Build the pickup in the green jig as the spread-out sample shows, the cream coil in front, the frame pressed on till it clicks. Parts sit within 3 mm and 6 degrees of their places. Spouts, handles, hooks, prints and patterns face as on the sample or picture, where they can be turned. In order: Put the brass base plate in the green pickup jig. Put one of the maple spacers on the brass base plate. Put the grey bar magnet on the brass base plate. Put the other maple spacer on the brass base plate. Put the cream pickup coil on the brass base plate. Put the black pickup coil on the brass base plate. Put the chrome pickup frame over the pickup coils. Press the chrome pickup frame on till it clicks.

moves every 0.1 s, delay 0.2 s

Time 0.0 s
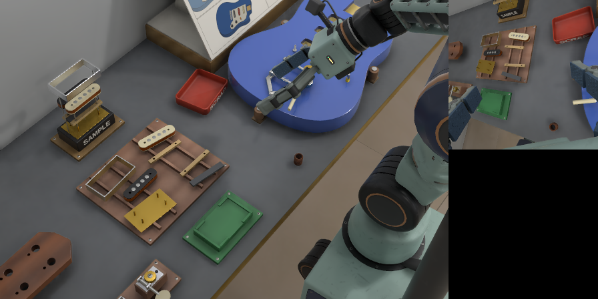C552 R521727461428569497526531592138e592632390

hold
B496500500
B486500500
B473500500
B460500500
B449500499
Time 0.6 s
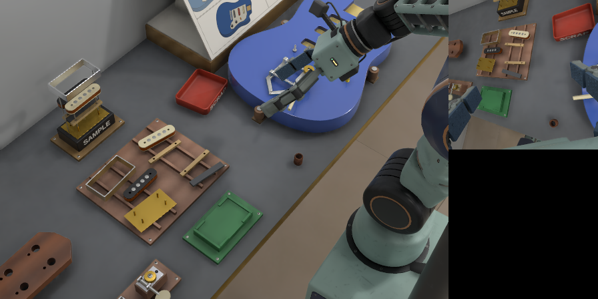C552 R524727459428569497526531592138e594632389

B442500499
B438500499
B437500500
B440500500
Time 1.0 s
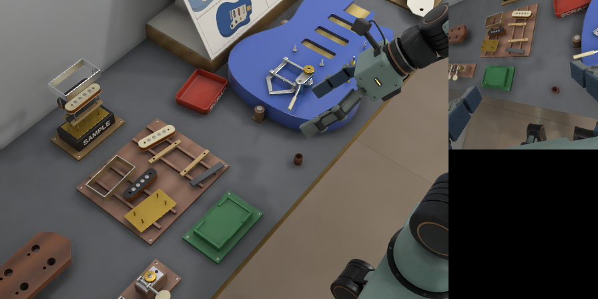C552 R542727446428569497526531591138e610632377

B446500500
B454500499
B466500499
B478500500
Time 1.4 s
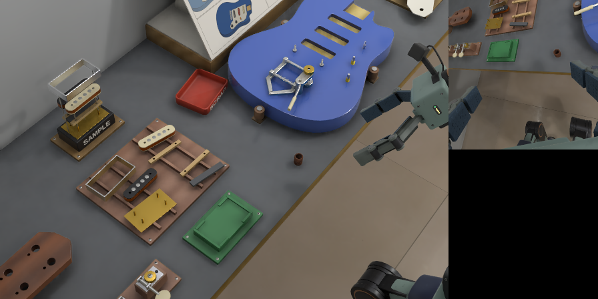C552 R563727431428569497526531591138e632632362

hold
hold
hold
hold
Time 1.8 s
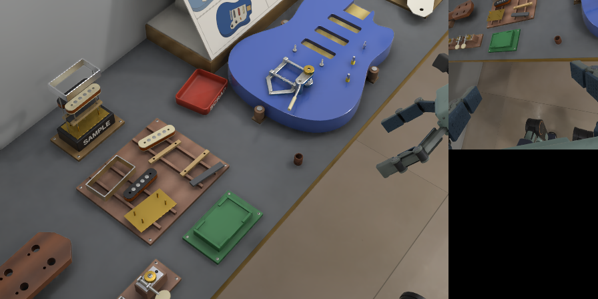C552 R569727426428569498526531591138e640632355

hold
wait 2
R498501501
R492502504501501499500
R484504509502503497500
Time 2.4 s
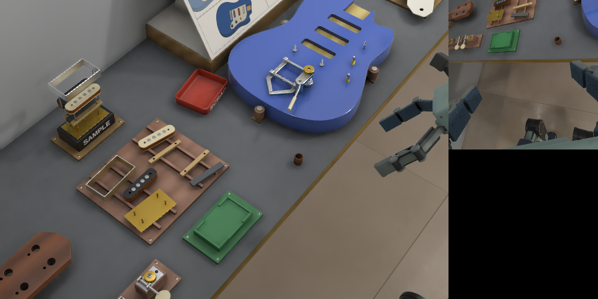C552 R569727426428569497526531591138e640632356

R476506512504504497500e495498509
R468506514505505497500e494498511
R461507514506506496500e490498512
R453506512507507496500e486498513
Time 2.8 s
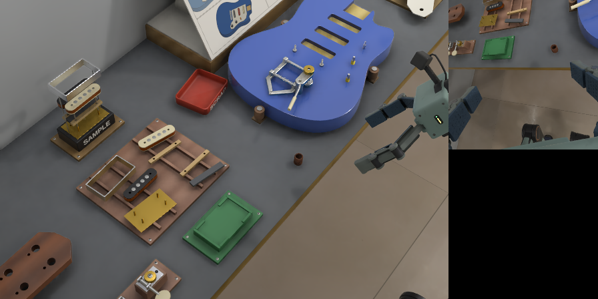C552 R558729431431572505532525591138e636631360

R448505508508508498500e484497512
R444503502509509499500e481497511
R444502495509509500500e480498509
R444500487509509501500
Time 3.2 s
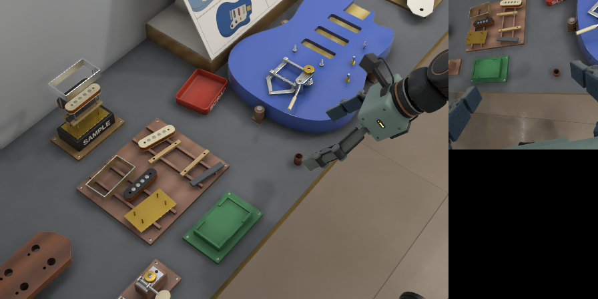C552 R539731435435574518542515590138e631630364

R448498480509509503500
R454496474509509504500
R461495470508508505500
R467493468507506505500
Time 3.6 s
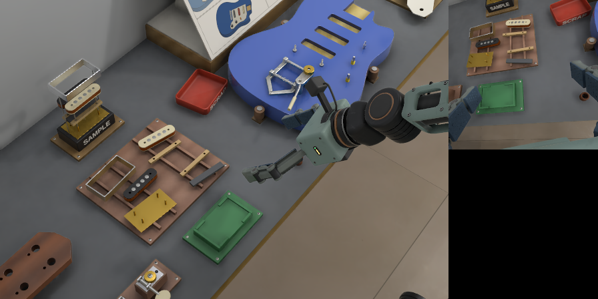C552 R515732429437569535553505585138e620629367

R475493469506505505500
R483495473505504504500
R487496477504503503500
R491497484502502503500
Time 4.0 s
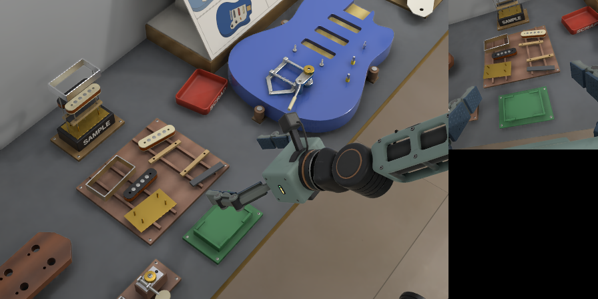C552 R502730415437561548561500579138e612630366

R496499491501501502500
hold
R500500499
hold
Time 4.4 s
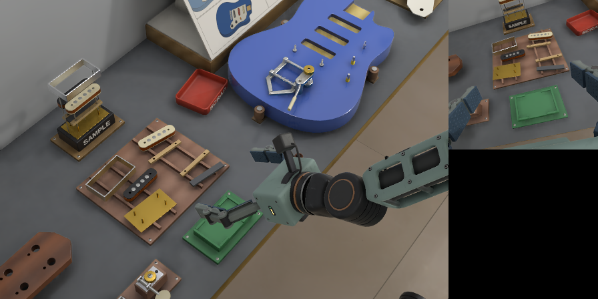C552 R499729409437557552563500577138e609630365

hold
R495503501500500500460
R488506503500501500460
R476512504499503500460e467506495
R468518505499504500460
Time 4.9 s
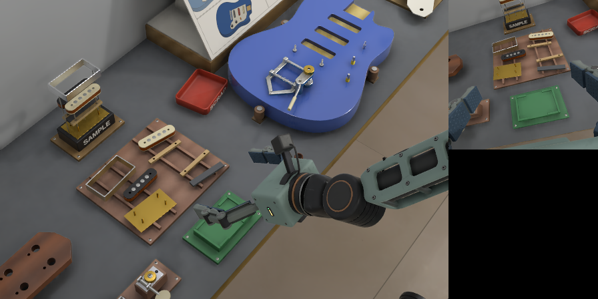C552 R498730409437557552563500577135e608630365

R461521505500504499460
R460523507500504500470
R460525506499504500500
R464526505499504500500
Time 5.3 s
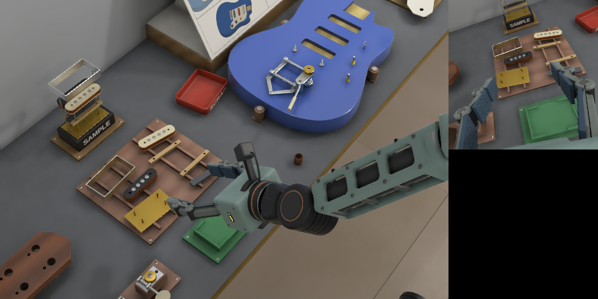C552 R483737411440558555568500573083e590634362

R470525505
R477523504
R486517503
R492510501
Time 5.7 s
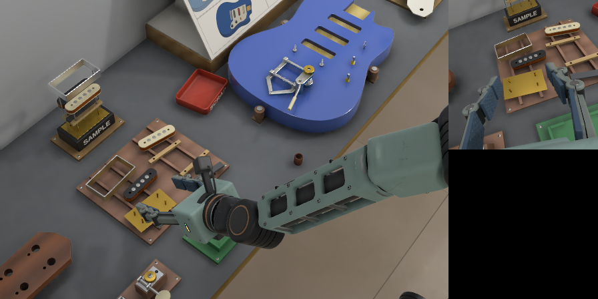C552 R469749414443559558571500570075e571644361

R497503500
hold
hold
hold
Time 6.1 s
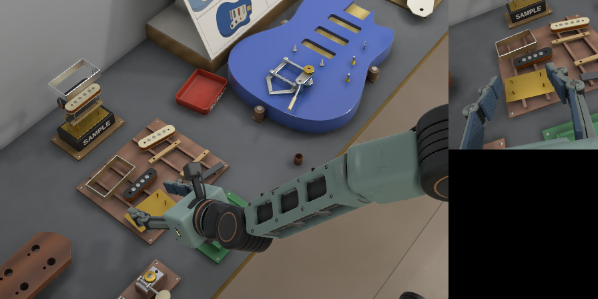C552 R466752414443559557571501570075e565647361

R500505500
R500509500
R500512500
R501511500
R501510501
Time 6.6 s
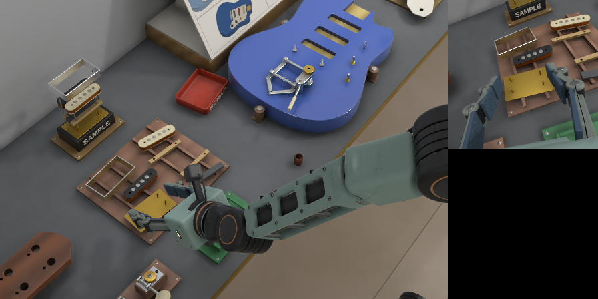C552 R466755414443559557571501570075e563649361

R500508501
hold
hold
hold
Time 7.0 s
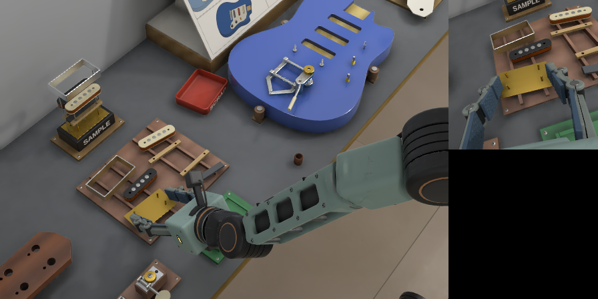C552 R466759414443559557571501570075e562650362

hold
R500500500500500500478
hold
hold
hold
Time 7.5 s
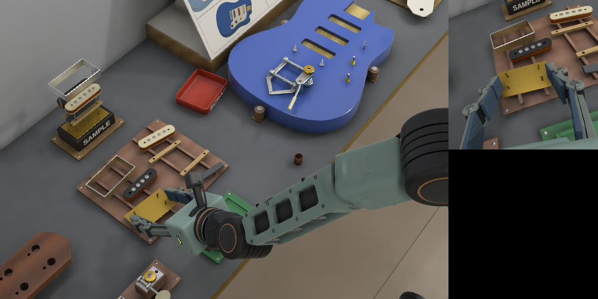C552 R466759414443559557571501571073e562650362

hold
hold
hold
R500500500500500500490
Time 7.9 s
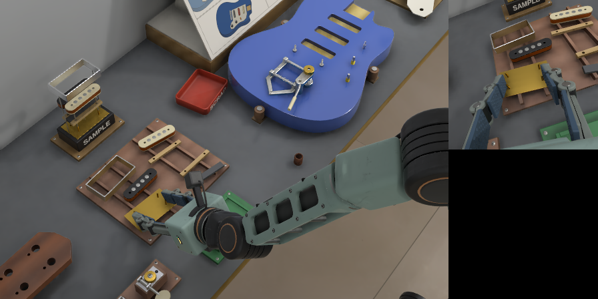C552 R466759414442559557571501571061e562650362

hold
hold
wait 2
R500494500
R501487500e508494496
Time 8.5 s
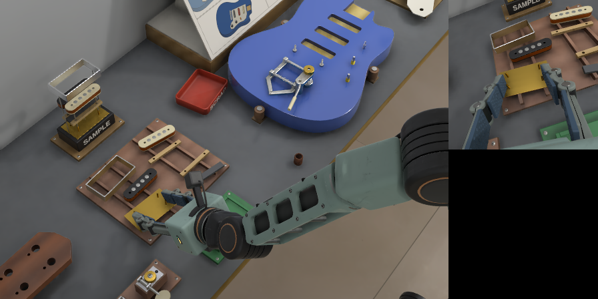C552 R466759414442559557571501571060e562650362

R506478499e516488495
R513475496500499500500
R527481494499498501500
R540492493499497501500
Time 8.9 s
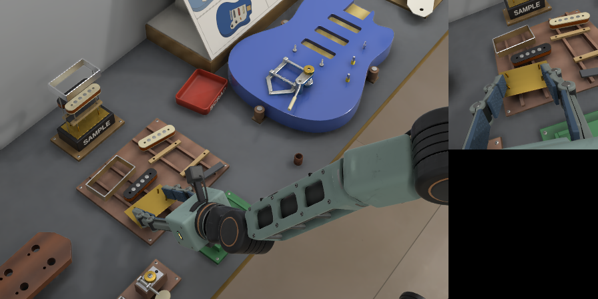C552 R467754414442559557571501571060e565648361

R546498492499496501500
R546500492499496501500
R545501492499497501500
R542502493499497500500
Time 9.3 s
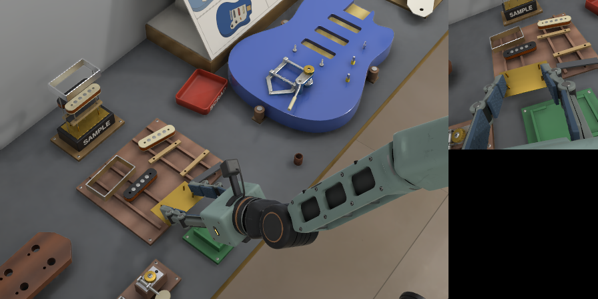C552 R482749411439558553567503574060e579639362

R531509494499498500500
R518515497499499500500
R507516499
R502512500
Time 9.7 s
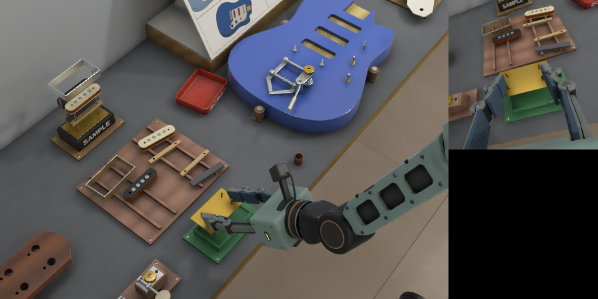C552 R499750408436558549564505577060e590634365

hold
R500502500
hold
hold
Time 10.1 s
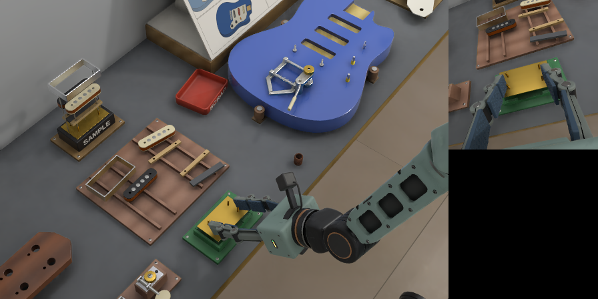C552 R501755408436559549564505577060e586636365

hold
hold
hold
R500499501
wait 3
R500503500
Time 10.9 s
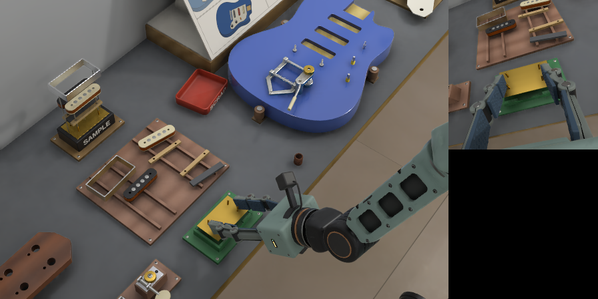C552 R501755408436559549564505577060e587636365

R500505500
R500505500
R500504500
R501503500
R501502501
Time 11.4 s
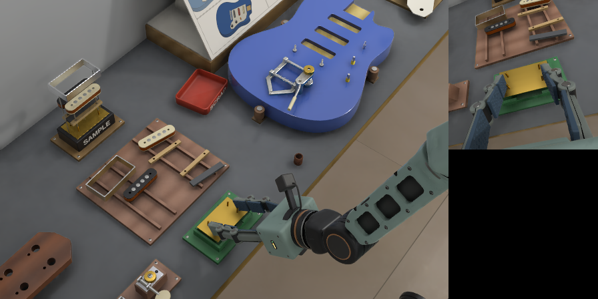C552 R501757408436559549564505577060e585636366

hold
R500502500501500499500
R500502499502500498500
R499502499503500498500
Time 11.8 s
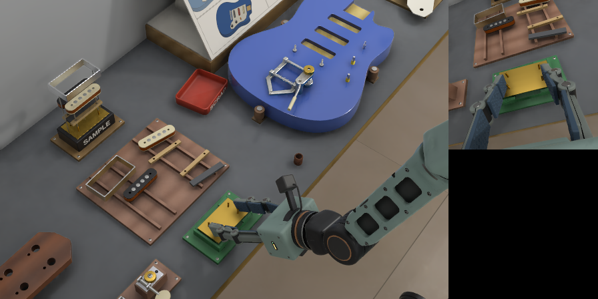C552 R501758408436559549563505577060e584637366

hold
R500501500
hold
hold
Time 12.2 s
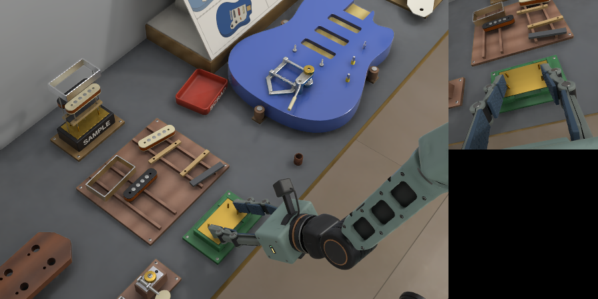C552 R501758408437559551563501577060e582637365

R500500500500500500516
hold
hold
hold
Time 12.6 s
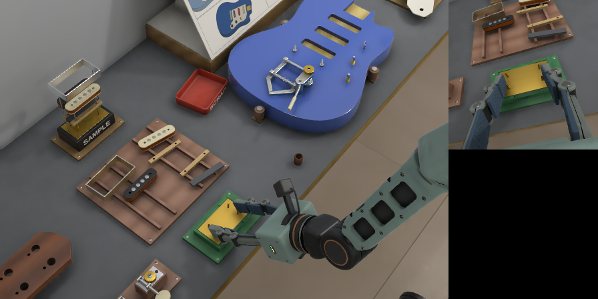C552 R501759408437559551563501577061e582638365

hold
hold
R500493500
R499485502
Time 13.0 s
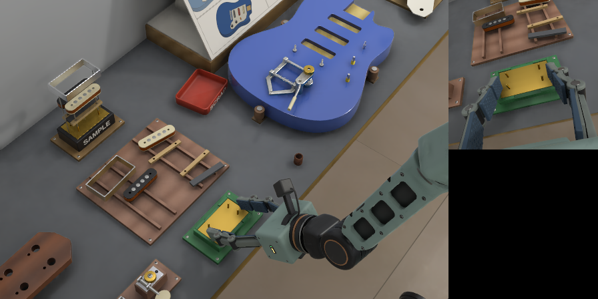C552 R501758408437559551563501577077e582638365

R494481513
R487483527500501500519
R482490538
R480496544500501499500
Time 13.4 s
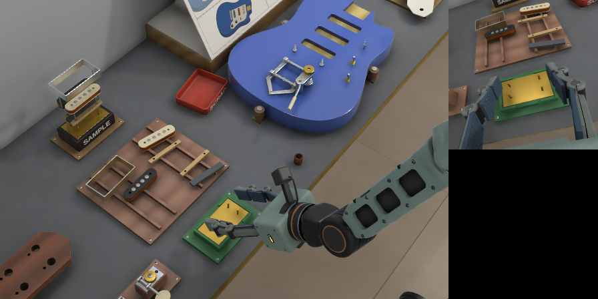C552 R498751414437559551564501577080e587635366

R478500547
R478503546e483511529
R482505540e488511534
R485505534e491510532
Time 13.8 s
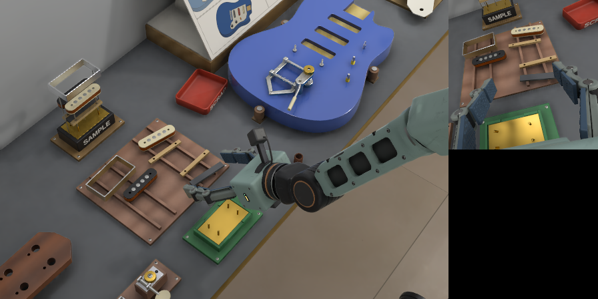C552 R490751431439559552565500576096e582638371

R489504521e494508523
R493503513e497505515
R497502506
hold
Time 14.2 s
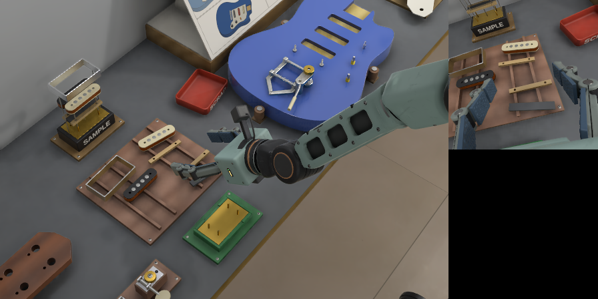C552 R484753444439559552565500576096e578642385

hold
hold
R500504500
R501509501e498504509
R501513501e497506514
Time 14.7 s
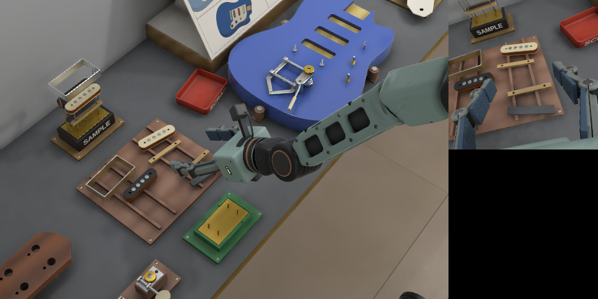C552 R484753445438559552565500576096e578643386

R501513501e496506512
R500512499e496506509
R500508500e498504508
R500504500e499502505
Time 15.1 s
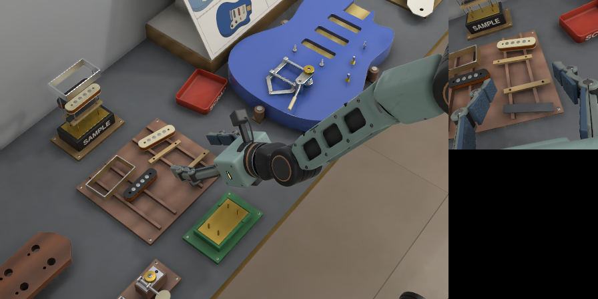C552 R485758445438559552565500576096e576645390

Re500500502
hold
hold
R500500500500500500482
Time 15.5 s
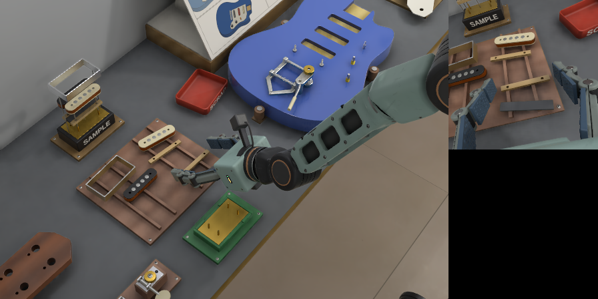C552 R485761445438559552565500576096e575646392

hold
hold
hold
hold
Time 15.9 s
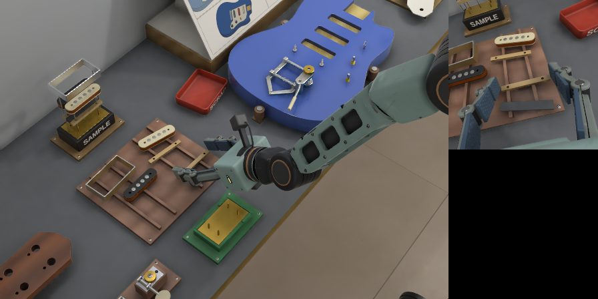C552 R485760445438559552565500576082e575646392

hold
R500494500500500500494
R500487499
R502478494
R506474487
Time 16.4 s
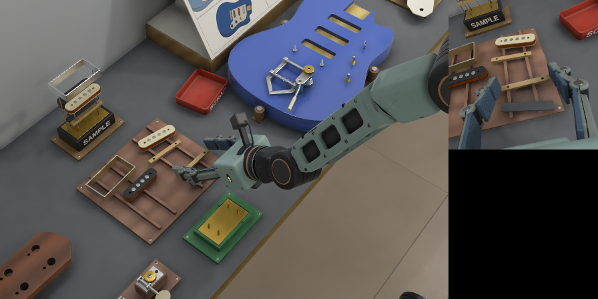C552 R485759445438559552565500576081e576646392

R512481475500499500500
R517493463
R519499458500499500500
R519500457
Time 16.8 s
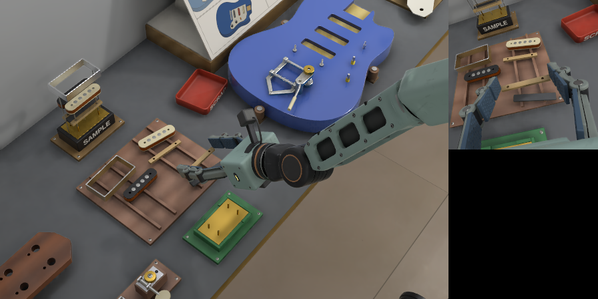C552 R488750437438559551564501577081e583640385

R519501457500499499500
R518501460500499499500
R516504466
R512508474500499500500
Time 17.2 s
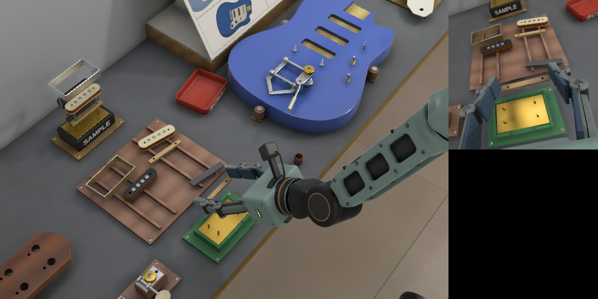C552 R497750416437559550563501578081e590635375

R505510486
R502510494
R500506499
hold
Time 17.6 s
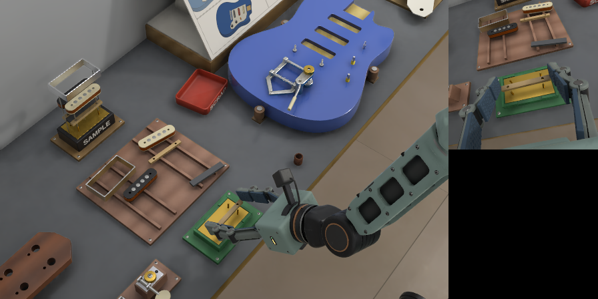C552 R501753408436559550562501579081e590635373

R500500500
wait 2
R500502500
R500503500
R500504500
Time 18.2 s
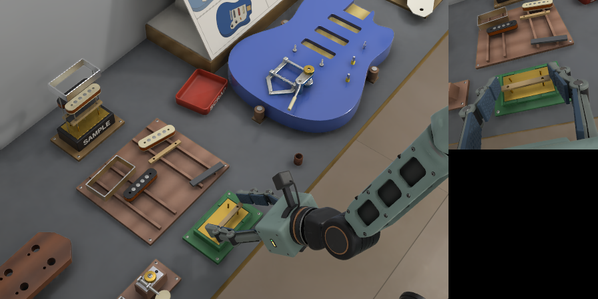C552 R501754408436559550562501579081e588636374

R501505500
R501507500
R500508500
R500507500
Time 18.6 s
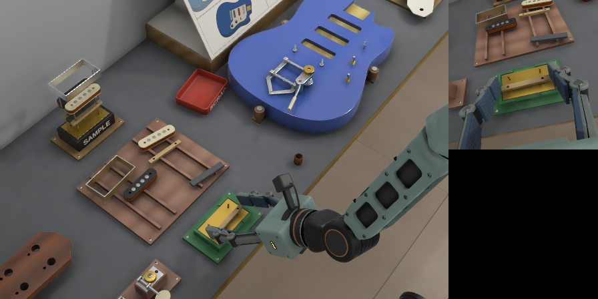C552 R501757408436559550562501579081e586637375

R500506500
hold
hold
R500500500
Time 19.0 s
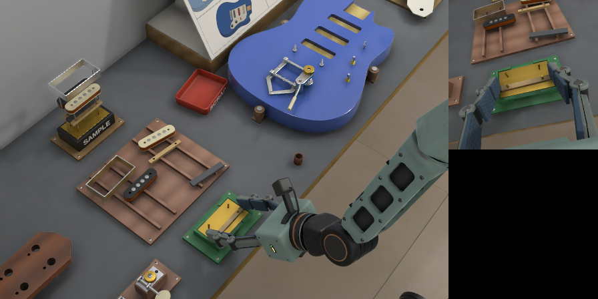C552 R501759408436559550562501579081e583638376

hold
R500500500500500500510
hold
hold
hold
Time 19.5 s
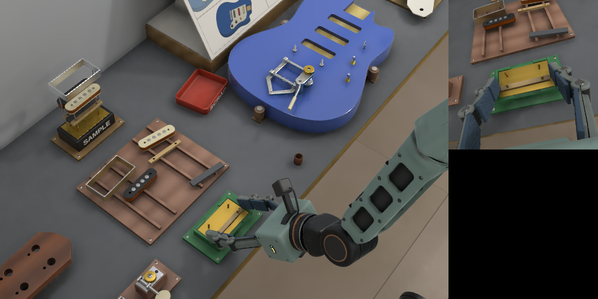C552 R501759408436559550562501579088e583638376

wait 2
R500494500
R499488501
R498482507500502500500
R495480515500505500503
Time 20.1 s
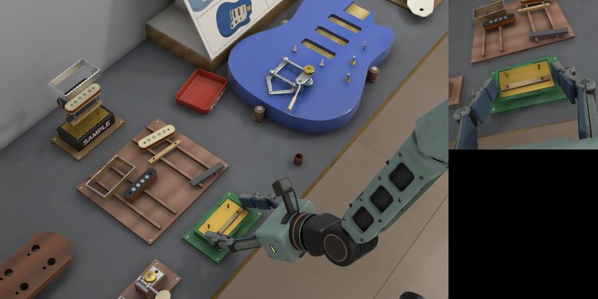C552 R501759408436559549562501579091e584637375

R490486528499509499500
R486495539499512499500
R484501542499512499500
R486503540500510499500
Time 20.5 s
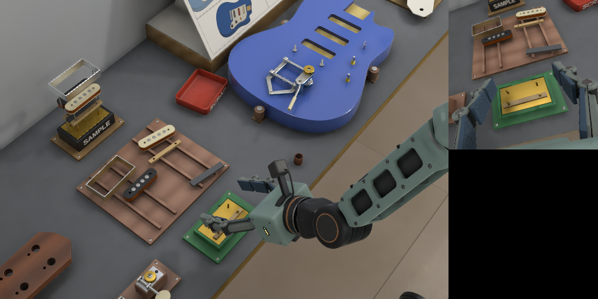C552 R499751415440560554567501574094e589635374

R488505535500506500500
R490506529
R493504520
R496503511
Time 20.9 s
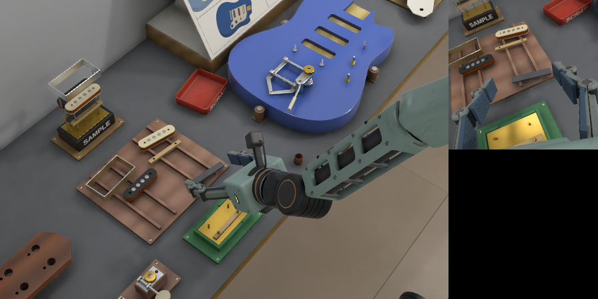C552 R492752432450561561577500563094e581640379

hold
R500501501
hold
hold
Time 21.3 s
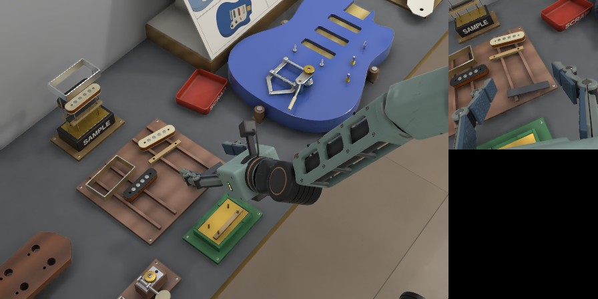C552 R490754438449561561577501563094e579641382

hold
hold
R500500499
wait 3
R499504500
R499509500
R499512500
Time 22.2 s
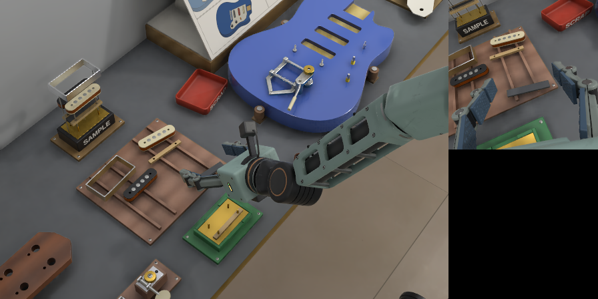C552 R490754438449561561577501563094e578641382

R500512499
R501510499500499500500
R501507500
R500504501
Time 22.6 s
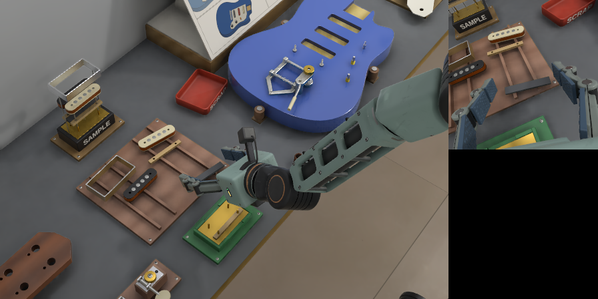C552 R490758438449561561577501563094e575644384

hold
hold
hold
R500500500500500500481
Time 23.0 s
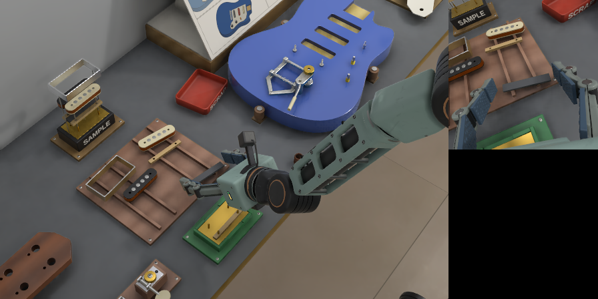C552 R490760438449561561577501564094e574644385

hold
hold
hold
hold
hold
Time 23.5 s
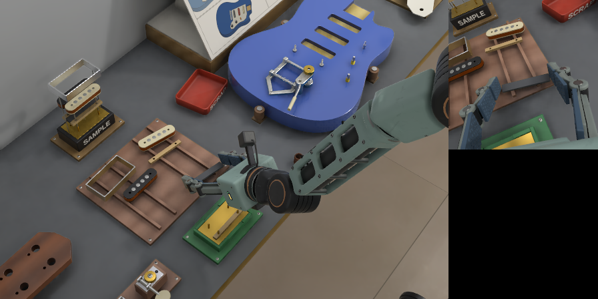C552 R490760438449561561577501564079e574644385

R500500500500500500494
hold
hold
hold
hold
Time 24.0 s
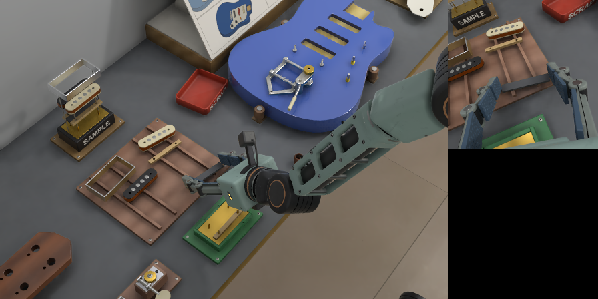C552 R490760438449561561577501564079e574644385

R500494500
R500487499
R502478493500499500500
R504474485500497500500
R509482472500494500500
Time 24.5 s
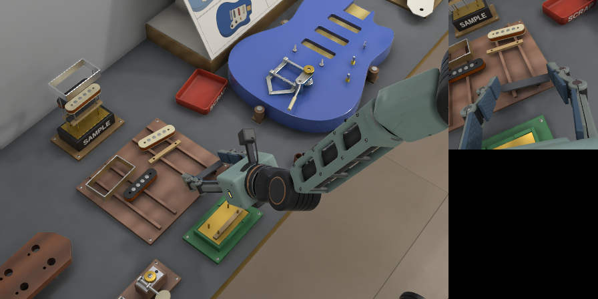C552 R490758437449561561577501564079e576643384

R512494461500491500500
R513500456500490500500
R514501456500491500500
R511506465500493500500
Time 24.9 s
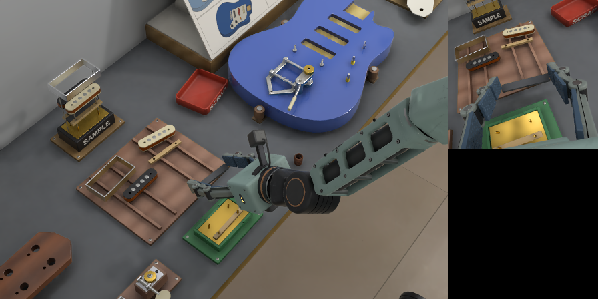C552 R494750426444561556571501570079e585637378

R506512477499495500500
R502514489499497499500
R501512497
R500506500
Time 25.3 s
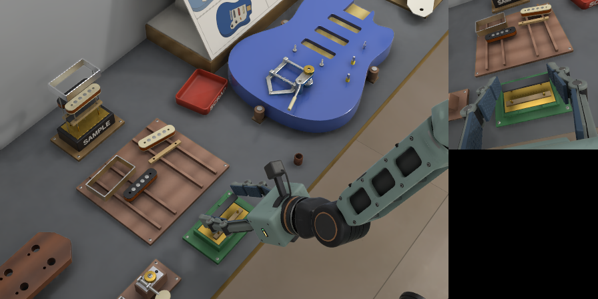C552 R498753411438560550563501578079e589636374

hold
hold
hold
R500500500
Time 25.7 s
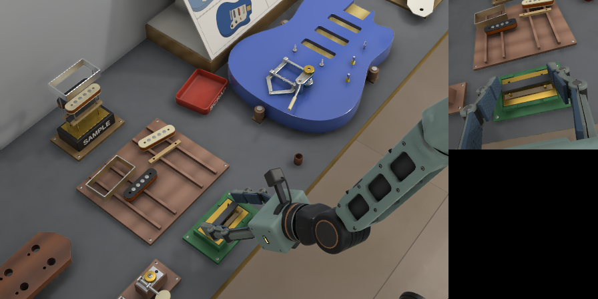C552 R499756410438561549562501578079e586637376

hold
R500501500
R500503500
R500505501500501501500
R500507500
R500506500
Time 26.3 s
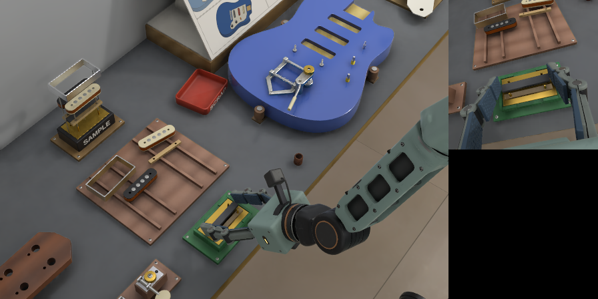C552 R498757410438561549562501578079e586637376

R501505499
hold
hold
hold
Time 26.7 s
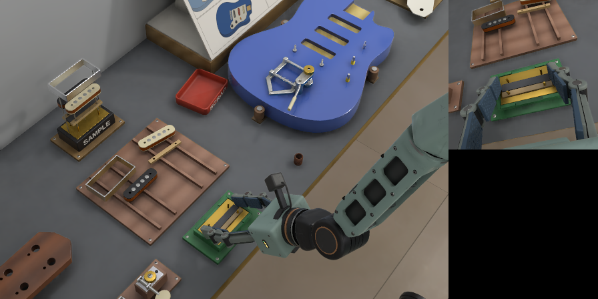C552 R499759410438561549563501578079e583638377

R500500500500500500510
hold
hold
hold
hold
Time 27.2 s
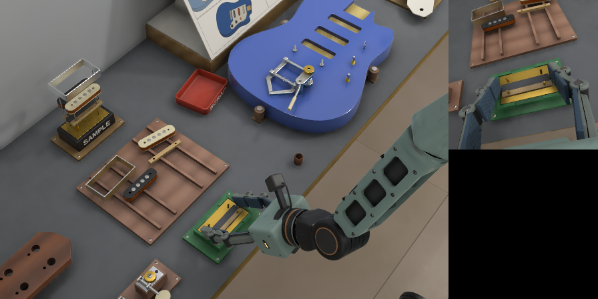C552 R499759410438561549563501578086e583638377

hold
R500493500
R499485502
R492481511500502500500
R483482522499503499506
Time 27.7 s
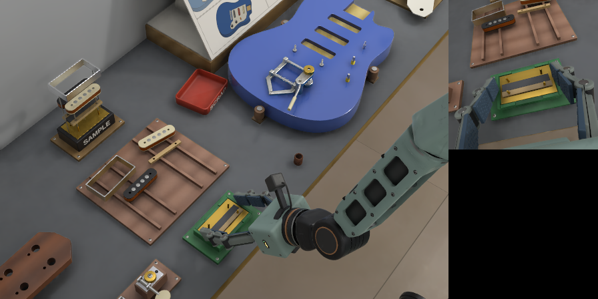C552 R499758410438561549563501578089e584638377

R475489533499504498500e494503502
R472495540499506498500
R470500541499506499500
R470501542499506499500
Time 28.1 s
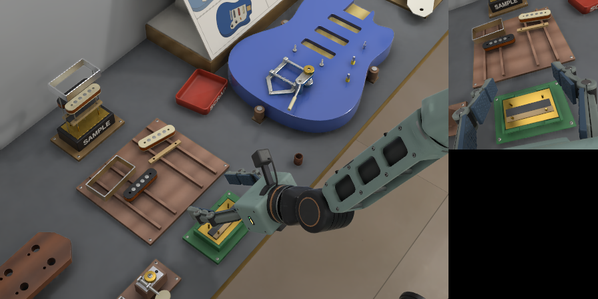C552 R492751419441562551566501575096e586637376

R470502543499505499500
R470504541499503499500
R473505538500502500500
R478506531
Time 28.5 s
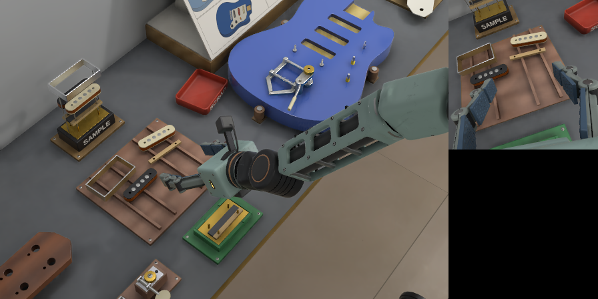C552 R479751437447564555572501569095e576643381

R485504521
R491503513
hold
R499500501
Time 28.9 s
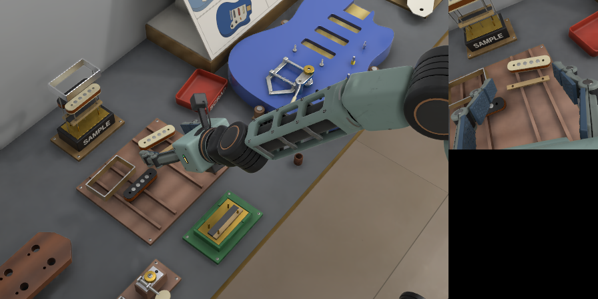C552 R469754451448565556573500568095e567650387

hold
R500500500
R500501500
R500504500
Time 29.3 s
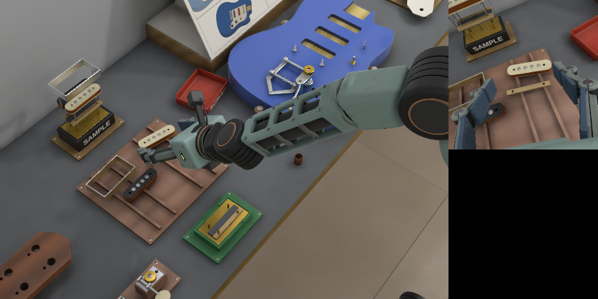C552 R468754452448564556573500568095e567651387

R500508500
R500511500
R501512500
R501510500
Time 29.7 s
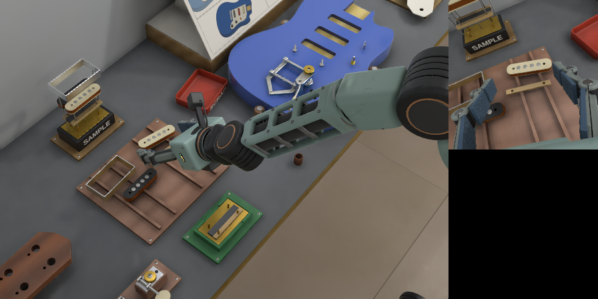C552 R468755452448564556573500568095e566651388

R500507500
R500504500
hold
hold
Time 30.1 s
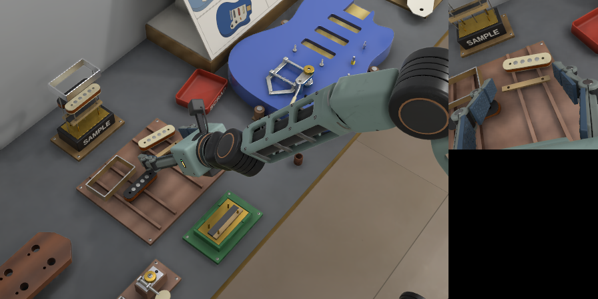C552 R468760452448564556573500568095e564653390

hold
R500500500500500500482
hold
hold
hold
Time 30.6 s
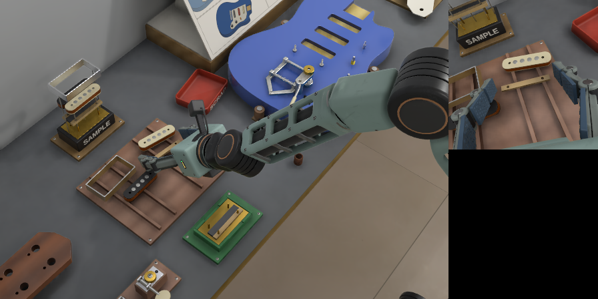C552 R469760452448564556573500568092e564653390

hold
hold
R500500500500500500494
hold
hold
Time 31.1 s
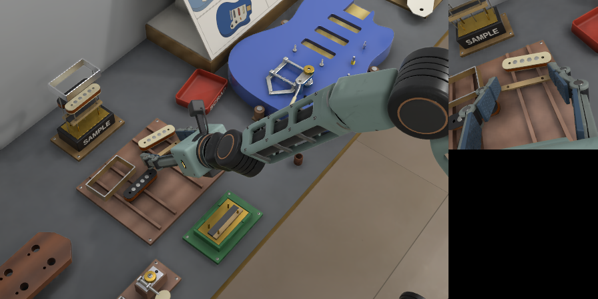C552 R469760452448564556573500568081e564653390

hold
hold
R500493500
R501485498
R506477490500499500500
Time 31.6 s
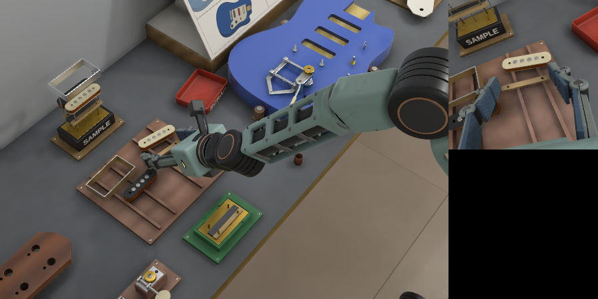C552 R469760452448564556573500568081e564653390

R513476480500498500500
R522484470500497500500
R528494461500496500500
R530500456500495500500
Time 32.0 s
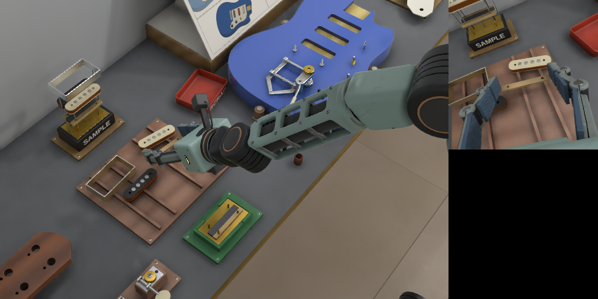C552 R471752448447564555572501569081e570648385

R530501456500496499500
R531501456499496499500
R529502458499496499500
R526504463500496500500
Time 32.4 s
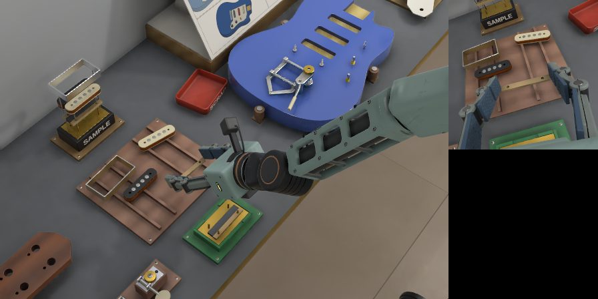C552 R484750430443564552568501574081e581640380

R521507470500497500500
R513510482
R504511493500499499500
R500508498
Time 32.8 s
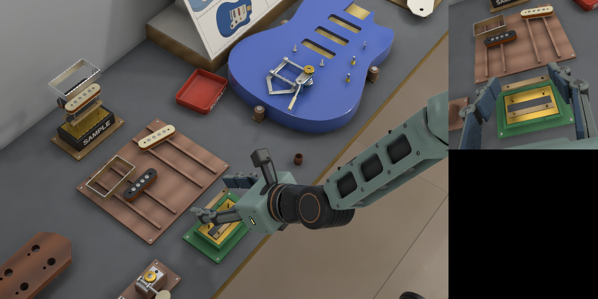C552 R495751414440564548563501577081e589635374

hold
R500500500
hold
hold
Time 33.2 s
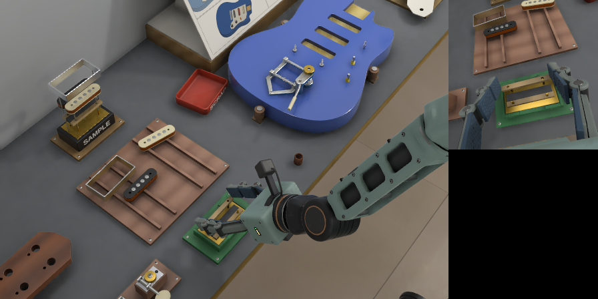C552 R496754412440564548563500578081e588636375

R500501500
R500502500500501500500
R501503500
R500504500
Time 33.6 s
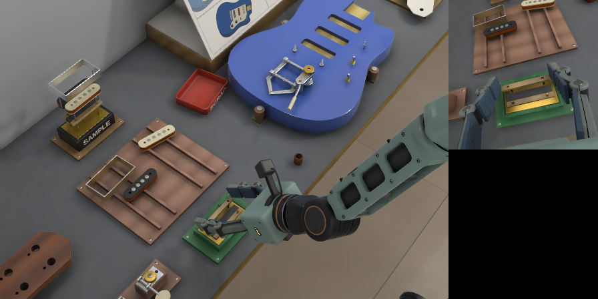C552 R496755412440564548563500578081e587636375

R500505500
R499506501
R500505500
R500504500
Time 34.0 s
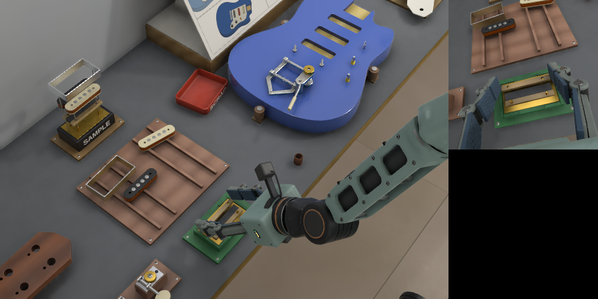C552 R496757412441564548563500577081e586637376

R500504500
R500504500
R500503500
hold
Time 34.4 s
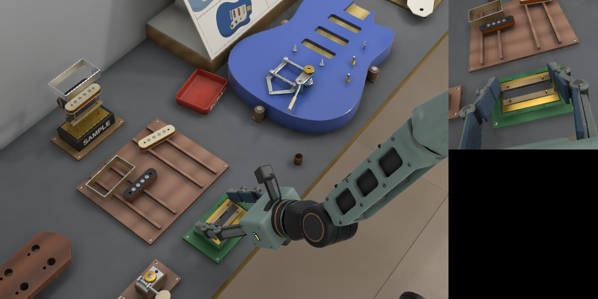C552 R496759412441564548563500577081e584638376

hold
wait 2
R500500500500500500510
hold
hold
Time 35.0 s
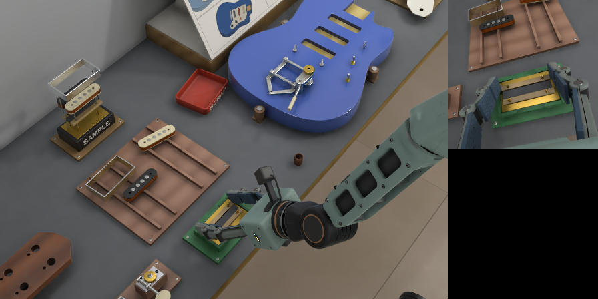C552 R496759412440564548563501577081e583638377

hold
hold
hold
R500494500
R499487502
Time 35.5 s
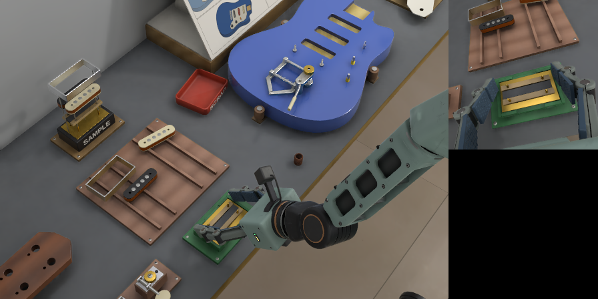C552 R496759412440564548563501577091e583638377

R493482510501502501500
R486483520501504501508
R479489531502507502500
R475496538502508502500
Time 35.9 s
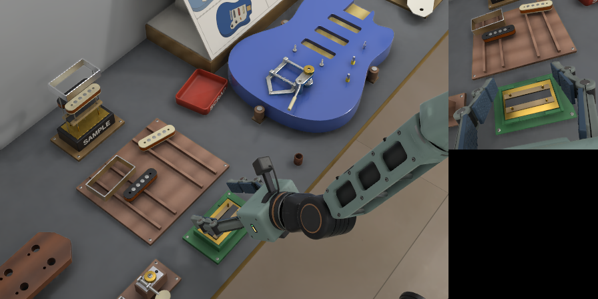C552 R494753415441563550565501576091e586637375

R473500540503508502500
R473499542503509503500e472516509
R473500542503510503500
R473501540503509503500
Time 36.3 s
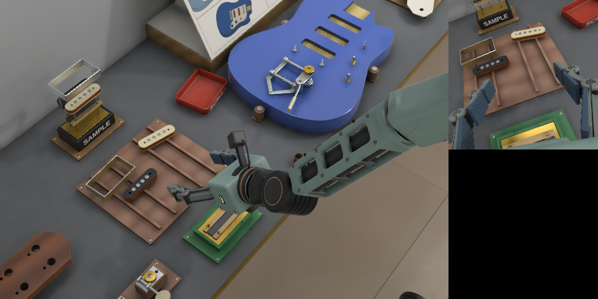C552 R482751434447559560575500566099e576643380

R474503540502506502500
R475504539
R477505535
R481505528
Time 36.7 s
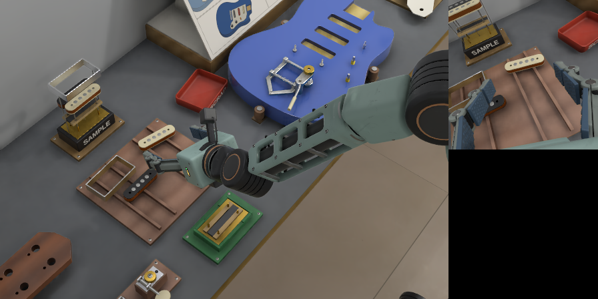C552 R472752449451557566581500559099e567649384

R487503518
R492502511
R497501505
hold
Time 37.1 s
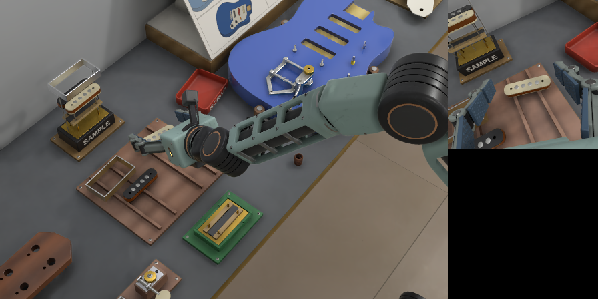C552 R464754460451556566581500559099e561656389

R500500499500500501500
hold
R500500500
R500500500
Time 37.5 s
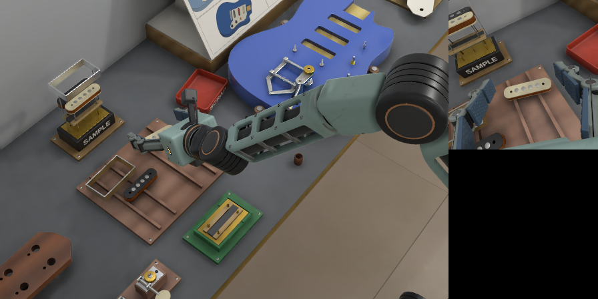C552 R464754461450556566581501559099e561656390

R499504500
R499509500
R500512500
R500512500
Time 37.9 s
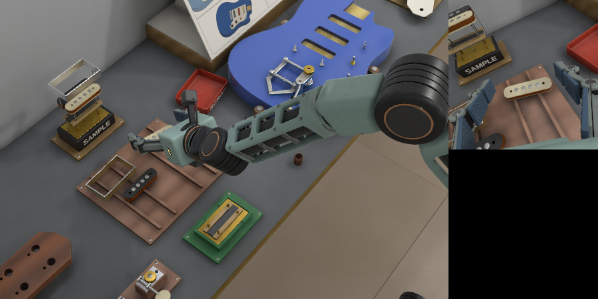C552 R464755461450556566580501559099e560657390

R500510500
R500507500
R500504500
hold
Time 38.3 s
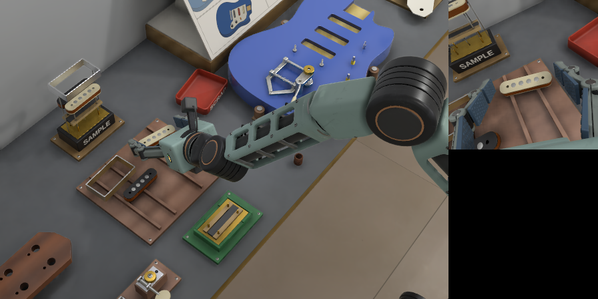C552 R464760461450556566580501559099e559659392

hold
hold
R500500500501500500482
hold
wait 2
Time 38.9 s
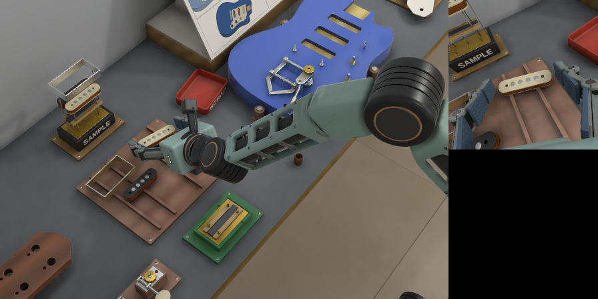C552 R464761461450555567580500559094e558660392

hold
hold
R500500500499500500494
hold
hold
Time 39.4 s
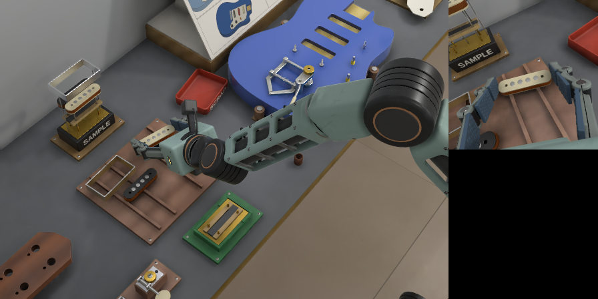C552 R464761461450555567580500559085e558660392

hold
hold
R500494500
R501486499
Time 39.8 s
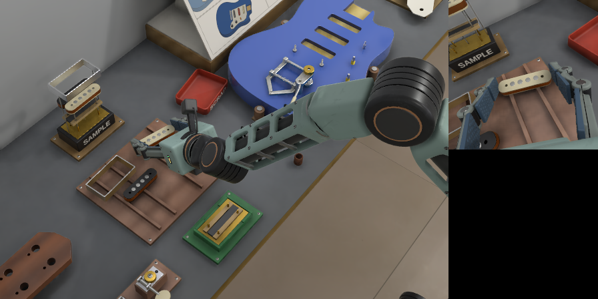C552 R464761461450556567580501559085e558660392

R505477493500499500500
R510474485500498500500
R518482474500497500500
R525494465500495500500
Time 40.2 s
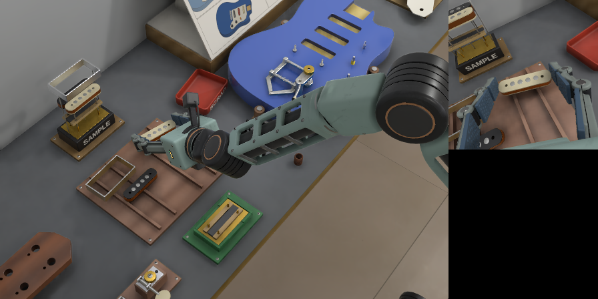C552 R465754458450556566580501560085e561656390

R528500461500495500500
R529500460500495500500
R528500461500495499500
R529501461500495499500
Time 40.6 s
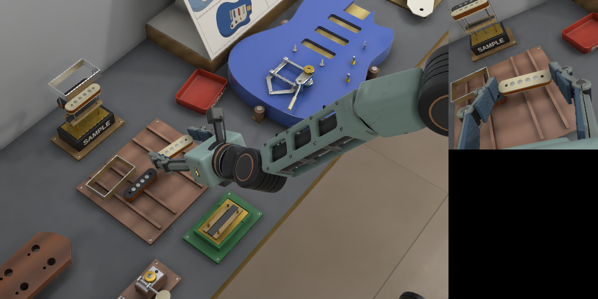C552 R476751443445556562575501566085e571647385

R528501460499495499500
R528500460499494500500
R528500460500494500500
R527501462500495500500
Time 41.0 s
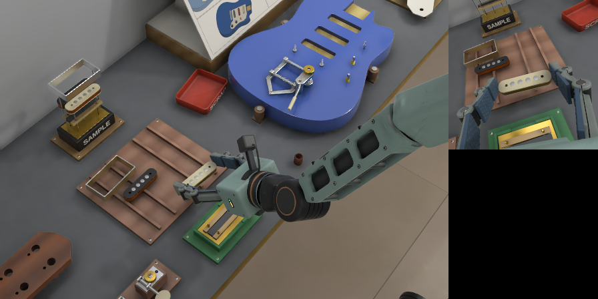C552 R488751426440556557570501572085e580640380

R522504468500496499500
R518507475500497499500
R510510486
R503510495500499500500
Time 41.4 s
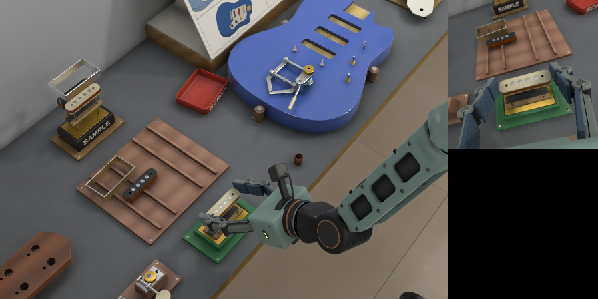C552 R499752411437556553564501576085e588636374

R500507499
hold
hold
hold
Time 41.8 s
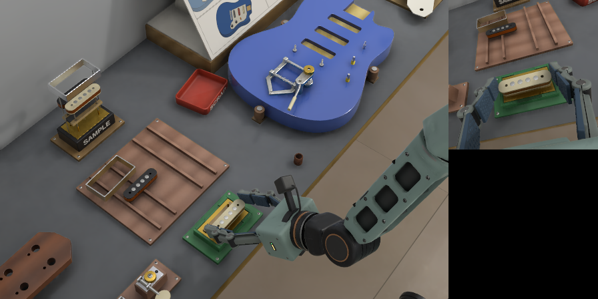C552 R501755408436556552563501577085e586637374

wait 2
R500501500
R500502500
R500503500
R501504499
R501505499
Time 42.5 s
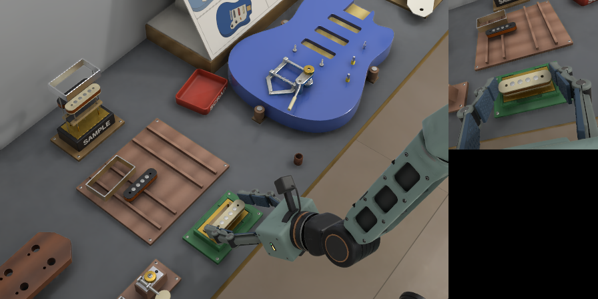C552 R501755408436556552563501577085e585637375

R500505500
R500504500
R500503500
hold
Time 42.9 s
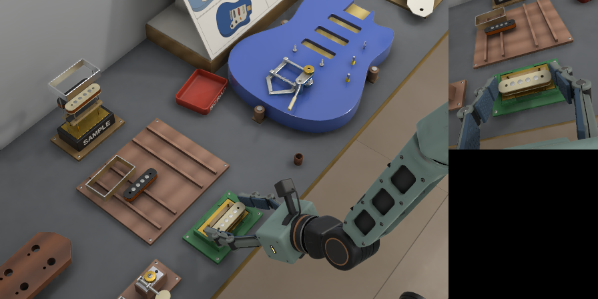C552 R501757408436556552563501577085e583638375

hold
hold
R500500500500500500510
hold
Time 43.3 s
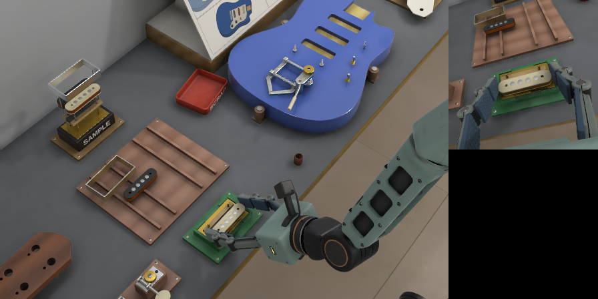C552 R501758408436556552563501577085e582638376

hold
hold
hold
hold
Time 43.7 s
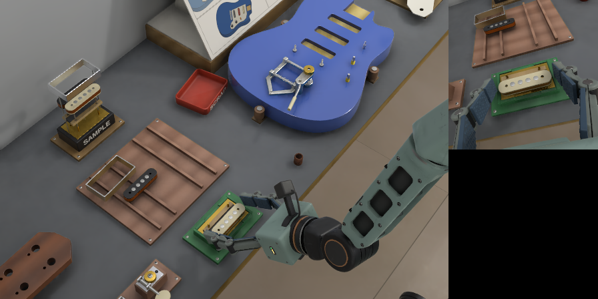C552 R501758408436556552563501577095e582638376

R500494500
R498487501
R488482506
R476484512500500500504
R464490518
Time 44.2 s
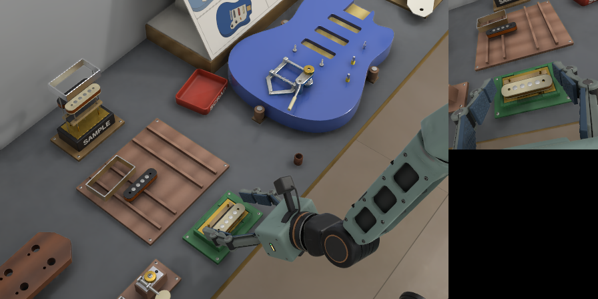C552 R500755408436556552563501577095e585637375

R458496521500499500500
R456500523
R456500523500499500500e475514509
R455502523
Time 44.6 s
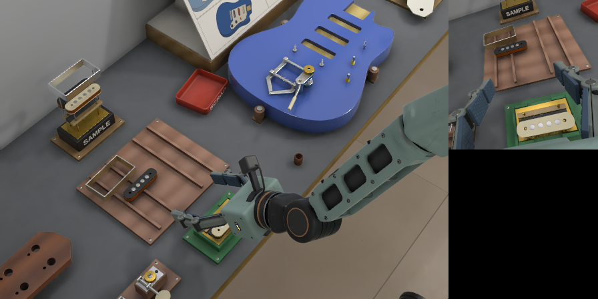C552 R482751418436557552563501578099e579640378

R457504522
R464506519
R470505515
R479504511
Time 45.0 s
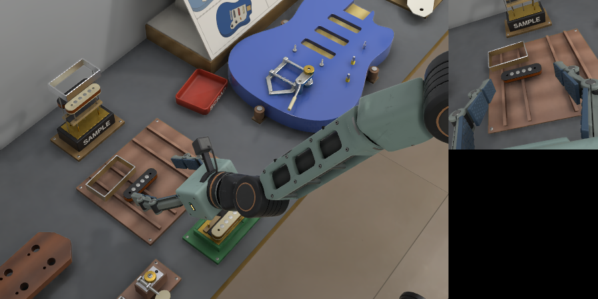C552 R466752427436557552563500578099e571646381

R488502506
R495501502
R499501501499500500500
hold
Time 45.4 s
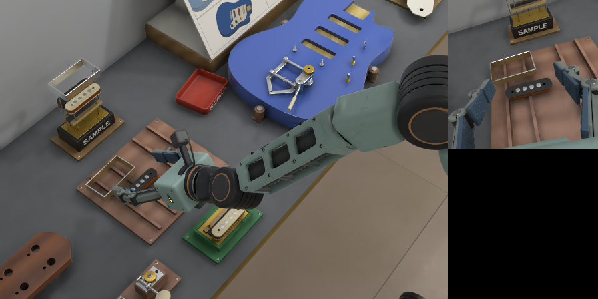C552 R458753431436557552563500578099e564651384

R500499500
hold
R500501500
R500505501
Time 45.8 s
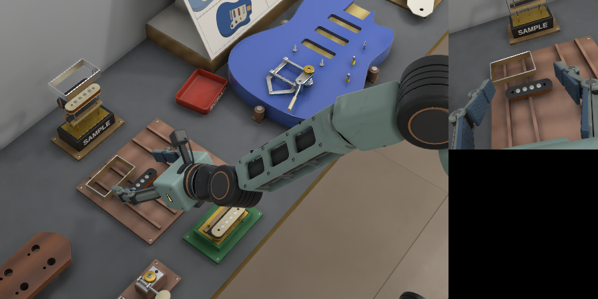C552 R458753431436557551563501578099e564651384

R501509501
R501512501
R500513500
R500511500
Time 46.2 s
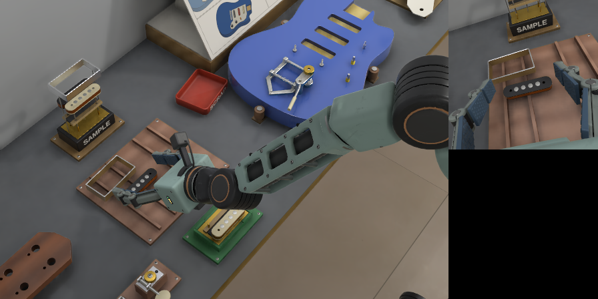C552 R458756431436557551563501578099e563652385

R500508500
hold
R500502500
hold
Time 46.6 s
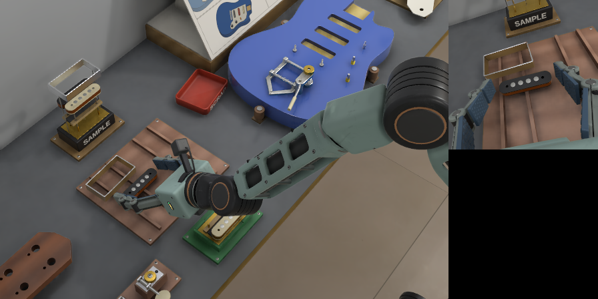C552 R458760431436557551563501578099e561654386

hold
R500500500500500500482
hold
hold
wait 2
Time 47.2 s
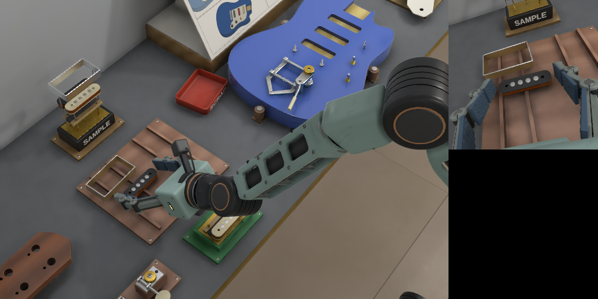C552 R458761431436557551563501578093e561655387

hold
R500500500500500500494
hold
hold
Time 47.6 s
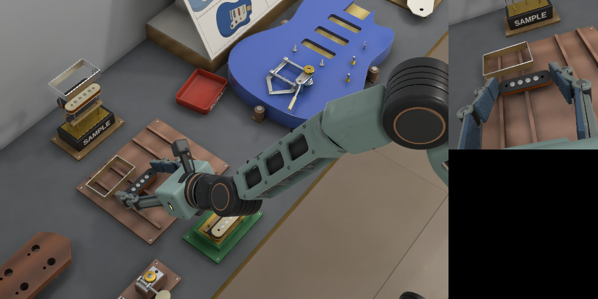C552 R458761431436557551563501578085e561655387

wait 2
R500493500
R501486499
R507477497
R514473493
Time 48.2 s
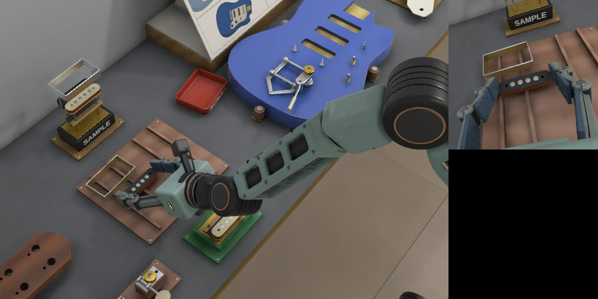C552 R458760431436557551563501578085e562654386

R527481486
R539492481
R544499479
R545500479500501500500
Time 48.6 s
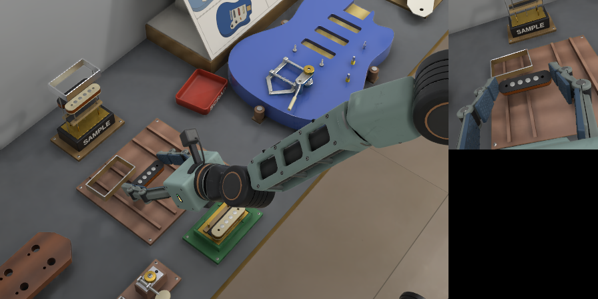C552 R464750428436557551562501578085e570647382

R544500479
R542500480
R537503482
R529505486
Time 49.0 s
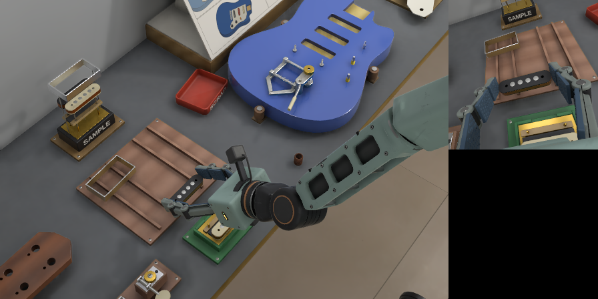C552 R483750418435557551563501578085e581639378

R516508492
R506509496
R501507499
hold
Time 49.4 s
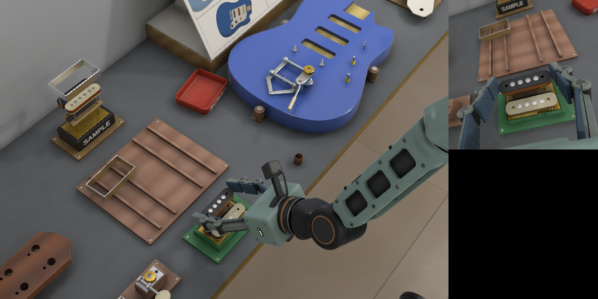C552 R496752412435557551563502578085e587636376

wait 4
R500500501
hold
hold
hold
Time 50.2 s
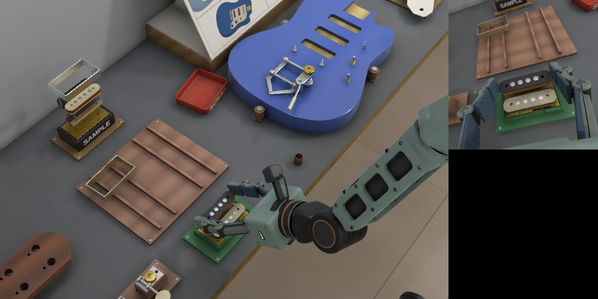C552 R496753412436557551563501578085e585637376

R500502500
R500505500
R501506499
R501504499
R501503500e497501497
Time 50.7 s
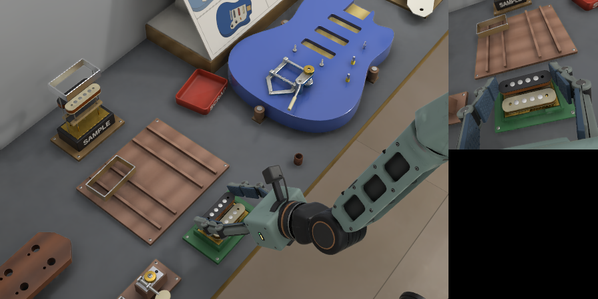C552 R496755412436557551563501578085e584637377

R500503500
R500504499
R500506499
R500507499
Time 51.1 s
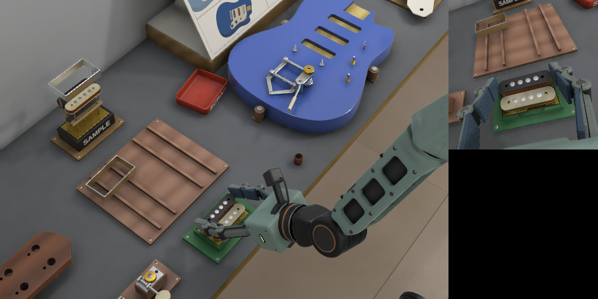C552 R496756412436557552563501578085e583638376

R500508499
hold
hold
R500505499
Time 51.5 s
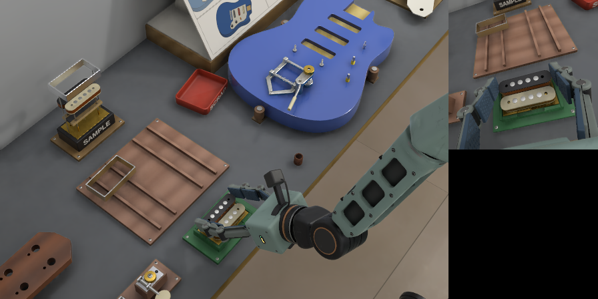C552 R496756412435556552563501578085e582638377

R500502500499500499500
R500499500
R500495500500500500500
R500493500
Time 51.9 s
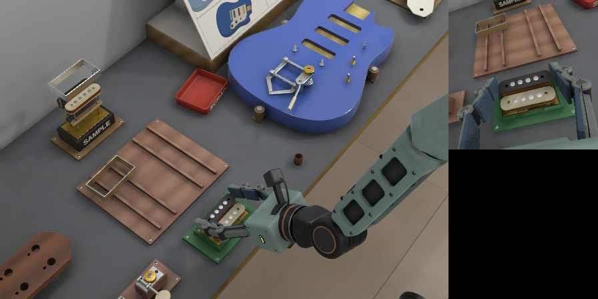C552 R496756412436556552563501578085e583638376

R499494500499500500500
hold
R500499500
hold
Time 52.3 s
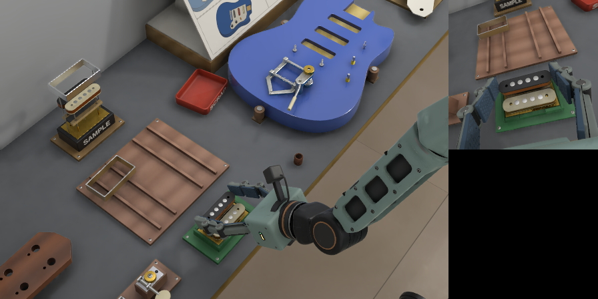C552 R496754412436557551563502577085e585637376

hold
R500502499
R500504499
R500505499
R501504500
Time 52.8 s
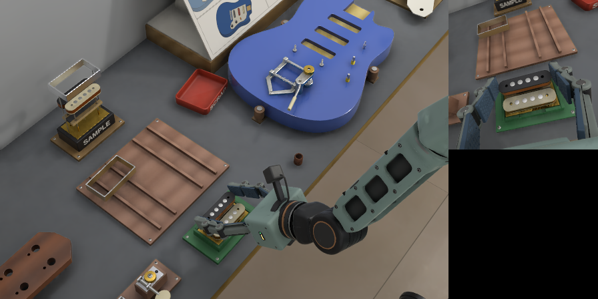C552 R496754412436557551563502578085e585637376

R501504500
R501503500
R500503500
R500504500
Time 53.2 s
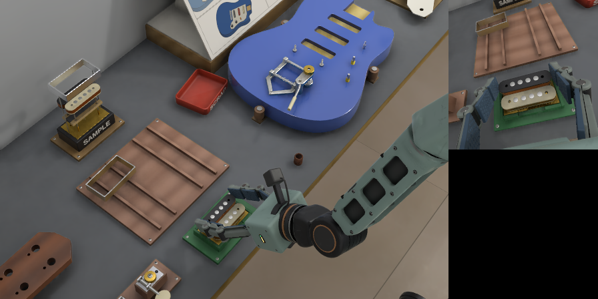C552 R496756412436557551563502578085e583638376

R500504500
R500503500
hold
hold
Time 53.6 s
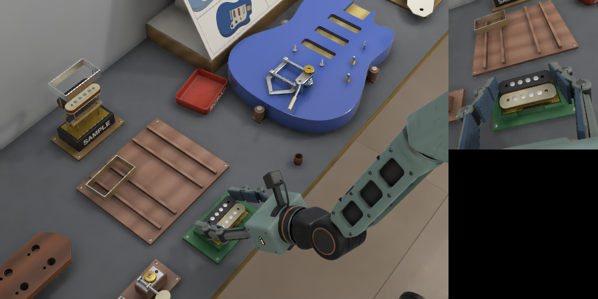C552 R496758412436557551563502578085e582639377

hold
R500500500500500500510
hold
hold
hold
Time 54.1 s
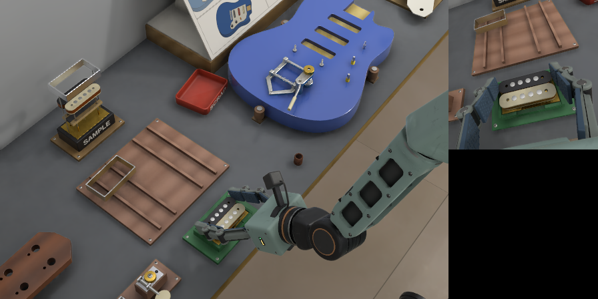C552 R496758412436557551563502578095e581639377

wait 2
R500494500
R498488501
R486485506
R473488512500499500510
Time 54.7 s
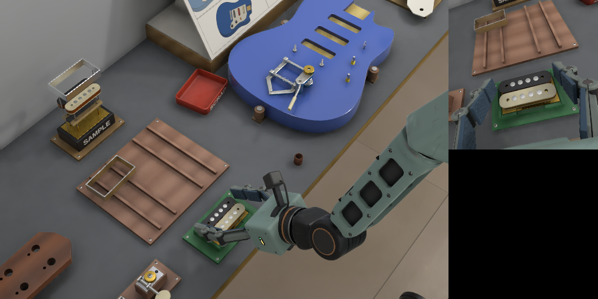C552 R496757412436557551563502578095e582639377

R462493516501498500500
R457496519
R455499520501498501500
R456500519
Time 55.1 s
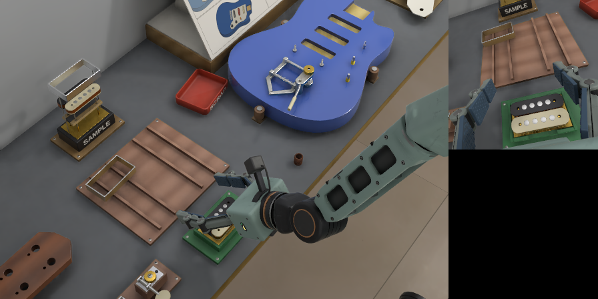C552 R486752416435557551562501578102e581639378

R455500519501498501500
R456501518
R455503519
R458505518500499501500
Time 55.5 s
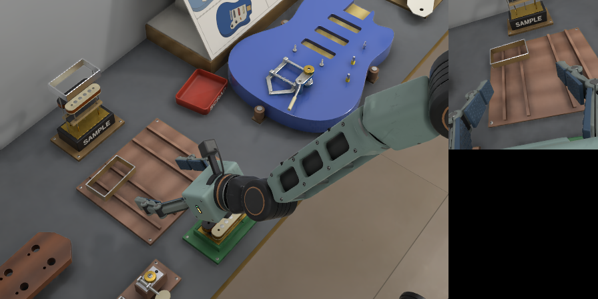C552 R467752425434556550560500580105e571646382

R464505516e477520503
R470504513
R479503508
R488503505
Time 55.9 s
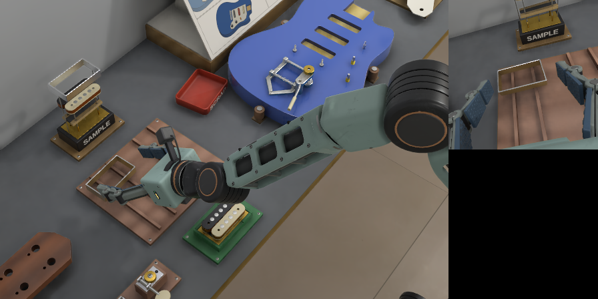C552 R449753433433555550560500580105e560655385

R494501502
hold
R500500500
hold
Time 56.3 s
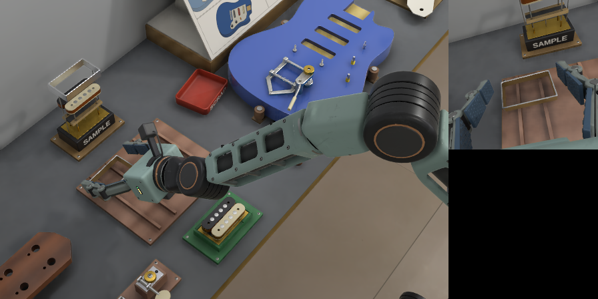C552 R443754435433555549559500580105e556659385

hold
R500504500
R501507500
R501510500
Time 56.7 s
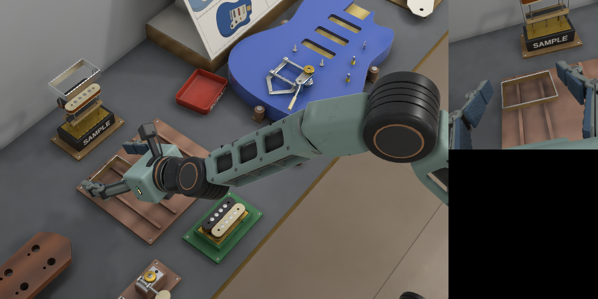C552 R443755435433555549559500581105e555659385

R500510499
R500510500
R500507500
R500503500
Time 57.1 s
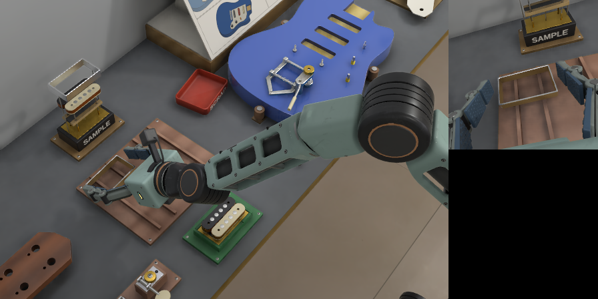C552 R443759435433555549559500580105e554661387

hold
R500500500
hold
R500500500500500500475
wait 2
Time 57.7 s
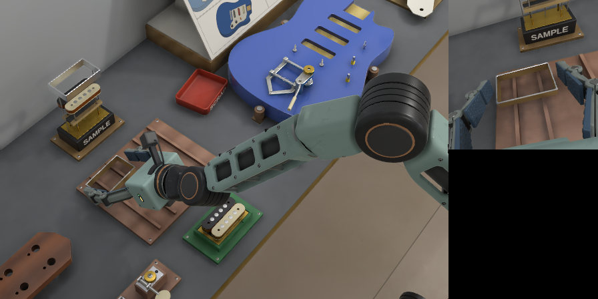C552 R443760435433555549559500580105e554662387

hold
hold
hold
hold
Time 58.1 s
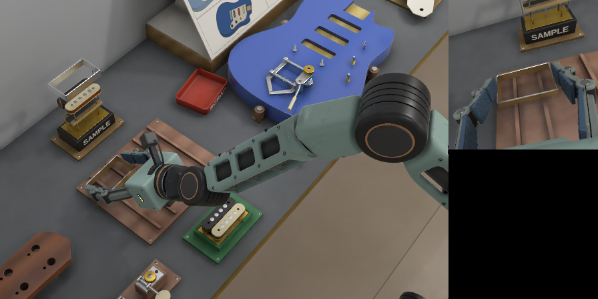C552 R443760435433555549559500581091e554662387

hold
R500493500
R501485500
R509476496
R521474491499500500500
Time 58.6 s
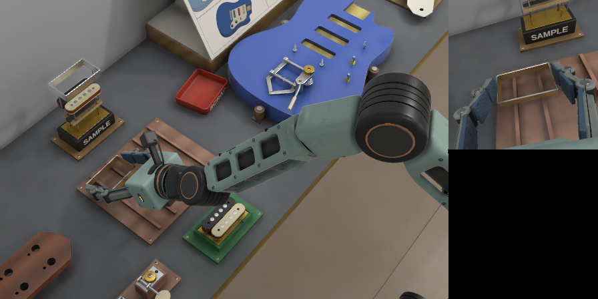C552 R443758435432555549559500581091e555660386

R534481485498501500500
R544493482498502499500
R547499479498502499500
R549499479497501499500
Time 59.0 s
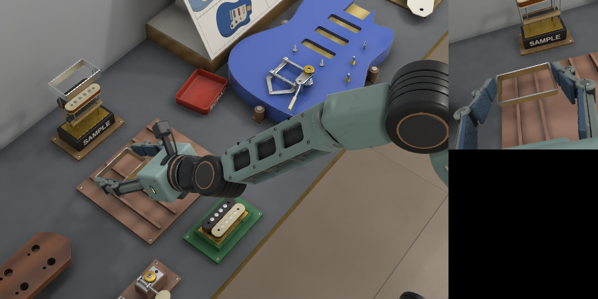C552 R451750432433556549560502580091e563652384

R550500479497501499500
R550500479498502498500
R549500479498502498500
R547500480497502499500
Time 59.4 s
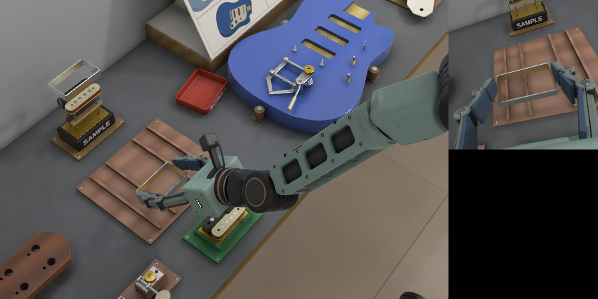C552 R472749423434558548561504579091e576642381

R544502483
R535504486498501499500
R521508491
R509509496
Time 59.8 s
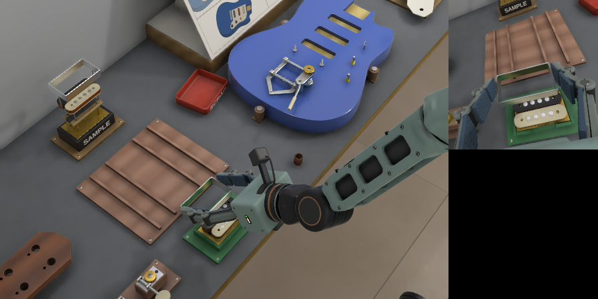C552 R492749414435560547563506578091e589635376

R502507499
hold
R500500499
hold
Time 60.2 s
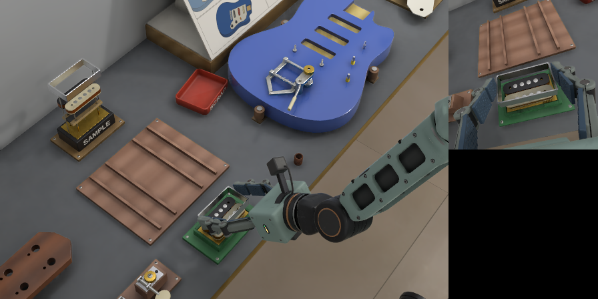C552 R498752412436561547563507577091e590635375

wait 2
R500502500
R499504500500499500500
R500504500
R501502499
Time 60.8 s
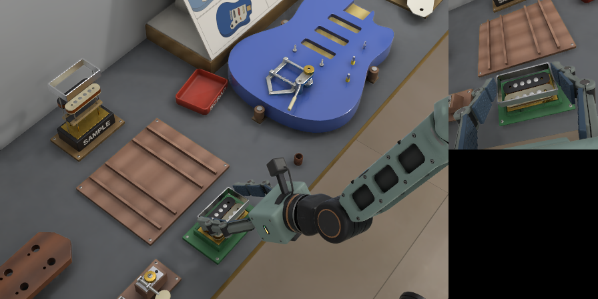C552 R498753411436561547563507577091e590635375

R501501499
R500502499
R500502499501500501500
R500502499502500501500
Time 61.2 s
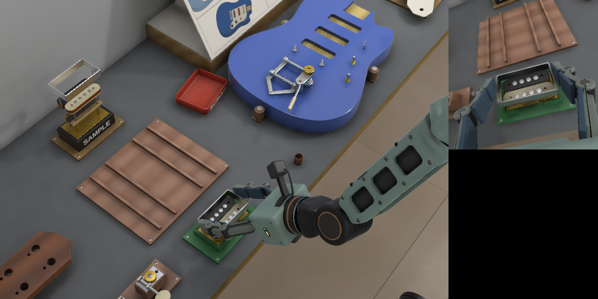C552 R498754411436561546563507578091e589636376

R500504499504500501500e490505498
R500506499505500501500
R500506499504500500500
R501506500502500498500
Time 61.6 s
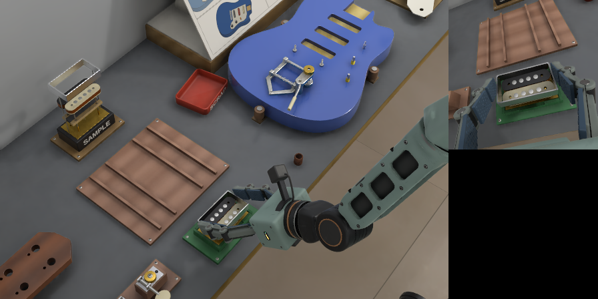C552 R498756411435559548563505578091e586637376

R501504500
R500503500
hold
hold
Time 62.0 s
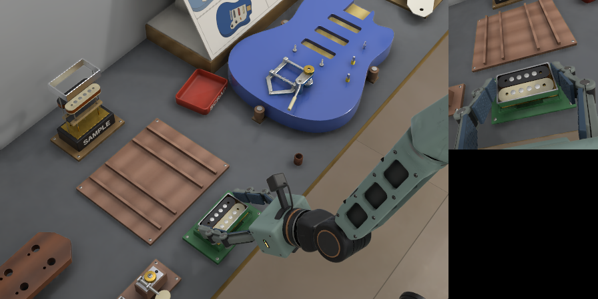C552 R498758410436558551563501578091e582638376

R500501500501500502500
R501501500502500503500
R501501499
hold
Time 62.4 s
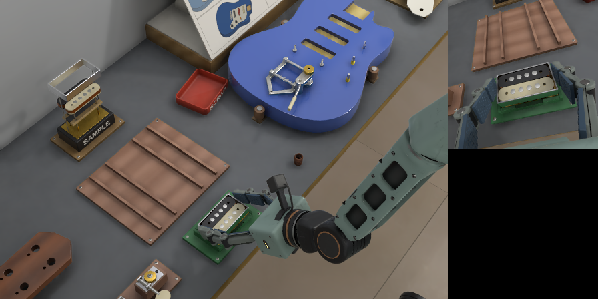C552 R498759410435557551563502578091e581639377

R500500500
hold
R500500500500500500510
R500500500500500500505
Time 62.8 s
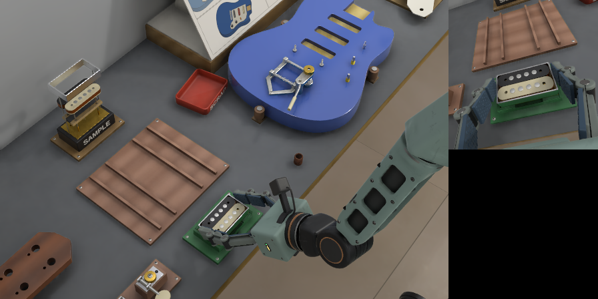C552 R498759410434555552562501578091e580639377

hold
hold
hold
hold
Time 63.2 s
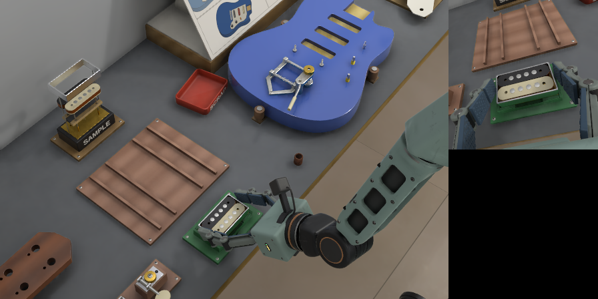C552 R498759410434555552562501578096e580639377

R500494500
R500488501500499500500
R500490501500494500500
R500495501500489500500
R500498501500486500500
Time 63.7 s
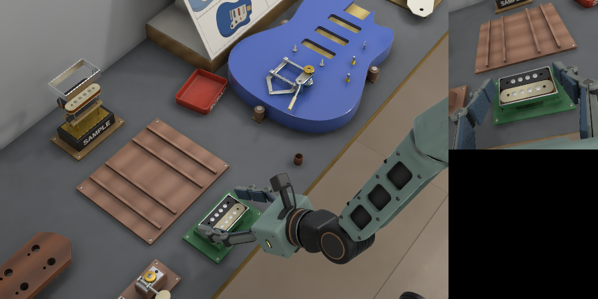C552 R498756410433555550561501579096e583638376

R501500499500484500500
R501500499500484500500
R501500499500484500500e513501524
R500500499500485500500e516503530
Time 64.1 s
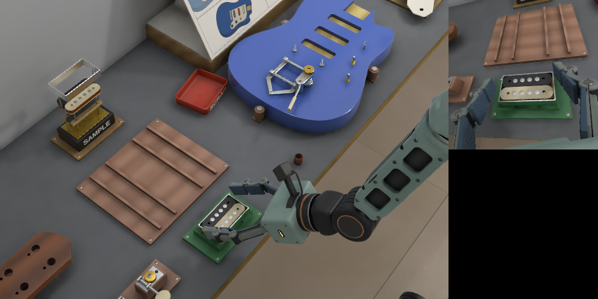C552 R499755411424555535543501590096e588637380

R500500501500487500500e516504530
R500499500501490501500e513504523
R500499499500494501500
R500499499500497500500
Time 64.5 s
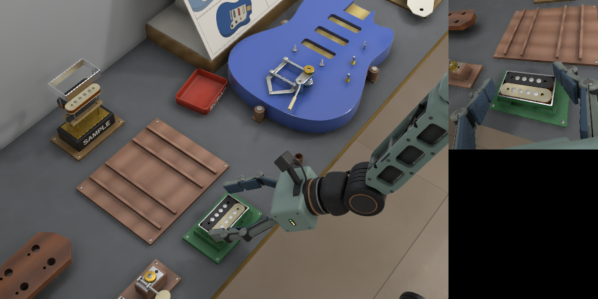C552 R499755411419555520524500597096e595637391

hold
hold
R500503501e501503510
R501506502
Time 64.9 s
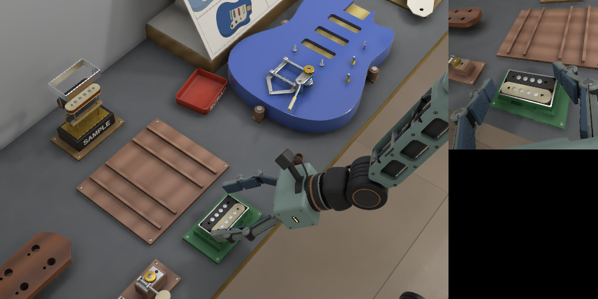C552 R499755411418555516520500598096e597638394

R501506502499499500500
R501505500499499499500e501503508
R501507500500500498500e501504508
R501510499e498505510
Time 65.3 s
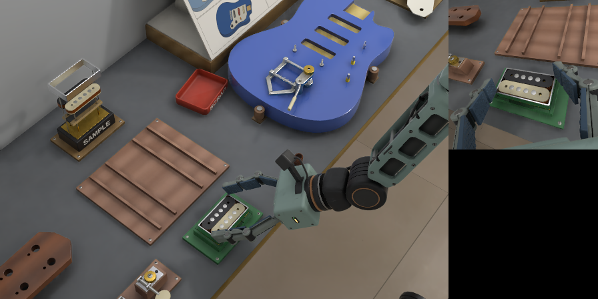C552 R499756411418555516519500598096e597639398

R502513499499500497500e497505510
R502515499498500496497e497506511
R503517499498500495508e497507511
R503519499e496507511
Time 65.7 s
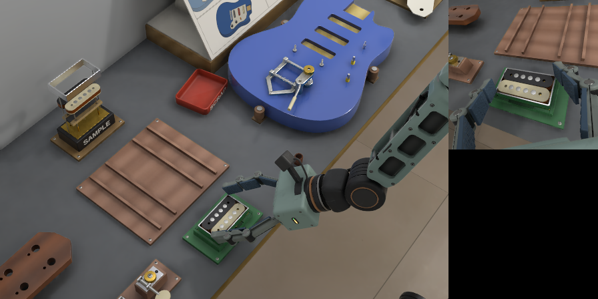C552 R499757411418555516519500598097e597640401

Re496508511
R503520499499500495506
hold
R503520499498500494500
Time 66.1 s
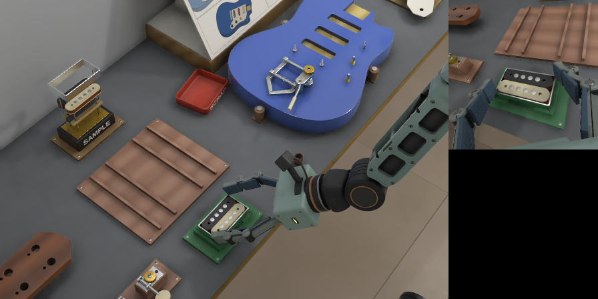C552 R499757411418555516519500598098e598641403

R503520499498500494508
hold
hold
R503520499498500494506
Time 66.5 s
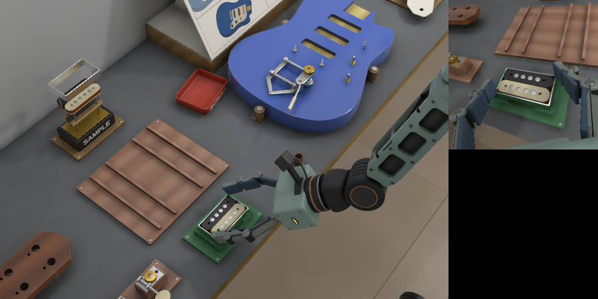C552 R499757411418555516519500598098e599641403

hold
hold
hold
R502514499499500496500e498505508
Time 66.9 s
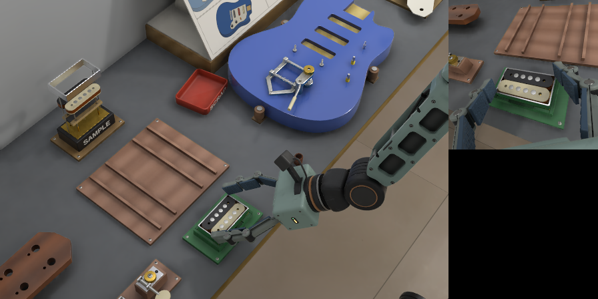C552 R499757411418555516519500598097e599641403

R502509499499500498500e503503508
R501504499499500499509e504502506
R501500499500500500490e504500504
R500498499500500500510e504500503
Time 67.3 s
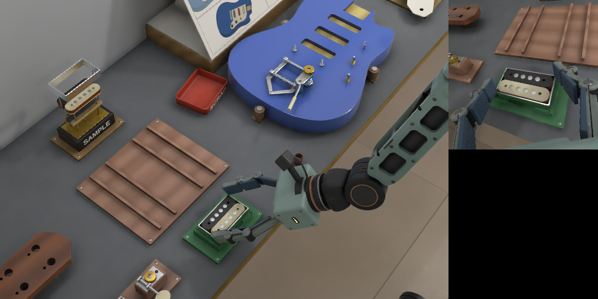C552 R499757411418555516519500598096e600641404

R500497500500500500520e504500503
hold
hold
hold
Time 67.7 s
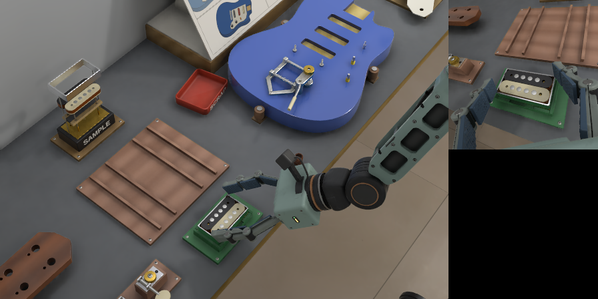C552 R499756411418555516519500598101e602642405

hold
R499503500
R497507500e497507512
R497508500e498509515
R499507501e499508513
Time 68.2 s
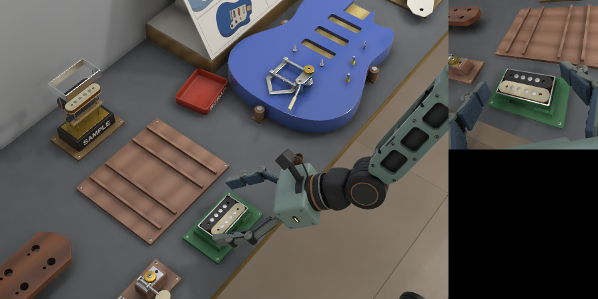C552 R499756411418555516519500598114e602642406

Re499504507
hold
hold
hold
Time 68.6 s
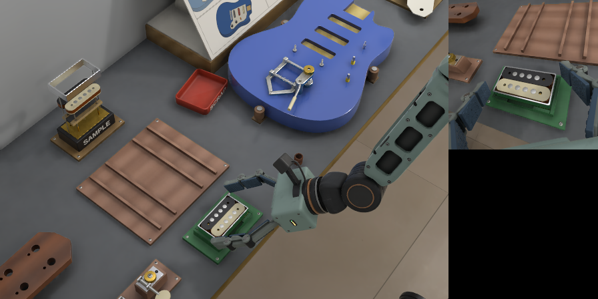C552 R499759411418555516519500598114e601645411

R500500500500500500485
hold
hold
hold
R500501500
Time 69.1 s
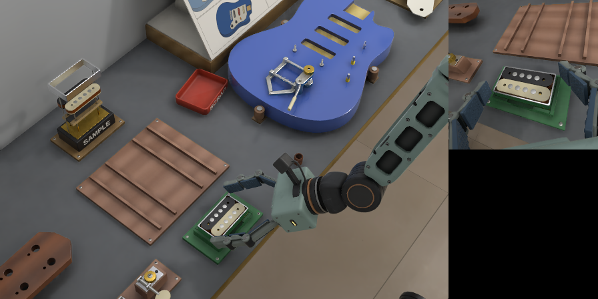C552 R499759411418555516519500598107e601645411

hold
R500501500500500500495
hold
hold
hold
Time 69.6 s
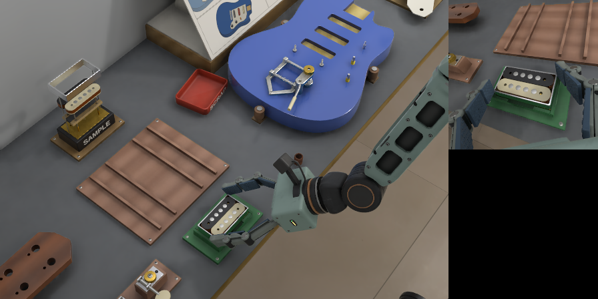C552 R499759411418555516519500598103e601645411

hold
R500499500
R500498500e504500502
Re504501503
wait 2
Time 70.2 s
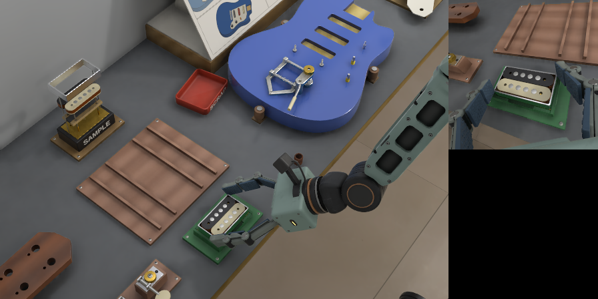C552 R499758411418555516519500598103e602645411

R500500500
R500502500
hold
hold
R500501500500500500510
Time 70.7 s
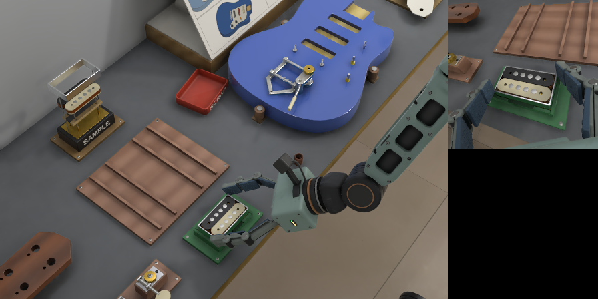C552 R499759411418555516519500598103e602646412

hold
hold
hold
hold
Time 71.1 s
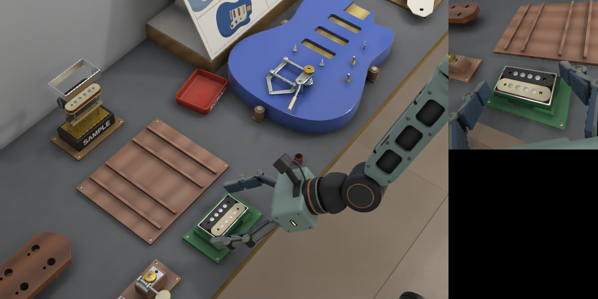C552 R499759411418555516519500598113e602646412

hold
R500494500
R501486500e512492492
R504475500e524487487
R508469499500500500512e534485482
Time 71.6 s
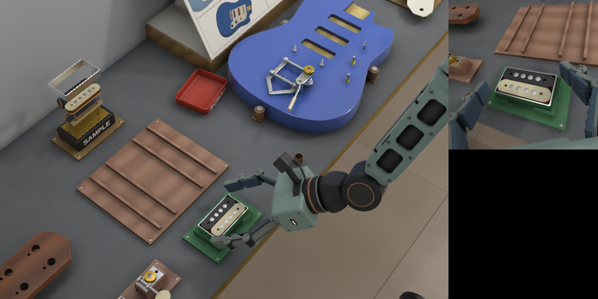C552 R499757411418555516519500598113e602645411

R513470497e537486481
R515475496e535490484
R512483498e527495491
R507490499e518499496
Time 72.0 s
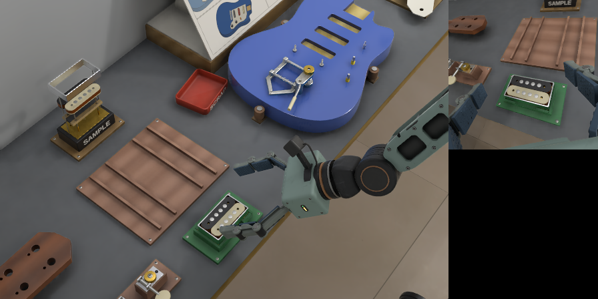C552 R503744410418555516520500598125e615639404

R503496499e509500499
Re503500501
hold
hold
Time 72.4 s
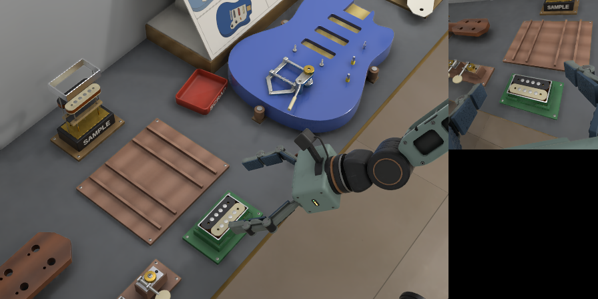C552 R506740410418555516519500598125e624637400

hold
hold
hold
hold
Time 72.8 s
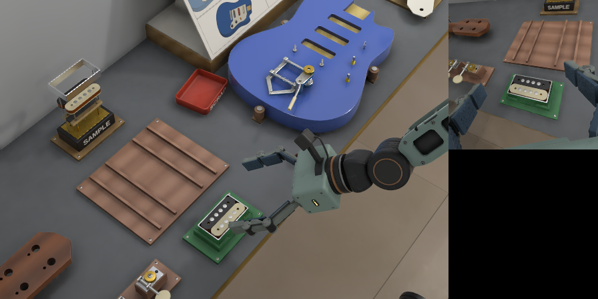C552 R506740410418554516519500598125e624637401

hold
hold
hold
hold
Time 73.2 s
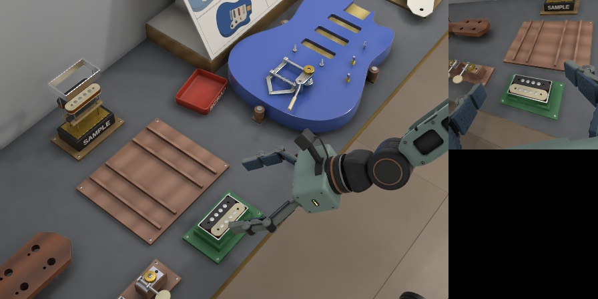C552 R506740410418554516519500598125e624637401

done
